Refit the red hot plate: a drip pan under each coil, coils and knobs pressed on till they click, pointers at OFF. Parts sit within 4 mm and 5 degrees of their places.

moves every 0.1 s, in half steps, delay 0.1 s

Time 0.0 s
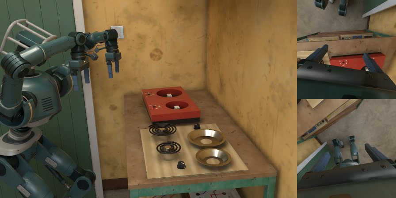C520 R418606590500600500480500402110e373565531 L446614667500600500520500598110e404575728

hold
B504499497
B513496488
B526491476
B539486465
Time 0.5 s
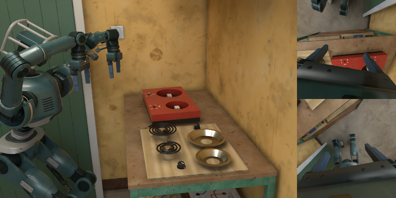C520 R420606587500600499478499402110e374565530 L450614664500600500522500597110e407575726

B549483456
B556480449
B561478445
B561478445
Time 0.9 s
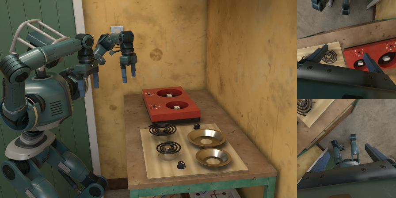C520 R432606565500600499466500406110e378565516 L472614637500600500535500594110e435575706

B559479447
B554481451
B545484458
B534488468
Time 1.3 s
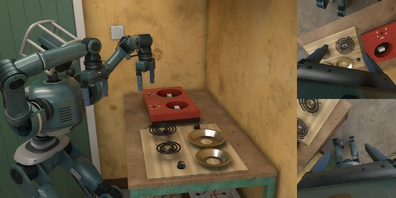C520 R443606538500600500452500412110e383565497 L493614603500600500548500587110e468575677

B522492479
hold
hold
hold
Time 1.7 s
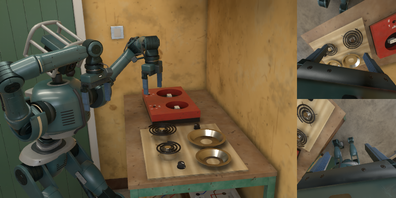C520 R445606529500600500448500415110e383565489 L499614591500600500553500585110e480575662

hold
hold
hold
hold
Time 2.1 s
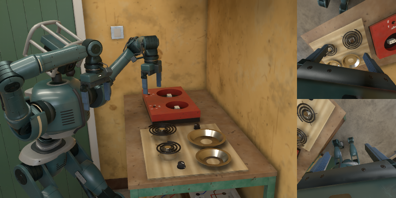C520 R445606529500600500448500415110e383565489 L498614591500600500553500585110e480575663

R500498500
R500490500e500490500 L500490500e500490500
R500474500e500472500 L500472500e500472500
R500460500e500458500 L500458500e500458500
R500458500e500456500 L500458500e500456500
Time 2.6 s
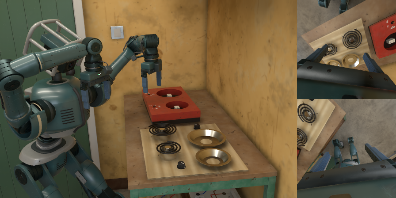C520 R445603529500600500448500415110e383562489 L499611591500600500553500585110e480572663

R500468500e500466500 L500468500e500466500
R500482500e500482500 L500484500e500482500
hold
L500500500
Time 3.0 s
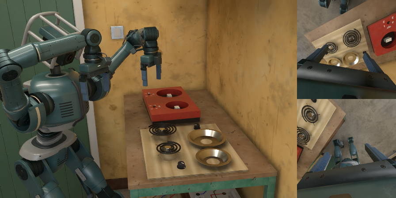C520 R445596529500600500448500415110e383555489 L499605591500600500553500585110e480565663

hold
hold
R500500500 L511508491498486499460
L522518480500472497460
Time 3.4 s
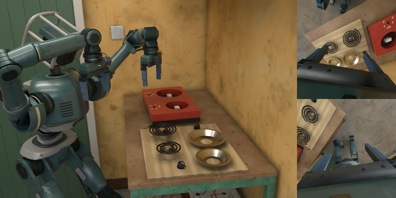C520 R445596529500600500448500415110e383555489 L499605591500600499550500587106e480565662

L540532465500458497460
L554542454498450496460
L561548446495444496460e528512451
L561548446495444496460
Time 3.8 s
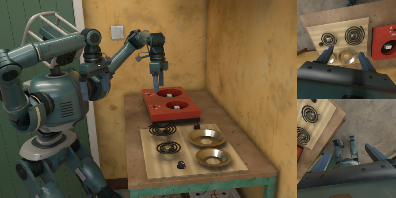C520 R445596529500600500448500415110e383555489 L508612583502600500523500597074e482565656

L561548446494444495460
L561548446494446495461e528522445
L561548446494446495500e529526443
L562548448493444496500e524524440
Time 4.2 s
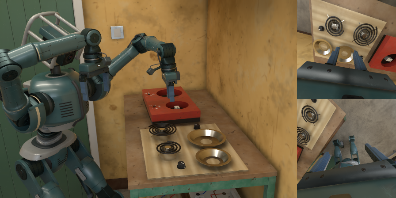C520 R445596529500600500448500415110e383555489 L520622572505600498483503599038e488568645

L562546448493444496500
L561548446493444496500e521536437
L561548446493446496500e521540434
L561548446493446496500
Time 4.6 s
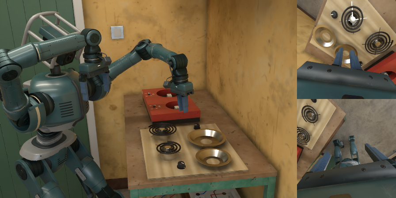C520 R445596529500600500448500415110e383555489 L533632561509600496446508584022e493574632

L561548446493444496500
L559552448491444498500
L557556451490446497500
L551562454490446497500e503564434
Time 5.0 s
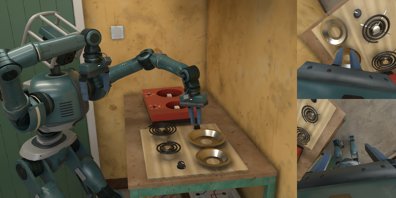C520 R445596529500600500448500415110e383555489 L545643550511599495418512556022e496583617

L542570462490446497500e502568444
L536578470490444497500
L525572479488444498500
L515558489488446498500
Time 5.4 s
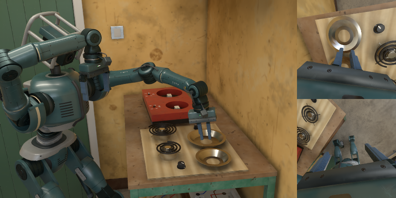C520 R445596529500600500448500415110e383555489 L554658543515599494403516518022e496597604

L505540497490458497500
L501526498493472499500
L500514500496484499500
L500508500
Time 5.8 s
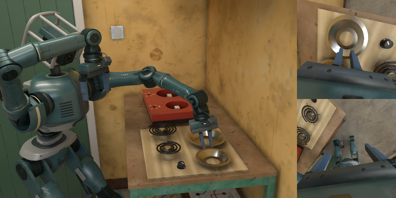C520 R445596529500600500448500415110e383555489 L555666542518598492402517490022e496602603

hold
hold
hold
L503518481
L504534467
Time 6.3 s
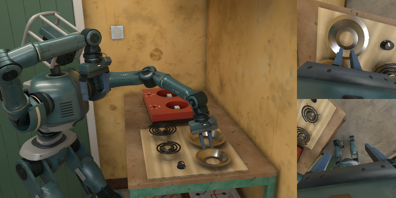C520 R445596529500600500448500415110e383555489 L555666542519598492402518489022e496603602

L500542472500502503500
L501532490
L502524501500500500500
L500518503
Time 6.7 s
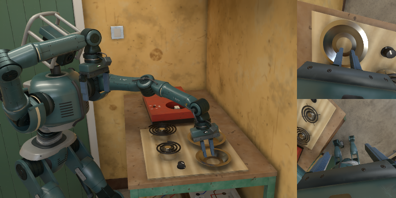C520 R445596529500600500448500415110e383555489 L555673538517598492402516490022e493610595

L495510503
L486504507
L478498510
L471498512
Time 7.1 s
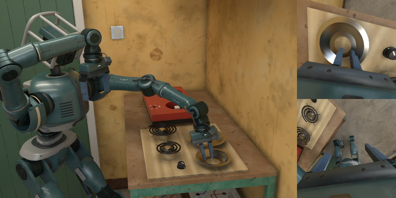C520 R445596529500600500448500415110e383555489 L554676538518598492402517490022e495609598

L468500513e516474540
L468502513e512480542
L470500514e512482536
L470500514e507478529
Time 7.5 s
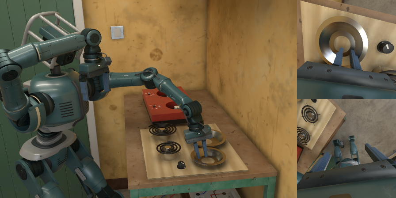C520 R445596529500600500448500415110e383555489 L547675541518598492402517490021e499602608

L470500514e505478525
L470502514e504478524
L474502512
L478500510
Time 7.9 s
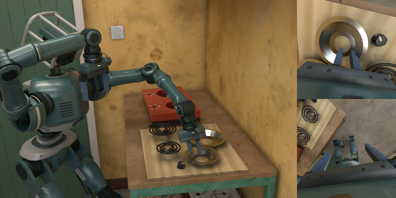C520 R445596529500600500448500415110e383555489 L541675544518598492402517490022e499598613

L486500507
L492498504
L504488498
L512476495500500503500
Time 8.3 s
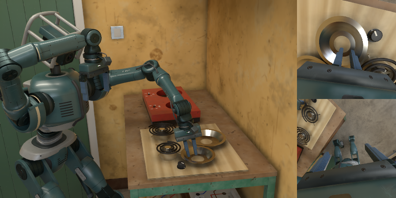C520 R445596529500600500448500415110e383555489 L538675546518598492402517490022e499596615

L518472491505500509500
L519478490509500518500
L517484489512500523500
L516486490511500525500
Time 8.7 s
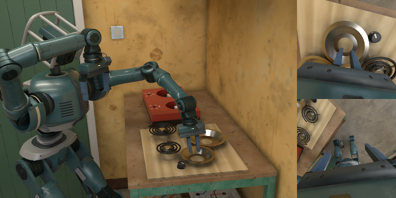C520 R445596529500600500448500415110e383555489 L542670544511599495401511490022e499599610

L506490492507500516500
hold
hold
hold
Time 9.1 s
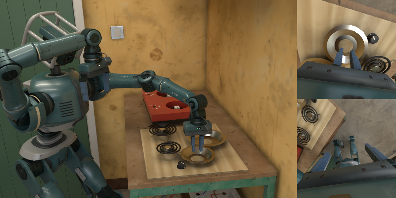C520 R445596529500600500448500415110e383555489 L543668542499600500400499491022e495605599

hold
hold
L503510500
L504524501498498499500
L503536500
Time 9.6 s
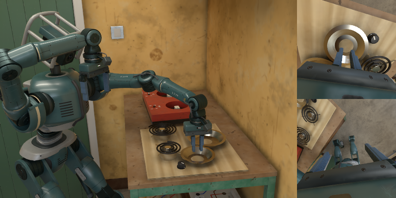C520 R445596529500600500448500415110e383555489 L544669543500600500400500490022e495606599

L502540501
L500534500
L500526500
L500516500
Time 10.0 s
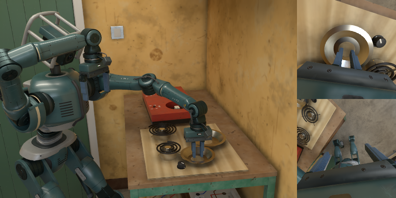C520 R445596529500600500448500415110e383555489 L544676543500600500401500489022e495610599

L500510500500500500515
hold
hold
L500502500
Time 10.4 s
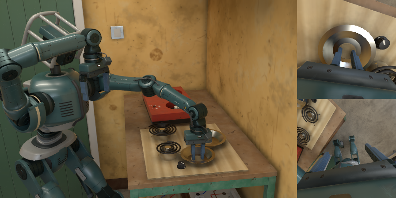C520 R445596529500600500448500415110e383555489 L544679543500600500401500489033e495611599

hold
hold
L506496500
L508490499
L510490501
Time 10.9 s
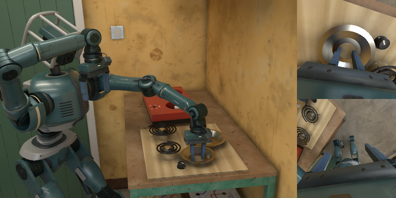C520 R445596529500600500448500415110e383555489 L545678543500600500401500490034e495612597

L509494502
L507500501
hold
hold
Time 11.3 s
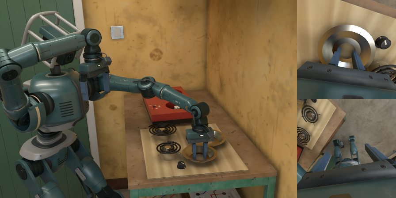C520 R445596529500600500448500415110e383555489 L546677543500600500401500489034e494612596

hold
L500488500
L500476500
L500456500
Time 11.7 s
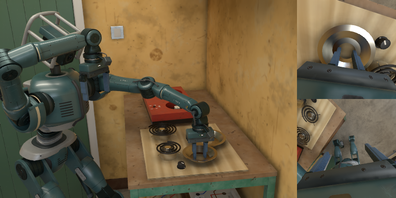C520 R445596529500600500448500415110e383555489 L546676543500600500401500489034e494612596

L500440503
L498420512
L497410529
L495422559
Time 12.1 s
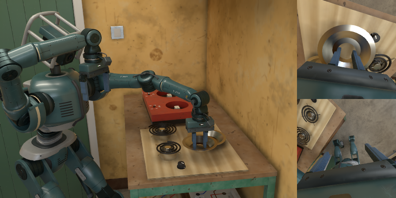C520 R445596529500600500448500415110e383555489 L546660545500600500401500490034e496602601

L491448586
L488472608e521444630
L485486621e510454634
L484496628
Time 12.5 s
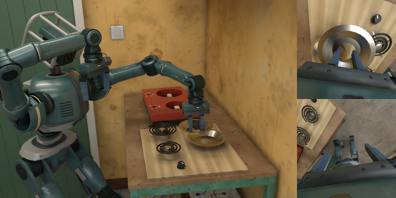C520 R445596529500600500448500415110e383555489 L544653563501600500401501490034e499592620

L485500631500498500500
L485502631e490510633
L485502631
L486500629
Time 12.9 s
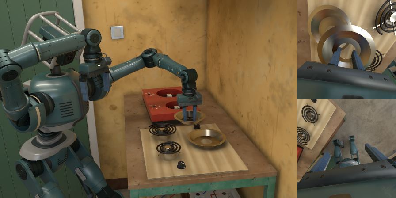C520 R445596529500600500448500415110e383555489 L540653593501600499401501488034e497590655

L486500629502500501500
L485500631502498501500e459544612
L485500631e454548602
L486500632
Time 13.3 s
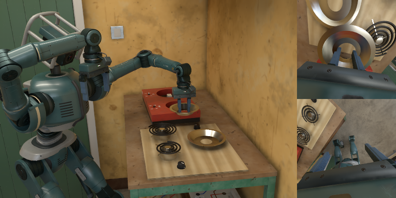C520 R445596529500600500448500415110e383555489 L537652616501600499401501488034e491595673

L486500629
L486502629502498501500
L486500632
L487502627
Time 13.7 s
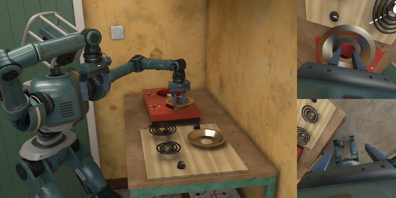C520 R445596529500600500448500415110e383555489 L534653643501600499401501487034e479605691

L488502618
L490508596
L492512572502498501500
L496516546
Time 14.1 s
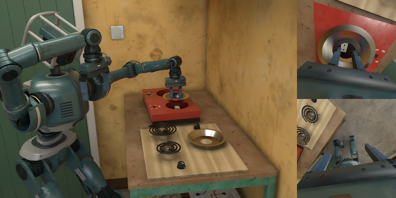C520 R445596529500600500448500415110e383555489 L531654665501600499401501487034e468617700

L499518520
L500516506503500500500
L500510500
L500504500
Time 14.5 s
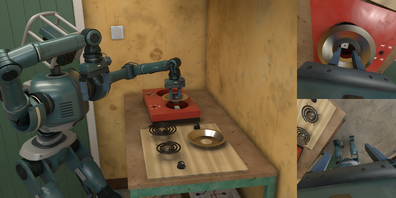C520 R445596529500600500448500415110e383555489 L531657669501600500401501486034e465619702

hold
hold
L510500488
L516502477
L513502482
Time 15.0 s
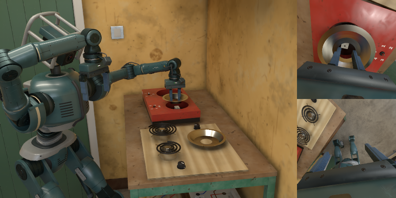C520 R445596529500600500448500415110e383555489 L532657669501600500401501486034e466619702

hold
hold
hold
hold
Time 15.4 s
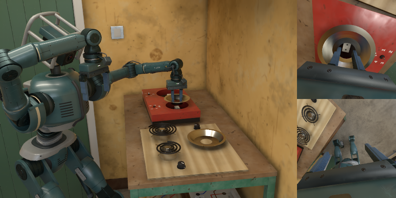C520 R445596529500600500448500415110e383555489 L533658666501600500401501486034e468617700

hold
hold
hold
L499498502
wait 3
L501510498
L500520500
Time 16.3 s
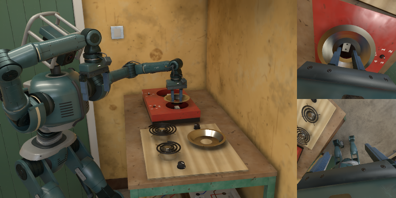C520 R445596529500600500448500415110e383555489 L533658666501600500401501486034e467617701

L500526500499500502500
L500526500
L500526500
L500526500
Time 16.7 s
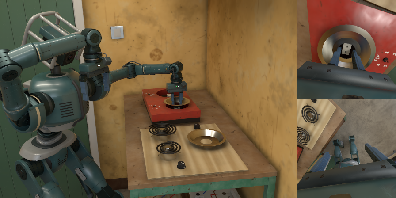C520 R445596529500600500448500415110e383555489 L533663666500600500401500486034e467617701

L500522500
L500514500
L500510500
L500508500
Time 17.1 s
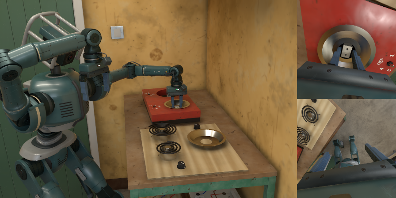C520 R445596529500600500448500415110e383555489 L533667666500600500401500486034e467618701

hold
hold
hold
L500498500500500500494
hold
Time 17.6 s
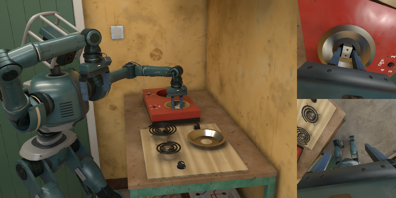C520 R445596529500600500448500415110e383555489 L533668666500600500401500486033e467618701

hold
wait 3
L500486500
L501466498
L503440490
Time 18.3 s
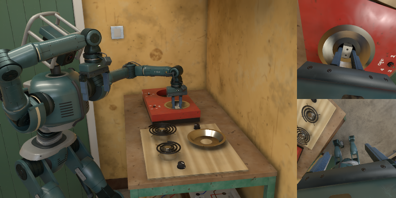C520 R445596529500600500448500415110e383555489 L533667666500600500401500486028e467618701

L506424477500500500494
L518432444
L529450412
L534474390
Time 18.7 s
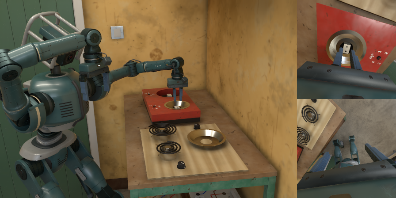C520 R445596529500600500448500415110e383555489 L535653661500600500401500486022e471613698

L537488385500502500500e564440433
L536498382
L537498385
L537502385
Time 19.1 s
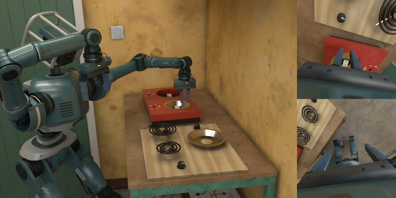C520 R445596529500600500448500415110e383555489 L543650635500600500401500487022e488600680

L538500383498502499500
L538500383
L537502385501502498500
L537506385e534488382
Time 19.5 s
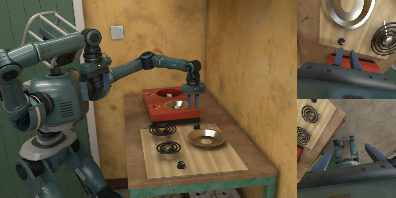C520 R445596529500600500448500415110e383555489 L551650611500600500401500488022e498595659

L536518389
L530542408498502499500
L522564430
L515570460
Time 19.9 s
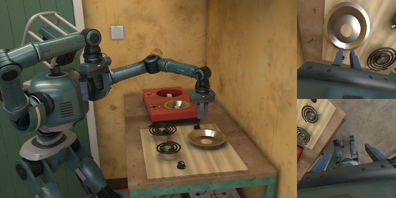C520 R445596529500600500448500415110e383555489 L557654591500600501401500489022e502596641

L507560482
L503542497
L502528501500502500500
L500516503
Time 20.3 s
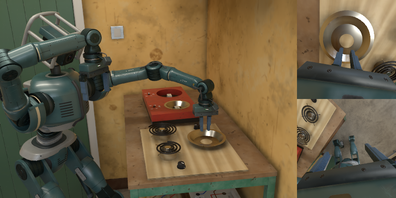C520 R445596529500600500448500415110e383555489 L559667585500600500401500489022e503603635

L500508500
hold
hold
hold
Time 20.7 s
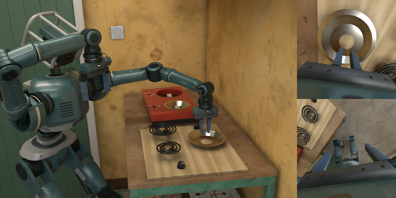C520 R445596529500600500448500415110e383555489 L559669585500600500401500490022e503604635

L501492496
L502484491
L504484483498500499500
L505494478
L504506483
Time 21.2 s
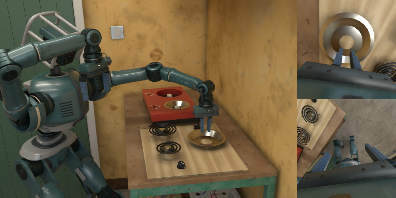C520 R445596529500600500448500415110e383555489 L560666584500600500401500490022e503603633

L502514491
L500512497
L500508500
hold
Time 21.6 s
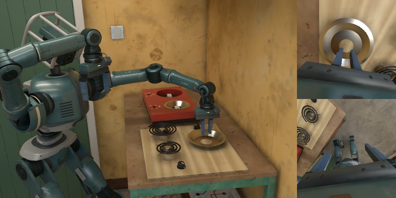C520 R445596529500600500448500415110e383555489 L560668581500600500401500490022e503605630

hold
hold
L500512500
L500524500
L502536501
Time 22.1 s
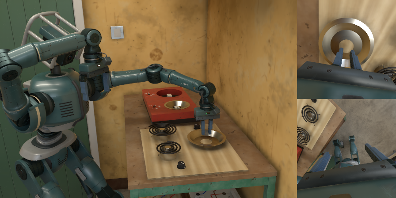C520 R445596529500600500448500415110e383555489 L560670581500600500401500490022e504606630

L502540501
L500536500
L498526499
L500516500
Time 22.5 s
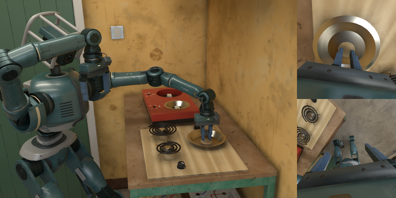C520 R445596529500600500448500415110e383555489 L560677581500600500401500490022e504609629

L500510500501500498515
hold
L498504499
hold
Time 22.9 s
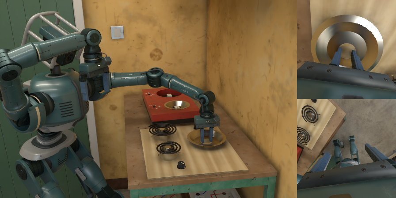C520 R445596529500600500448500415110e383555489 L561679581501600500401501490033e504610629

hold
hold
L496494499
L496482499
L500458500
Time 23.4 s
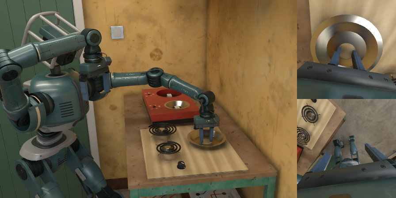C520 R445596529500600500448500415110e383555489 L560677581501600500401501490034e504609630

L502438501
L498416509
L494406526
L486416564e492450572
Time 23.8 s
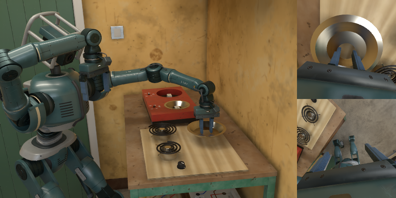C520 R445596529500600500448500415110e383555489 L560664582501600500401501490034e503604631

L476440600500500503500e485458605
L470468623e478474623
L467488629
L466498631
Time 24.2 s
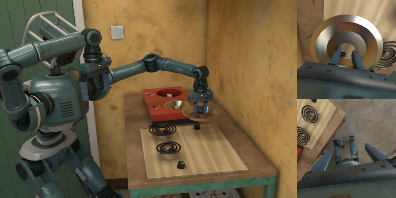C520 R445596529500600500448500415110e383555489 L555653603500600500401500490034e500596651

L468500632
L468500632
L466502634
L468502632502498501500
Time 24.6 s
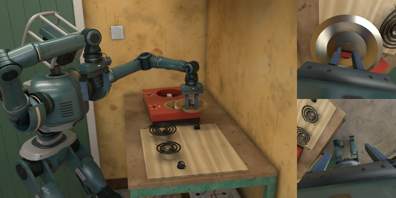C520 R445596529500600500448500415110e383555489 L547653634500600500401500490034e488601681

L469500631
L469498631
L468498632
L468500632
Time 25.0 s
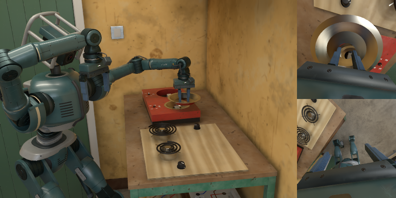C520 R445596529500600500448500415110e383555489 L541653658500600500401500489034e478608692

L469500631
L469500633500498503500
L468500632e455546522
L469500631e463542516
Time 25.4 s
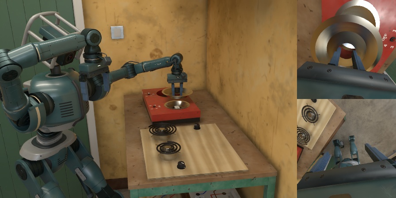C520 R445596529500600500448500415110e383555489 L534653689499600500401499488034e463620703

L470500629e464524515
L471500622e469496516
L474502609e473486514
L481508585e484486510
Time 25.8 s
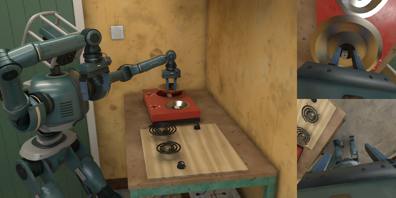C520 R445596529500600500448500415110e383555489 L528654711499600499401499488034e458623705

L487512562e491494505
L496516533e496500502
L498518512
L502514501
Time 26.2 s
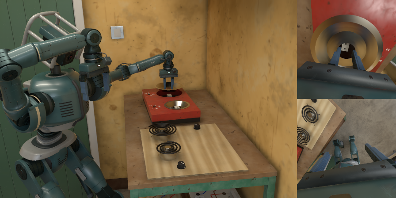C520 R445596529500600500448500415110e383555489 L525657722499600500401499488034e455622707

L500508500500498500500
hold
hold
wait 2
L504508498501500498500
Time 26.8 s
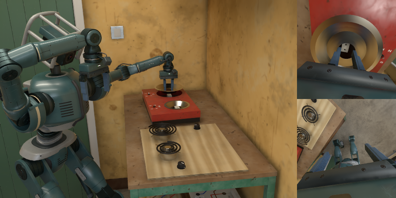C520 R445596529500600500448500415110e383555489 L525658722499600500401499487034e454622707

L507518498503500497500
L506524500503500497500
L503522500503500497500
L501522498
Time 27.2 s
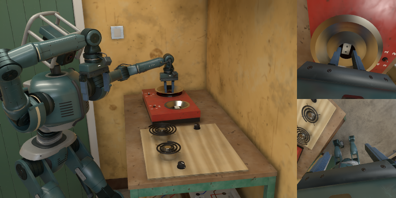C520 R445596529500600500448500415110e383555489 L526662722501600501401501487034e454623707

L500522500
L500520500
L500516500
L500510500
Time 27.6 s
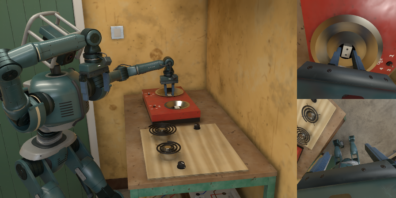C520 R445596529500600500448500415110e383555489 L527666721502600502401502487034e453623707

L500506500
hold
L500500500
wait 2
L500500500500500500494
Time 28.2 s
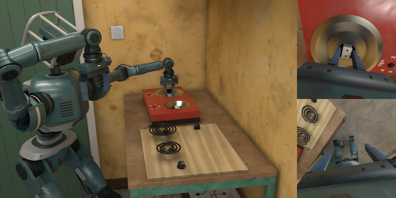C520 R445596529500600500448500415110e383555489 L527668721502600502401502487034e452623707

hold
hold
hold
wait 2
L500484500
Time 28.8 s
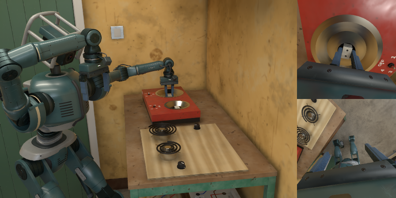C520 R445596529500600500448500415110e383555489 L526668721502600502401502487028e452623707

L498466499
L499440492e508498496
L498424477500500500540
L493430442500496500540e502486501
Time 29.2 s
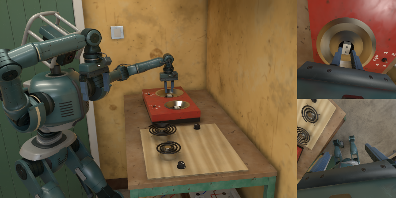C520 R445596529500600500448500415110e383555489 L526659720502600502401502487028e453623707

L489450407500490500540e489474507
L486472386500484500540e485470508
L484488379499480502540e491476505
L482500375499478502537e507490498
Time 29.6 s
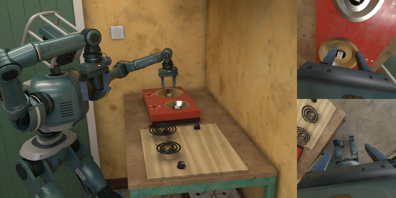C520 R445596529500600500448500415110e383555489 L524649701502600502402502480062e452618708

L485502375497478500500
L486502373497478500500
L485502375497480500500
L484502372497480500500
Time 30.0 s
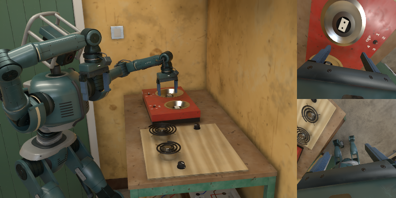C520 R445596529500600500448500415110e383555489 L520649673501600502407502463094e457616706

L483500374497478500500
L483500377497478500500
L483500377497478500500
L485500375499480502500
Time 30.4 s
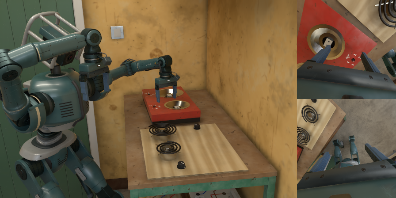C520 R445596529500600500448500415110e383555489 L517649647501600501414502449094e468613700

L485500378499480502500
L485502378497478500500e570482436
L484506379497478500500e568478432
L485520391498478499500
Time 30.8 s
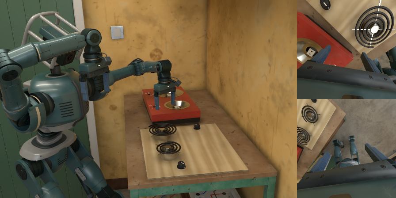C520 R445596529500600500448500415110e383555489 L514650624500600501421501439094e479611691

L488540409500480500500
L492552438499480502500
L497550466497480500500
L499540489497482500500
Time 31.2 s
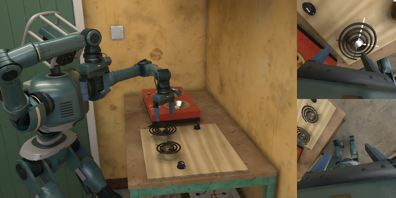C520 R445596529500600500448500415110e383555489 L512658608500600501431501428094e490610679

L500528497498488499500
L502516501500494500500
L502508501
hold
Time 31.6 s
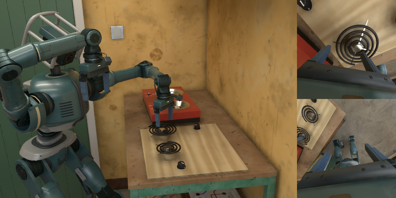C520 R445596529500600500448500415110e383555489 L512663607500600500437500423094e490611679

hold
hold
L501492498
L502486494
L506488487498502499500
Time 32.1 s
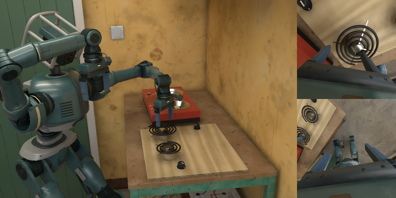C520 R445596529500600500448500415110e383555489 L512662607500600500437500423094e490611679

L507496485
L507504488
L504512493
L503512497
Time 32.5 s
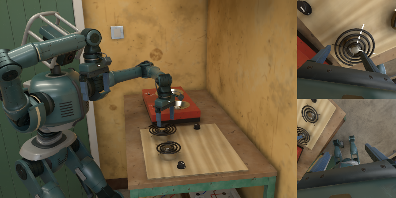C520 R445596529500600500448500415110e383555489 L514662604500600500436500423094e492611676

L500508500
hold
hold
hold
L500506500500502500500
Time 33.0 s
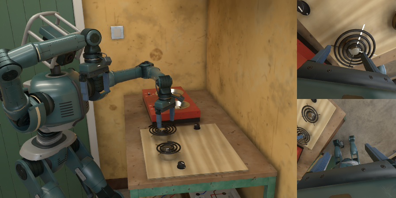C520 R445596529500600500448500415110e383555489 L514663604500600500436500423094e492612676

L500510500
L500514500
L500516500
L500518500
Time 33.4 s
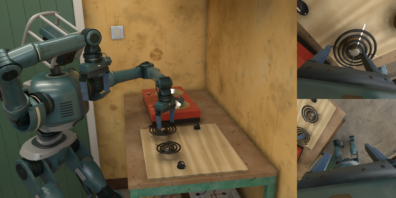C520 R445596529500600500448500415110e383555489 L514666604500600500435500424094e492612676

L500516500
L500512500
L500508500
hold
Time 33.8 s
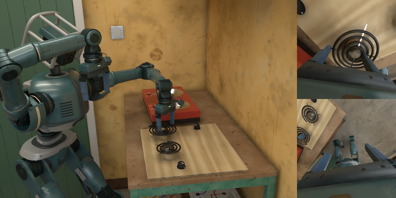C520 R445596529500600500448500415110e383555489 L514668604500600500435500424094e492613676

hold
L500502500500500500481
hold
hold
hold
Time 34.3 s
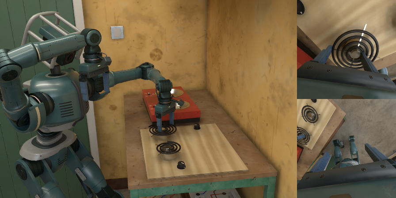C520 R445596529500600500448500415110e383555489 L514669604500600499435500424087e492613676

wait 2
L500492500
L500480500
L501456498
L502436501
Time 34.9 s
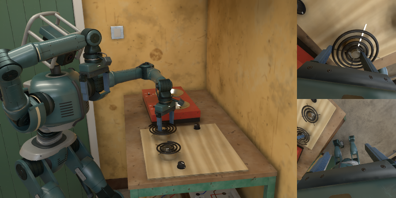C520 R445596529500600500448500415110e383555489 L514667604500600500435500424086e492613676

L503416515
L506410536
L511426571
L513450602
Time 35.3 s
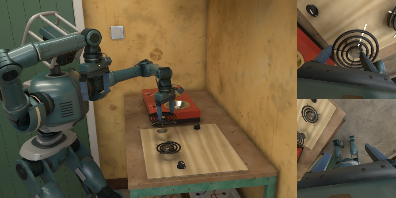C520 R445596529500600500448500415110e383555489 L514652607501600500435500424086e491609678

L517474623502498501500
L518490625
L520498626
L517500626
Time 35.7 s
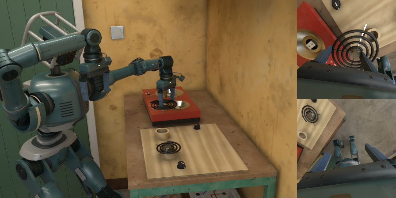C520 R445596529500600500448500415110e383555489 L518645634500600500436500423086e475612695

L518500628
L518500625500498500500
Re500500500 L518500628e450518529
L517498626
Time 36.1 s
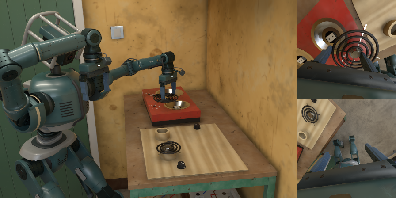C520 R445596529500600500448500415110e383555489 L521645657500600500436500423086e465613702

L518498625502498501500
L518500625
L518500625
L518498628
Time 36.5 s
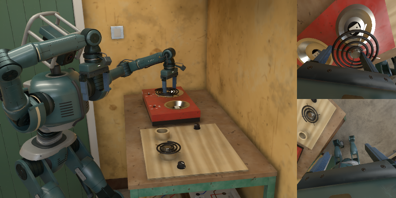C520 R445596529500600500448500415110e383555489 L525645683499600500437499422086e458616706

L520498626501498498500
L521500625e512500492
L519504615
L516510602
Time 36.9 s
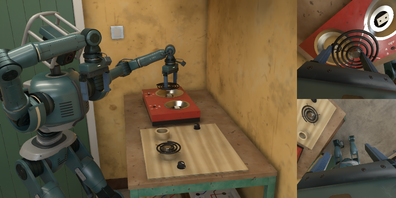C520 R445596529500600500448500415110e383555489 L528645710500600500438500422086e458616706

L513520578503498500500
L510528550
L508528525
L505522507
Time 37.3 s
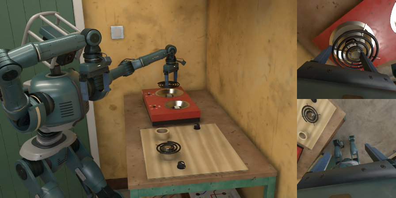C520 R445596529500600500448500415110e383555489 L530649727500600500438500421086e461615704

L501514498
L501506498
hold
L501498498
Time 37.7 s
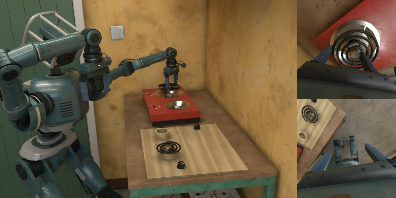C520 R445596529500600500448500415110e383555489 L531653728500600501438501421086e461615704

hold
hold
hold
L501506498497500500500
L503512497
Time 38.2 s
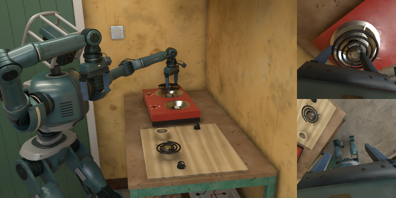C520 R445596529500600500448500415110e383555489 L531653728500600501438501421086e461615704

L501516498497500500500
L500514500
L500512500
L500512500
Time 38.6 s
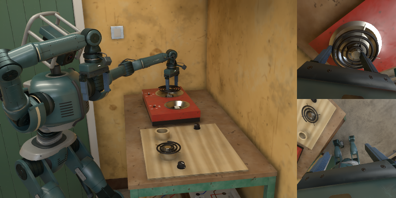C520 R445596529500600500448500415110e383555489 L531657727500600499438499421086e461615704

L500512500
L500512500
L501510498
L500508500
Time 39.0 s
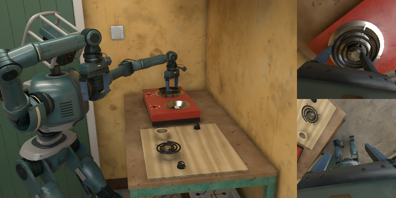C520 R445596529500600500448500415110e383555489 L531659727500600499438499421086e461615704

hold
hold
hold
L501512498
L500522500
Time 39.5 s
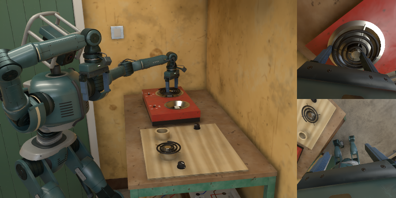C520 R445596529500600500448500415110e383555489 L531660727500600499438499421086e461615704

L500532500
L500542500
L500546500
L500548500
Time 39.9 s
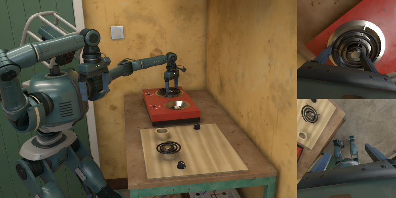C520 R444596528500600500448500415110e383555489 L531661727501600499438500421086e461615704

hold
hold
R508500506 L506508505499500502500
hold
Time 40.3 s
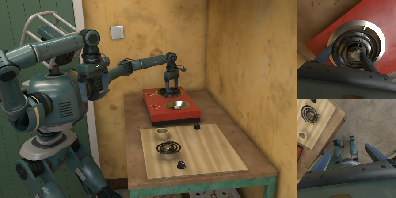C520 R445597528500600500448500415110e383556489 L531661727500600499438500421086e461615704

L506508502
hold
hold
hold
L502506501
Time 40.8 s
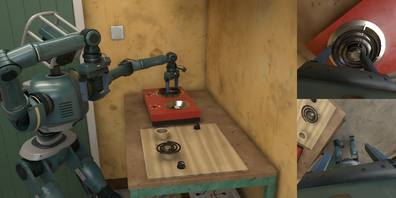C520 R445596529500600500448500415110e383555489 L532661727501600499438500422086e461615704

L500504500
hold
L498502499
L498500499
L498498499
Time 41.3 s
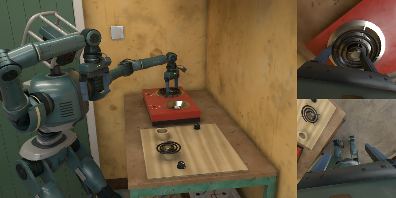C520 R445597529500600500448500415110e383555489 L532661727501600499438500422086e460615705

hold
hold
L498500499
L498502499
L497504500
hold
hold
L500500500
hold
hold
hold
L500498500
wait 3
L500500500500500500510
L500500500500500500507
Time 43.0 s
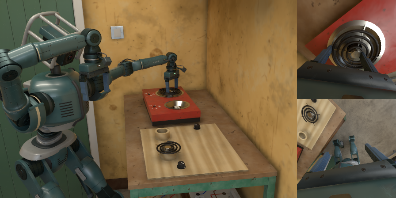C520 R445597529500600500448500415110e383555489 L532661727501600499438500422086e460615705

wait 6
L501502498
hold
hold
L498488499
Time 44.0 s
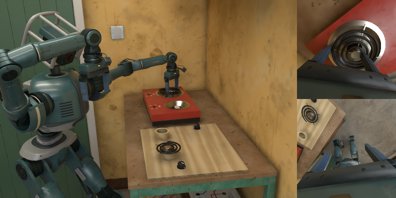C520 R445597529500600500448500415110e383555489 L532661727501600499438500422093e460615705

L498474493499498502487
L496458471
L495454438500500500500
L490464406
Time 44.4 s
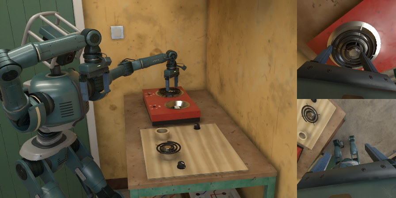C520 R445597529500600500448500415110e383555489 L531656725500600498439499421081e460614705

L490480382
L489494370
L487498366e498504499
L487500366e508504494
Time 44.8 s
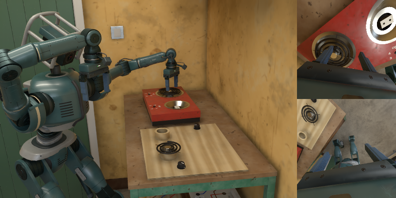C520 R445597529500600500448500415110e383556489 L529651699501600499438500421080e456615707

L487502366e520504488
L488502368
L487502366
L488500365
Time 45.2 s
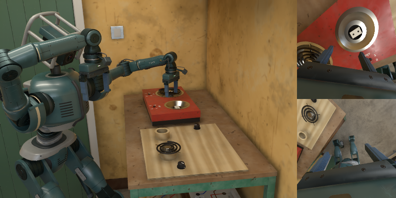C520 R445597529500600500448500415110e383555489 L527651676501600499438500421080e459615705

L488500368
L488500368
L488502368
L487500366
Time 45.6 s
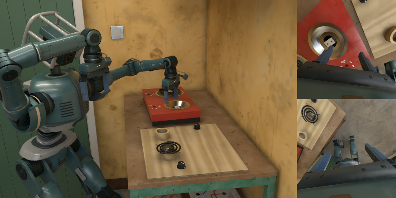C520 R445597529500600500448500415110e383555489 L524650648500600499438500421080e471613699

L487500369
L487500369e567482426
L487500369
L488498368
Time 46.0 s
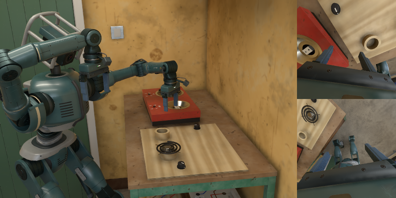C520 R445597529500600500448500415110e383555489 L521651617500600500438500421080e489610681

L488500368500502500500
L488502368
L487502369
L487502369
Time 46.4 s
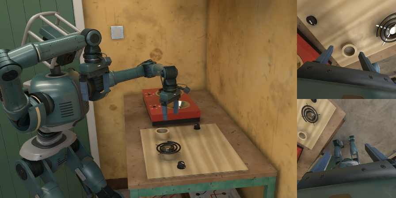C520 R445597529500600500448500415110e383555489 L519651593500600500438500422080e498608664

L487504372
L489520386
L490538406e507506414
L493550440
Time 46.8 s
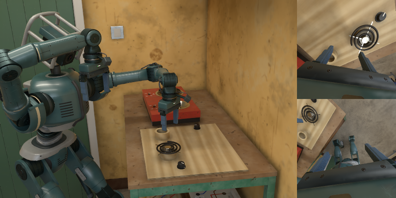C520 R445597529500600500448500415110e383555489 L516652567500600500438500422080e504608641

L497552469
L501542490
L501530498
L500514500
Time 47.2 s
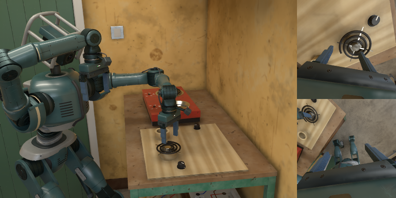C520 R445597529500600500448500415110e383555489 L516662558500600500438500422080e504611633

L502508501
L502502501
hold
hold
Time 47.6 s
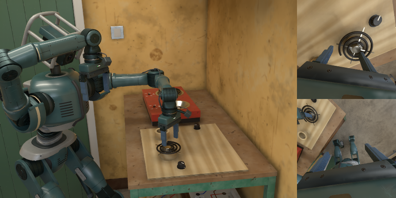C520 R445597529500600500448500415110e383555489 L516664558500600500438500422080e504612633

L500500500
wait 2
L500490497500502500500
L500482494
L502482488500504500500
L504492483
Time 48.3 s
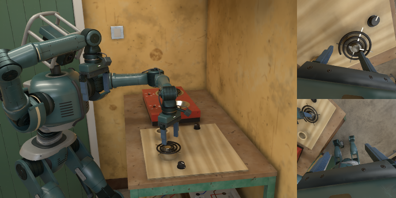C520 R445597529500600500448500415110e383555489 L516662557500600500436500423080e504611632

L503504484
L502512491500502500500
L501512498
L501508498
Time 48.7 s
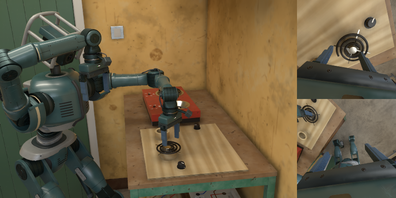C520 R445597529500600500448500415110e383555489 L516663555500600500435500424080e504611629

hold
hold
hold
L500504500
L500510500
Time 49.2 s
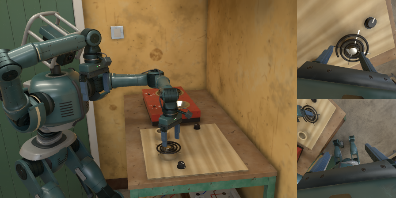C520 R445597529500600500448500415110e383555489 L516664555500600500435500424080e504612629

L500516500
L500516500
L500516500
L500514500
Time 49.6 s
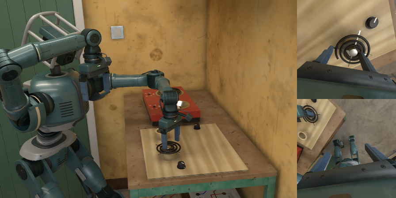C520 R445597529500600500448500415110e383555489 L516667555500600500435500424080e504613629

L500512500
L500508500
hold
L500502500
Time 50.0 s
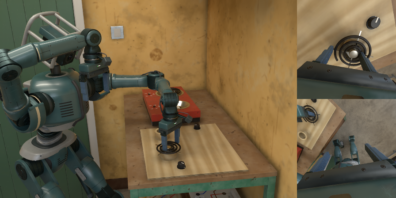C520 R445597529500600500448500415110e383555489 L516669555500600500435500424080e504614629

L500502500500500500481
hold
hold
hold
hold
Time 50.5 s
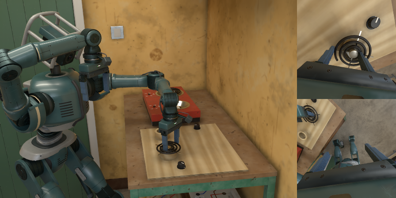C520 R445597529500600500448500415110e383555489 L516669555500600500435500424072e504614629

hold
L499492502
L499480502
L500458500
R500500500 L502438501
L504418514
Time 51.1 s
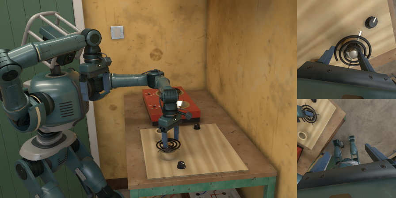C520 R445597529500600500448500415110e383555489 L516663555500600500435500424072e504612630

L507410535
L514424574
L521448609502498501500
L526476628
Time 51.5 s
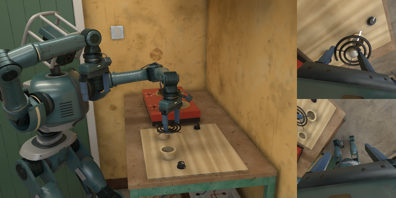C520 R445597529500600500448500415110e383555489 L519646569500600500435500424072e503605642

L524492633
L523500634e472506612
L524500633e462504611
L526500634500498500500
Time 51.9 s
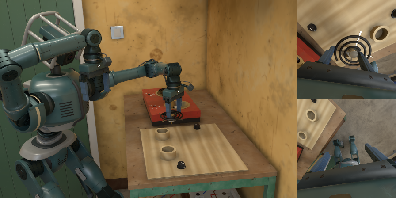C520 R445597529500600500448500415110e383555489 L523645593500600500436500423072e500606660

L526500634
L526500634
L524498633502498501500
L524498633
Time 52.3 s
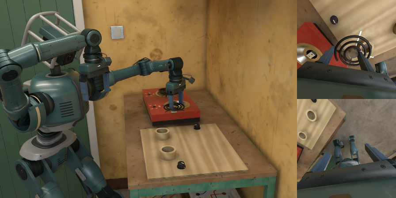C520 R445597529500600500448500415110e383555489 L529645621500600500436500423072e489608680

L523500634
L526500634501498498500
L524500630
L523504621
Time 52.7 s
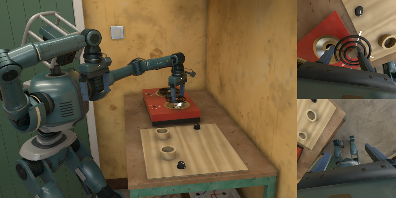C520 R445597529500600500448500415110e383555489 L534645652500600500438500422072e476612695

L519512605502498501500
L515522578
L509530552
L505528525
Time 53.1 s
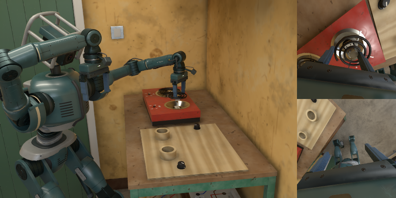C520 R445597529500600500448500415110e383555489 L537649668499600500438500421072e472613698

L502522507
L500514500
L498508499
hold
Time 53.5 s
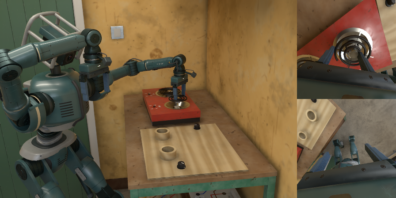C520 R445597529500600500448500415110e383555489 L538653670500600501438500421072e470613699

hold
hold
L500500500
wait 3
L500504500498500499500
L500510497
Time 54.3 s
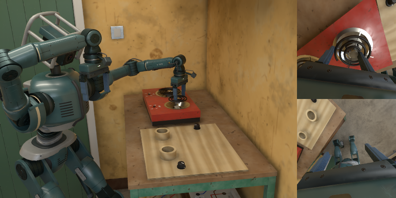C520 R445597529500600500448500415110e383555489 L538654670500600500438500421072e470613699

L500514497
L500514500
L500514500
L500512500500500497500
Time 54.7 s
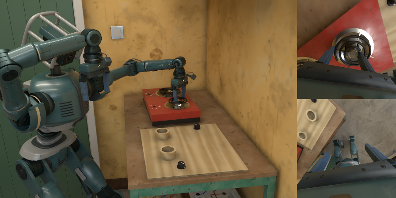C520 R445597529500600500448500415110e383555489 L538657670500600500438500421072e469613700

L500512500
L500512500500500500500
L500510500
L500508500
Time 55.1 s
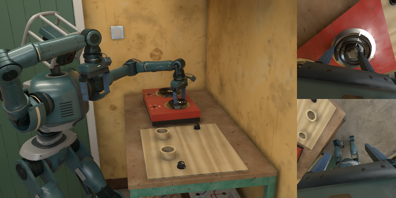C520 R445597529500600500448500415110e383555489 L538659670501600500438501421072e469613700

L500504500
hold
hold
L500508500
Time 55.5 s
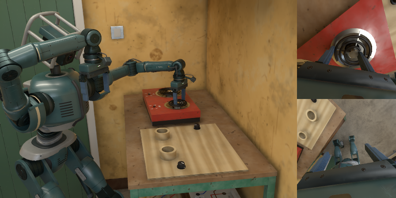C520 R445597529500600500448500415110e383555489 L538660670501600500438500421072e469613700

L500514500
L501518498
L501522498
L500526500
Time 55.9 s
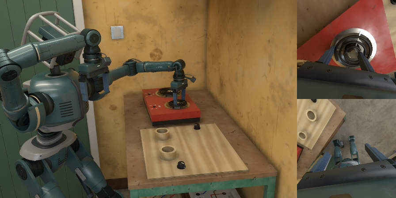C520 R445597529500600500448500415110e383555489 L537660670501600499438500421072e469613700

L500528500
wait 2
L501532498
L501538498
L500544500
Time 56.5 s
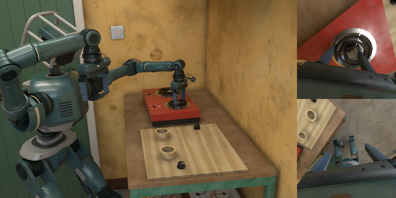C520 R445597529500600500448500415110e383555489 L537660670501600499438500421072e468613700

L500548500
L500550500
L501550498
hold
hold
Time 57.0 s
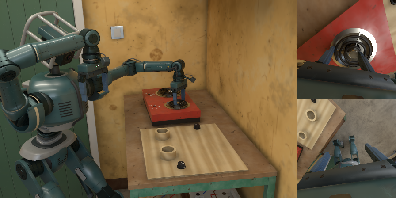C520 R444597529500600500448500415110e383555489 L537660670501600499438500421072e468613700

L501536498
L501524498
L501510498
L501500498
L501496498
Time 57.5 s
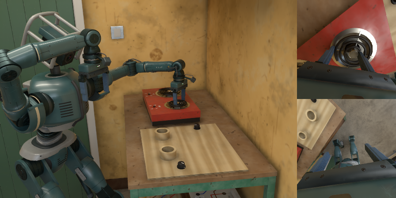C520 R445597529500600500448500415110e383556489 L537660670500600499438500421072e468614700

hold
hold
L501498498
hold
L501500498
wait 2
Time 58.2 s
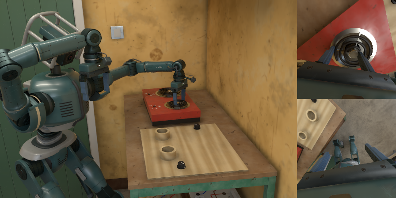C520 R445596529500600500448500415110e383555489 L537660670500600499438500421072e468613700

L501500498501500498510
L501500498501500498506
hold
hold
hold
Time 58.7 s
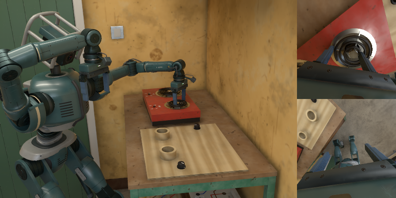C520 R445597529500600500448500415110e383555489 L538660670501600500438500421078e468613700

hold
L500486500
L502470494500498500470
L512456471500496500500
L520454441500494500500
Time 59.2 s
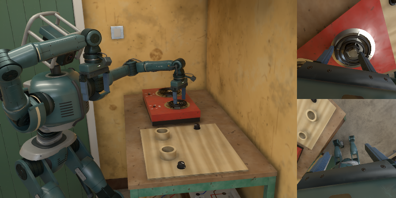C520 R445597529500600500448500415110e383555489 L538657670501600500439500421073e469613700

L529466415500490500500
Re502500501 L531482401500486500500e561486446
L535494393500484500500
L537498393500484500500
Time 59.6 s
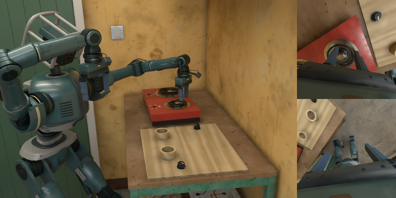C520 R445597529500600500448500415110e383555489 L544650651501600500445500416048e482611688

L536514395500486500500
L534526400500486500500
L527552418500486500500
L520572439500486500500
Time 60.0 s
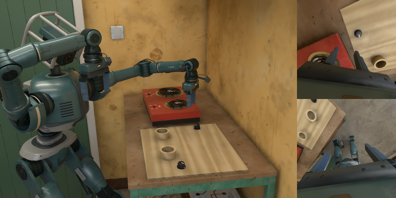C520 R445597529500600500448500415110e383555489 L551653630500600500455500411048e493611674

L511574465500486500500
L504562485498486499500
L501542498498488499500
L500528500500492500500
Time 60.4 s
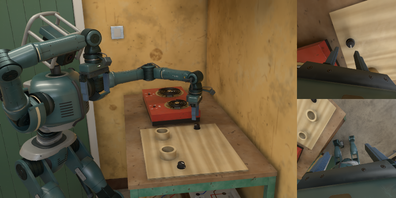C520 R445597529500600500448500415110e383555489 L553666624500600500463500407048e495614671

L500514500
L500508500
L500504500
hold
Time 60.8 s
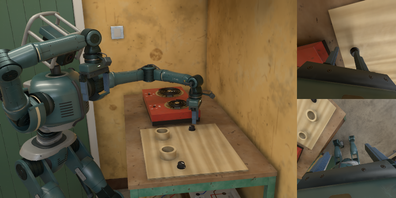C520 R445597529500600500448500415110e383555489 L553670624500600500466500406048e495615671

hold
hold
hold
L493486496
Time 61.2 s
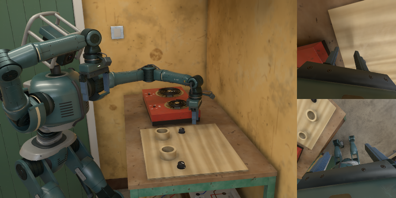C520 R445597529500600500448500415110e383555489 L553671624500600500466500406048e495615671

L485474493
L470474486
Re500500500 L459484481e490488518
L451494477
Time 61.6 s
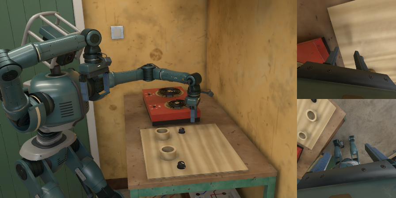C520 R445597529500600500448500415110e383555489 L549667621500600500466500406048e494614673

L450498476
L451506477500500500500
L456512478
L470518486
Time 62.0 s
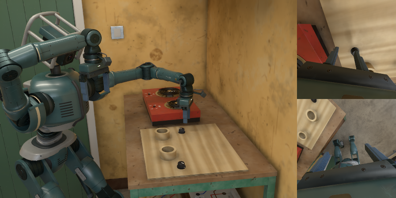C520 R445597529500600500448500415110e383555489 L540666617500600501466501406048e493613675

L490518494
L500516500
L500508500
L500504500
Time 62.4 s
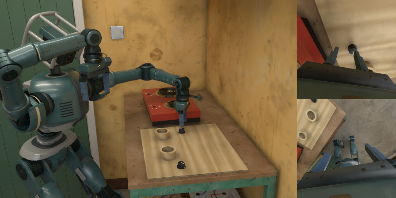C520 R445597529500600500448500415110e383555489 L536670615500600500466501406048e492614676

hold
hold
hold
L496492492
L494484485498502499500
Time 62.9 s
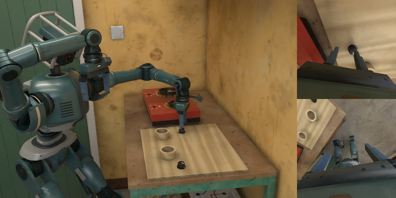C520 R445597529500600500448500415110e383555489 L536670615500600501466501406048e492615676

L491486477
L489496475500502500500
L491506479499502502500
L495512491499502502500
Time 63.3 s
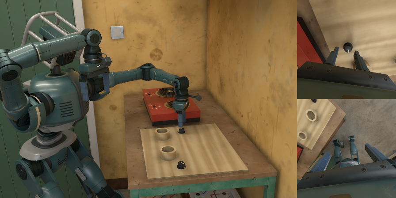C520 R445597529500600500448500415110e383555489 L534668611500600500465500406048e493614674

L497510497500502500500
L500508500
hold
hold
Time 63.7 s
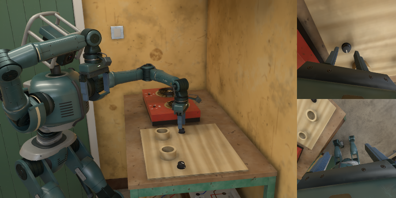C520 R445597529500600500448500415110e383555489 L534670610500600500464500407048e494615674

hold
L500508500
L500516500500498500500
L502522501
L502522501
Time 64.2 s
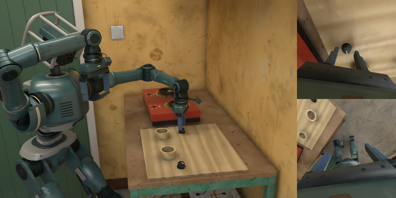C520 R445597529500600500448500415110e383555489 L534672610500600500465500406048e494616674

L500520500
L498516499
L500512500
L500506500
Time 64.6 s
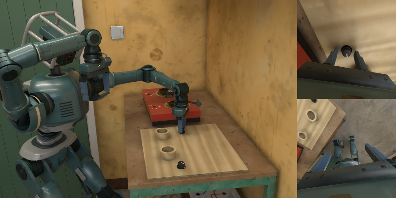C520 R445597529500600500448500415110e383555489 L534676610500600500465500406048e494616673

hold
hold
L500500500500500500467
hold
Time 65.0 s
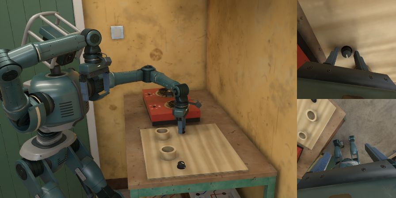C520 R445597529500600500448500415110e383555489 L534677610500600500465500406047e494617673

hold
hold
hold
hold
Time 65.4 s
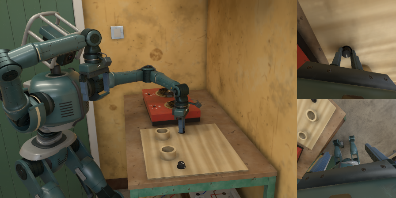C520 R445597529500600500448500415110e383555489 L534677610500600500465500406026e494617673

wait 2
L500490500
L500478500
L500458500
L500444500500502500500
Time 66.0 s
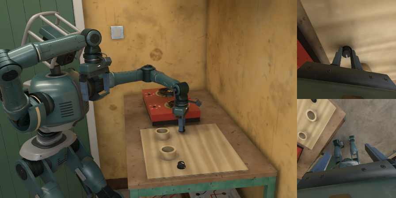C520 R445597529500600500448500415110e383555489 L534672610500600500465500406026e494616674

L499440502500514500500
L497442503502530501500
L495448509502544501500
L494450510499554502500e495480506
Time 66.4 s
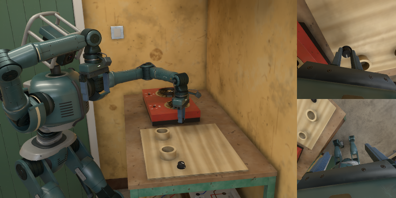C520 R445597529500600500448500415110e383555489 L534662610500600500452500412026e494613674

L489452517500560500500
L486454520500560500500
L483460527502560501500
L480466533502560501500
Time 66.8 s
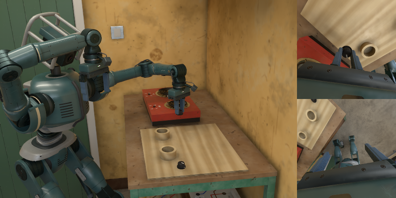C520 R445597529500600500448500415110e383556489 L532652614500600500420500440026e492610676

L478470536500560500500
L475476539500560500500
L472484542500560500500
L472492542502560501500
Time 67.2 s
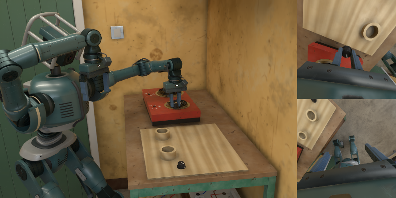C520 R445597529500600500448500415110e383556489 L526646623501600500401501484026e486610684

L471496544502560501500
L471498544502560501500
L473500545499562502500
L473500545499562502500
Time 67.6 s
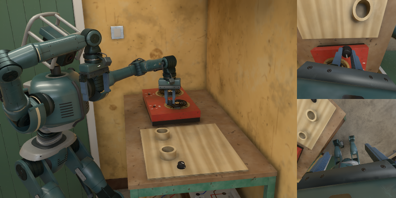C520 R445597529500600500448500415110e383556489 L520645632500600500404500528026e479612692

L473500545500560500500
L470500545502560501500
L471500544502560501500
L471500544500560500500
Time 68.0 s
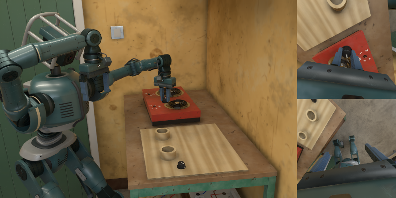C520 R445597529500600500448500415110e383556489 L514645641500600500424500566026e471613699

L471500544500560500500
L473500545500560500500
L473502545502560501500
L473504545502562501500
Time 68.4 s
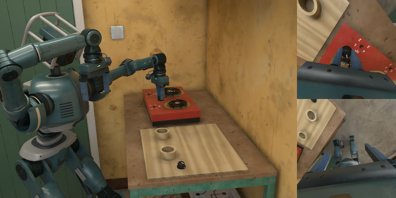C520 R445597529500600500448500415110e383556489 L509645649500600500454500589026e463614703

Re500498500 L471506544500560500500e454514521
L472512542500560500500
L476520538500560500500e452504517
L479528532502560501500e453496515
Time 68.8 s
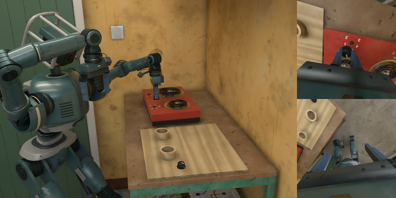C520 R445597529500600500448500415110e383556489 L503647658501600500495500600026e453617708

L488528521502548501500
L496524507500534500500
L500516500500518500500
L500508500
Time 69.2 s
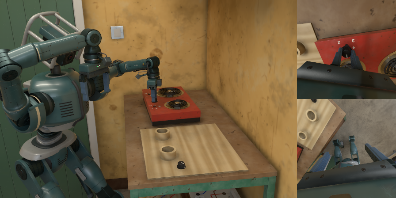C520 R445597529500600500448500415110e383555489 L501653662500600500527500596026e446616710

hold
hold
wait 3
L497506500
L496510502
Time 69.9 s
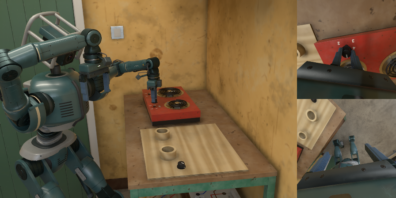C520 R445597529500600500448500415110e383555489 L501653662500600500527500596026e446616710

L496512502
L497512500
L500512500
L500512500
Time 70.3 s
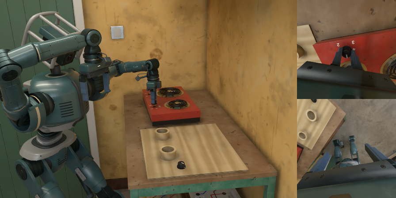C520 R445597529500600500448500415110e383555489 L500656662500600500527500596026e445616710

L500512500
L500512500
L500512500
L500510500
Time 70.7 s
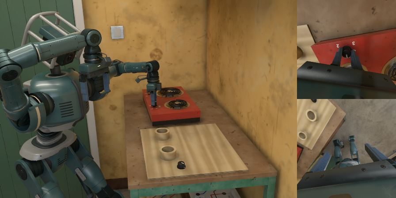C520 R445597529500600500448500415110e383555489 L500658662500600500527500596026e444616710

hold
L500502500
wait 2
L500510500
L500518500
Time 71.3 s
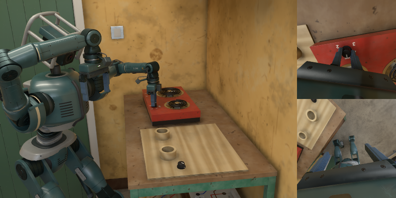C520 R445597529500600500448500415110e383555489 L500659662500600500527500596026e444616710

L499524502
L499530502
L499534502
L500536500
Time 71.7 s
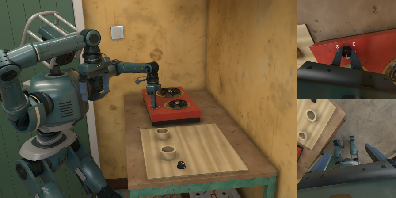C520 R445597529500600500448500415110e383555489 L500660662502600500527500596026e443616711

hold
hold
hold
L497524500
L497514500
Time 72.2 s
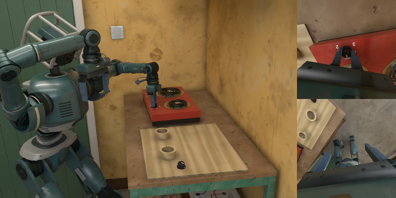C520 R445597529500600500448500415110e383555489 L500660662502600500527499596026e443616711

L498506499
L498498499e503506500
L498496499
hold
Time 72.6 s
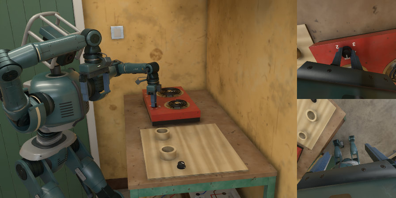C520 R445597529500600500448500415110e383556489 L500660662500600501527499596026e444616710

hold
L500500500
hold
hold
hold
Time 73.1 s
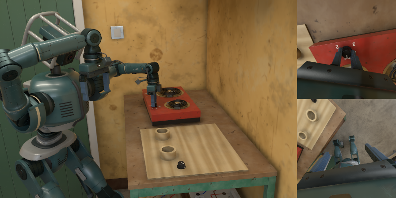C520 R445597529500600500448500415110e383555489 L500660662500600500527500596026e444616710

L498500499500500500510
L498500499500500500508
hold
hold
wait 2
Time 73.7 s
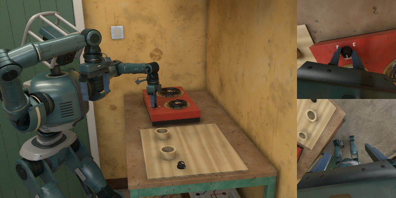C520 R445597529500600500448500415110e383555489 L500660662500600500527499596034e444616710

L500486500
L501468496
L506456474
L511454444500500500514
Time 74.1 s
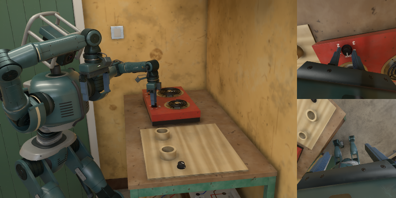C520 R445597529500600500448500415110e383555489 L500656661500600500527500596034e444616710

L518466410
L521484387500502500500
L522496375
L523500373
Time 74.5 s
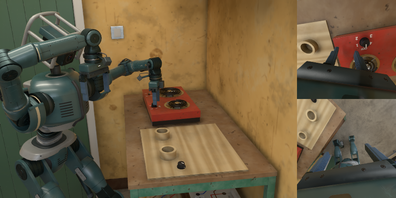C520 R445597529500600500448500415110e383555489 L505650639500600501528499596048e467613701

L523500373497502500500
L523500373e593486411
L523500373e585484404
L524500374500502500500
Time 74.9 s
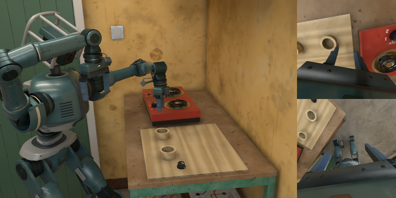C520 R445597529500600500448500415110e383555489 L509650616500600500528500596048e483611688

L524500374
L523502373498502499500
L523502373498502499500
L523502376
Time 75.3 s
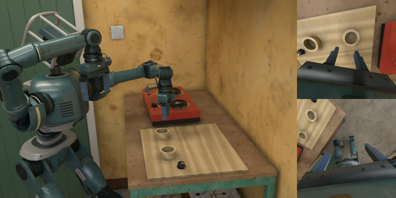C520 R445597529500600500448500415110e383555489 L514650589500600500530500596048e498609665

L524500374498504499500
L524500374
L524500374e503486378
L524502374498502499500
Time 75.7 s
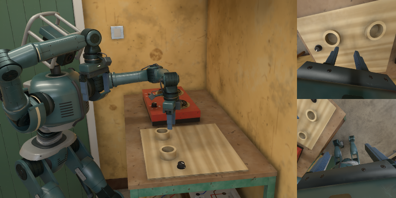C520 R445597529500600500448500415110e383555489 L519650560500600500531500595048e504607633

L526510376
L522524383500502500500
L519552406
L514574436498504499500
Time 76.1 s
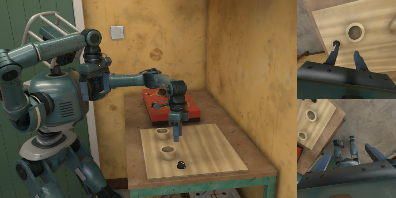C520 R445597529500600500448500415110e383555489 L523655536499600501532500595048e499608607

L511576468
L509562486
L504544495498502499500
L501530498
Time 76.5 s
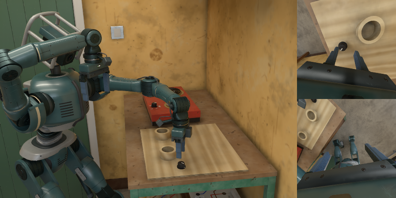C520 R445597529500600500448500415110e383555489 L525668532500600500534500594048e497614602

L502516501
L502508501
hold
hold
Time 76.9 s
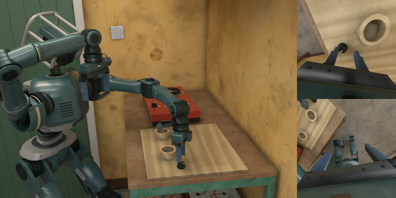C520 R445597529500600500448500415110e383555489 L525670532500600499534501594048e497615602

hold
L498492499
L500484494
L499486489502498501500
L499494483503496500500
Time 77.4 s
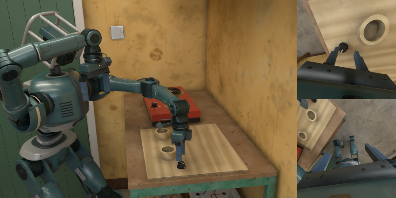C520 R445597529500600500448500415110e383555489 L525668531499600500534500594048e496614600

L499504486
L499510492
L500512497
L501508498
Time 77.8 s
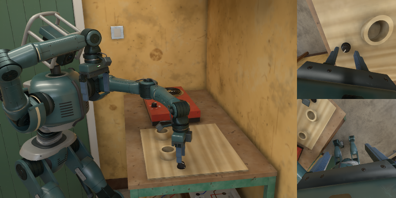C520 R445597529500600500448500415110e383555489 L524670528500600501532499595048e494615597

L500504500
hold
hold
hold
L500510500
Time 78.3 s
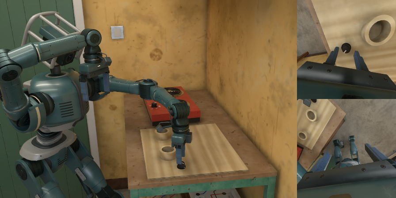C520 R445597529500600500448500415110e383555489 L524670528500600501532500595048e495615597

L501518498
L501522498
L500520500497498500500
L500520500
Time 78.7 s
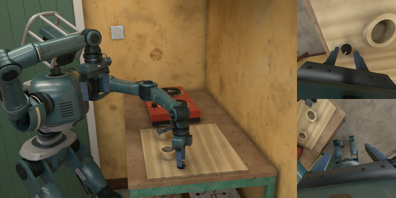C520 R445597529500600500448500415110e383555489 L524674528500600500532500595048e494617597

L500516500500500500500
L498512499
L500508500
hold
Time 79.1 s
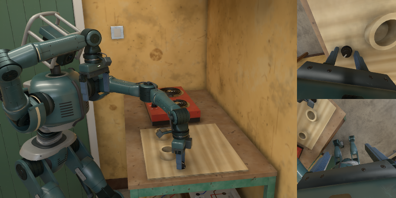C520 R445597529500600500448500415110e383555489 L524677528500600500532500595048e494618597

hold
L500500500500500500467
hold
hold
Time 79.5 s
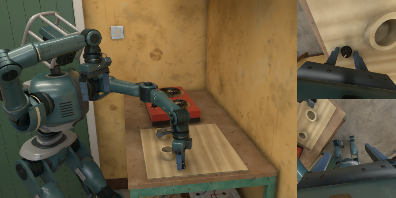C520 R445597529500600500448500415110e383555489 L524677528500600500532500595036e494619597

hold
hold
hold
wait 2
L500490500
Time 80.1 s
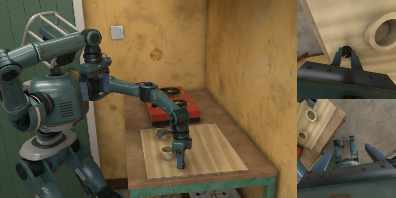C520 R445597529500600500448500415110e383555489 L524677528500600500532500595026e494619597

L500476500
L500456500
L499440502
L499416507500496500500
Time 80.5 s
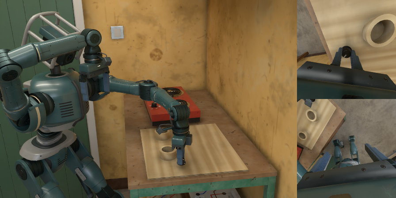C520 R445597529500600500448500415110e383555489 L524671528500600500532500595026e495616597

L497402519500492500500
L493398546500488500500
L487408575500486500500
L484440604502486501500
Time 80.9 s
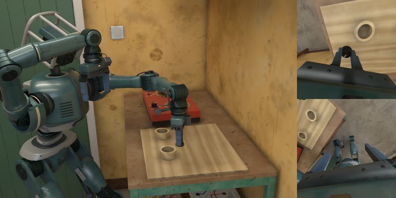C520 R445597529500600500448500415110e383555489 L523651535500600500526500597026e497607603

L481470622500486503500
L479492634500486503500
L479500634502486501500
L478504633502486501500
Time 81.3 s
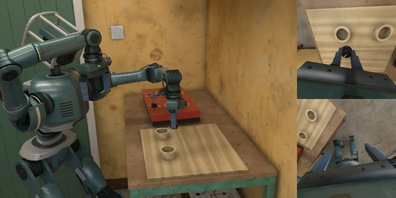C520 R445597529500600500448500415110e383555489 L519645560501600499516501599026e503604629

L478502633502484501500
L478502635500484503500
L479502634500486503500
L478502633502486501500
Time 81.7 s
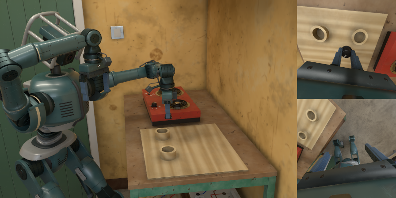C520 R445597529500600500448500415110e383555489 L514645590500600499505501600026e499608663

L478502633502486501500
L479502634502486501500
L479502634502486501500
L479502634502484501500
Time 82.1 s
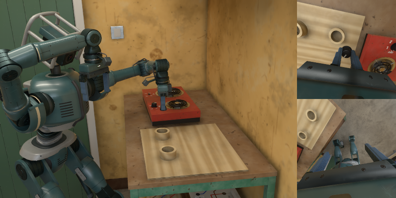C520 R445597529500600500448500415110e383555489 L510645614501600499496501600026e489610681

L478502633502484501500
L479500634502486501500
L479500634502486501500
Re500500500 L480500632502486501500e393522556
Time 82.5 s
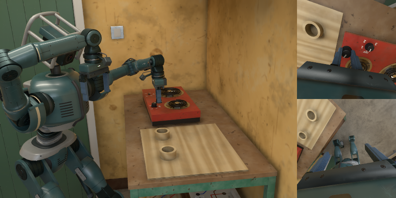C520 R445597529500600500448500415110e383555489 L506645642500600500485500599026e469613700

L480502630500486500500e393514546
Re499498502 L479502631500486500500e388490537
L478500633502486501500e386458527
L479498631503486500500e393440515
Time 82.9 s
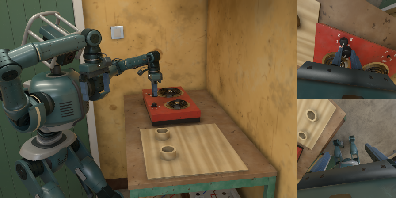C520 R445597529500600500448500415110e383555489 L501646669500600499475501597026e445614710

L479498631503484500500e404428503
L482498631501484498500e424448497
L480498630501486498500e443478497
L481506620500486500500e460496498
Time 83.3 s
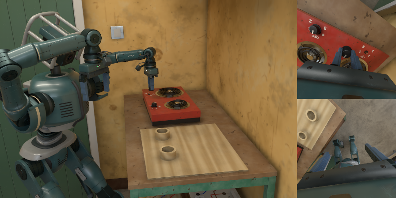C520 R445597529500600500448500415110e383555489 L496645700500600500464500593026e423602711

L482514605502486501500e474504499
L487526578502486501500
L493534549503486500500
L498532522501488498500
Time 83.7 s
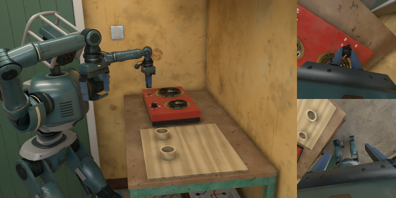C520 R445597529500600500448500415110e383555489 L494649716500600500455500589026e419602711

L499524507500492500500
L500516500
L501508498
hold
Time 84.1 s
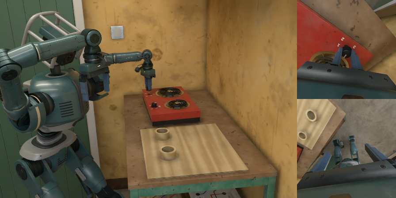C520 R445597529500600500448500415110e383555489 L493653718500600500451500587026e418603711

hold
L500502500
hold
L500500500
hold
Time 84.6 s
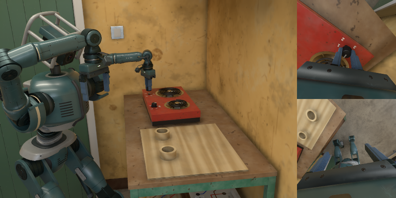C520 R445597529500600500448500415110e383555489 L493654718500600500451500587026e419603711

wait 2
L500506500
L500510497
L500514497
L500512500
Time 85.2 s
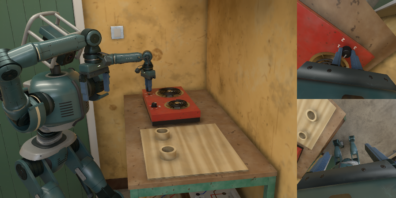C520 R445597529500600500448500415110e383555489 L493655717500600500451500587026e419603711

L500512500
L500512500
L500514500
L500512500
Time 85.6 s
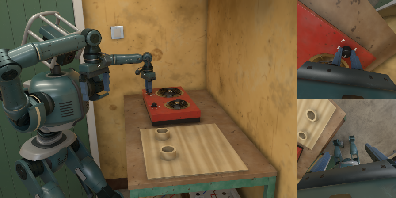C520 R445597529500600500448500415110e383555489 L493658717500600500451500587026e418604711

L500510500
L500510500
hold
hold
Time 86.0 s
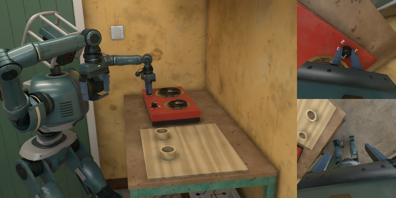C520 R445597529500600500448500415110e383555489 L493660717500600500451500587026e418604711

hold
L500512500
L500522500
L500530500
L500538500
L500542500
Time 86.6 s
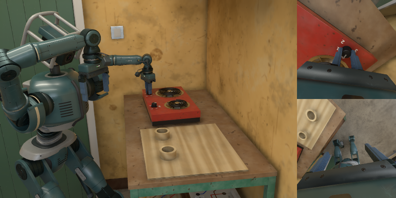C520 R445597528500600500448500415110e383555489 L493660717501600501451500587026e418604711

L500544500497500503500
hold
hold
hold
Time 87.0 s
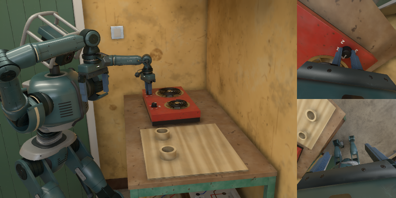C520 R445597528500600500448500415110e383555489 L493660717502600501451500587026e418604711

L500530500e502512501
L500520500
L500508500
L500500500
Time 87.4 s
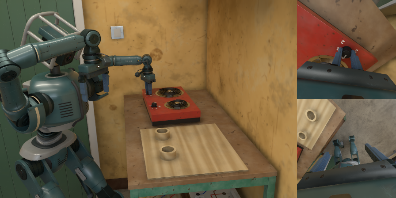C520 R445597528500600500448500415110e383555489 L493660717501600500451500587026e418605711

L500496500
hold
L500498500
L500500500
L500502500
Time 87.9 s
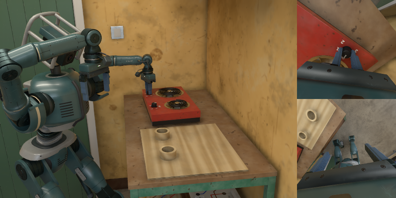C520 R445596529500600500448500415110e383555490 L493660717500600500451500587026e418605711

hold
hold
L500502500500500500510
L500502500500500500508
hold
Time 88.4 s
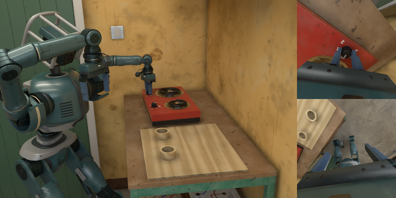C520 R445597529500600500448500415110e383555489 L493660718500600500451500587034e418605711

hold
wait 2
L500484500
L500464500
L498438499
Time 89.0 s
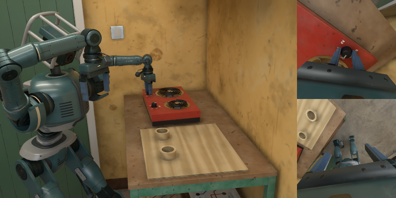C520 R445597529500600500448500415110e383555489 L494658717500600500451500587034e418604711

L495418493500500500536e501488498
L484406479
L471406463
L460424451
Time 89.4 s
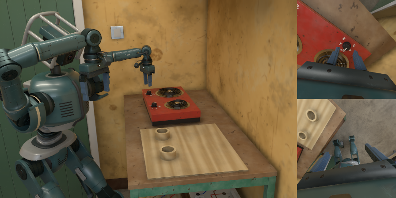C520 R445597529500600500448500415110e383555489 L492644716500600500451500587046e418601711

L457446448
L465468458
L474482468
L489494483
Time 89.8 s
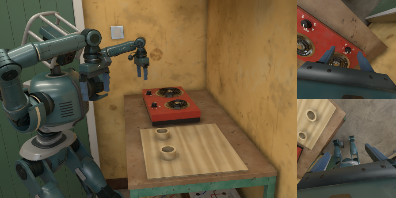C520 R445597529500600500448500415110e383555489 L484631705500600500451500587070e411598709

hold
L500502500
hold
hold
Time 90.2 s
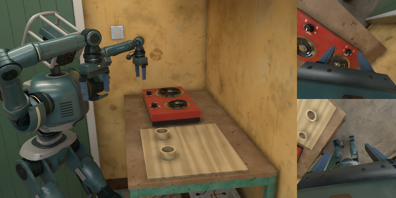C520 R445597529500600500448500415110e383555489 L483631704500600500451500587070e411598709

hold
hold
hold
hold
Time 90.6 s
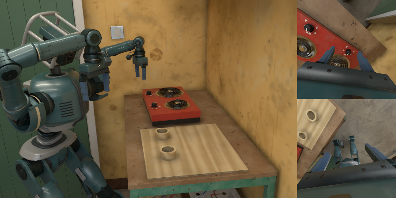C520 R445597529500600500448500415110e383555489 L483631704500600500451500587070e411598709

hold
hold
hold
hold
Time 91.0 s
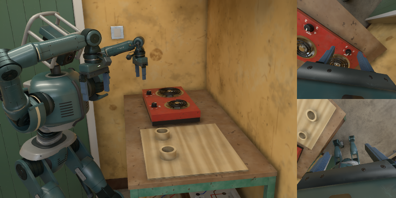C520 R445597529500600500448500415110e383555489 L483631704500600500451500587070e411598709

done
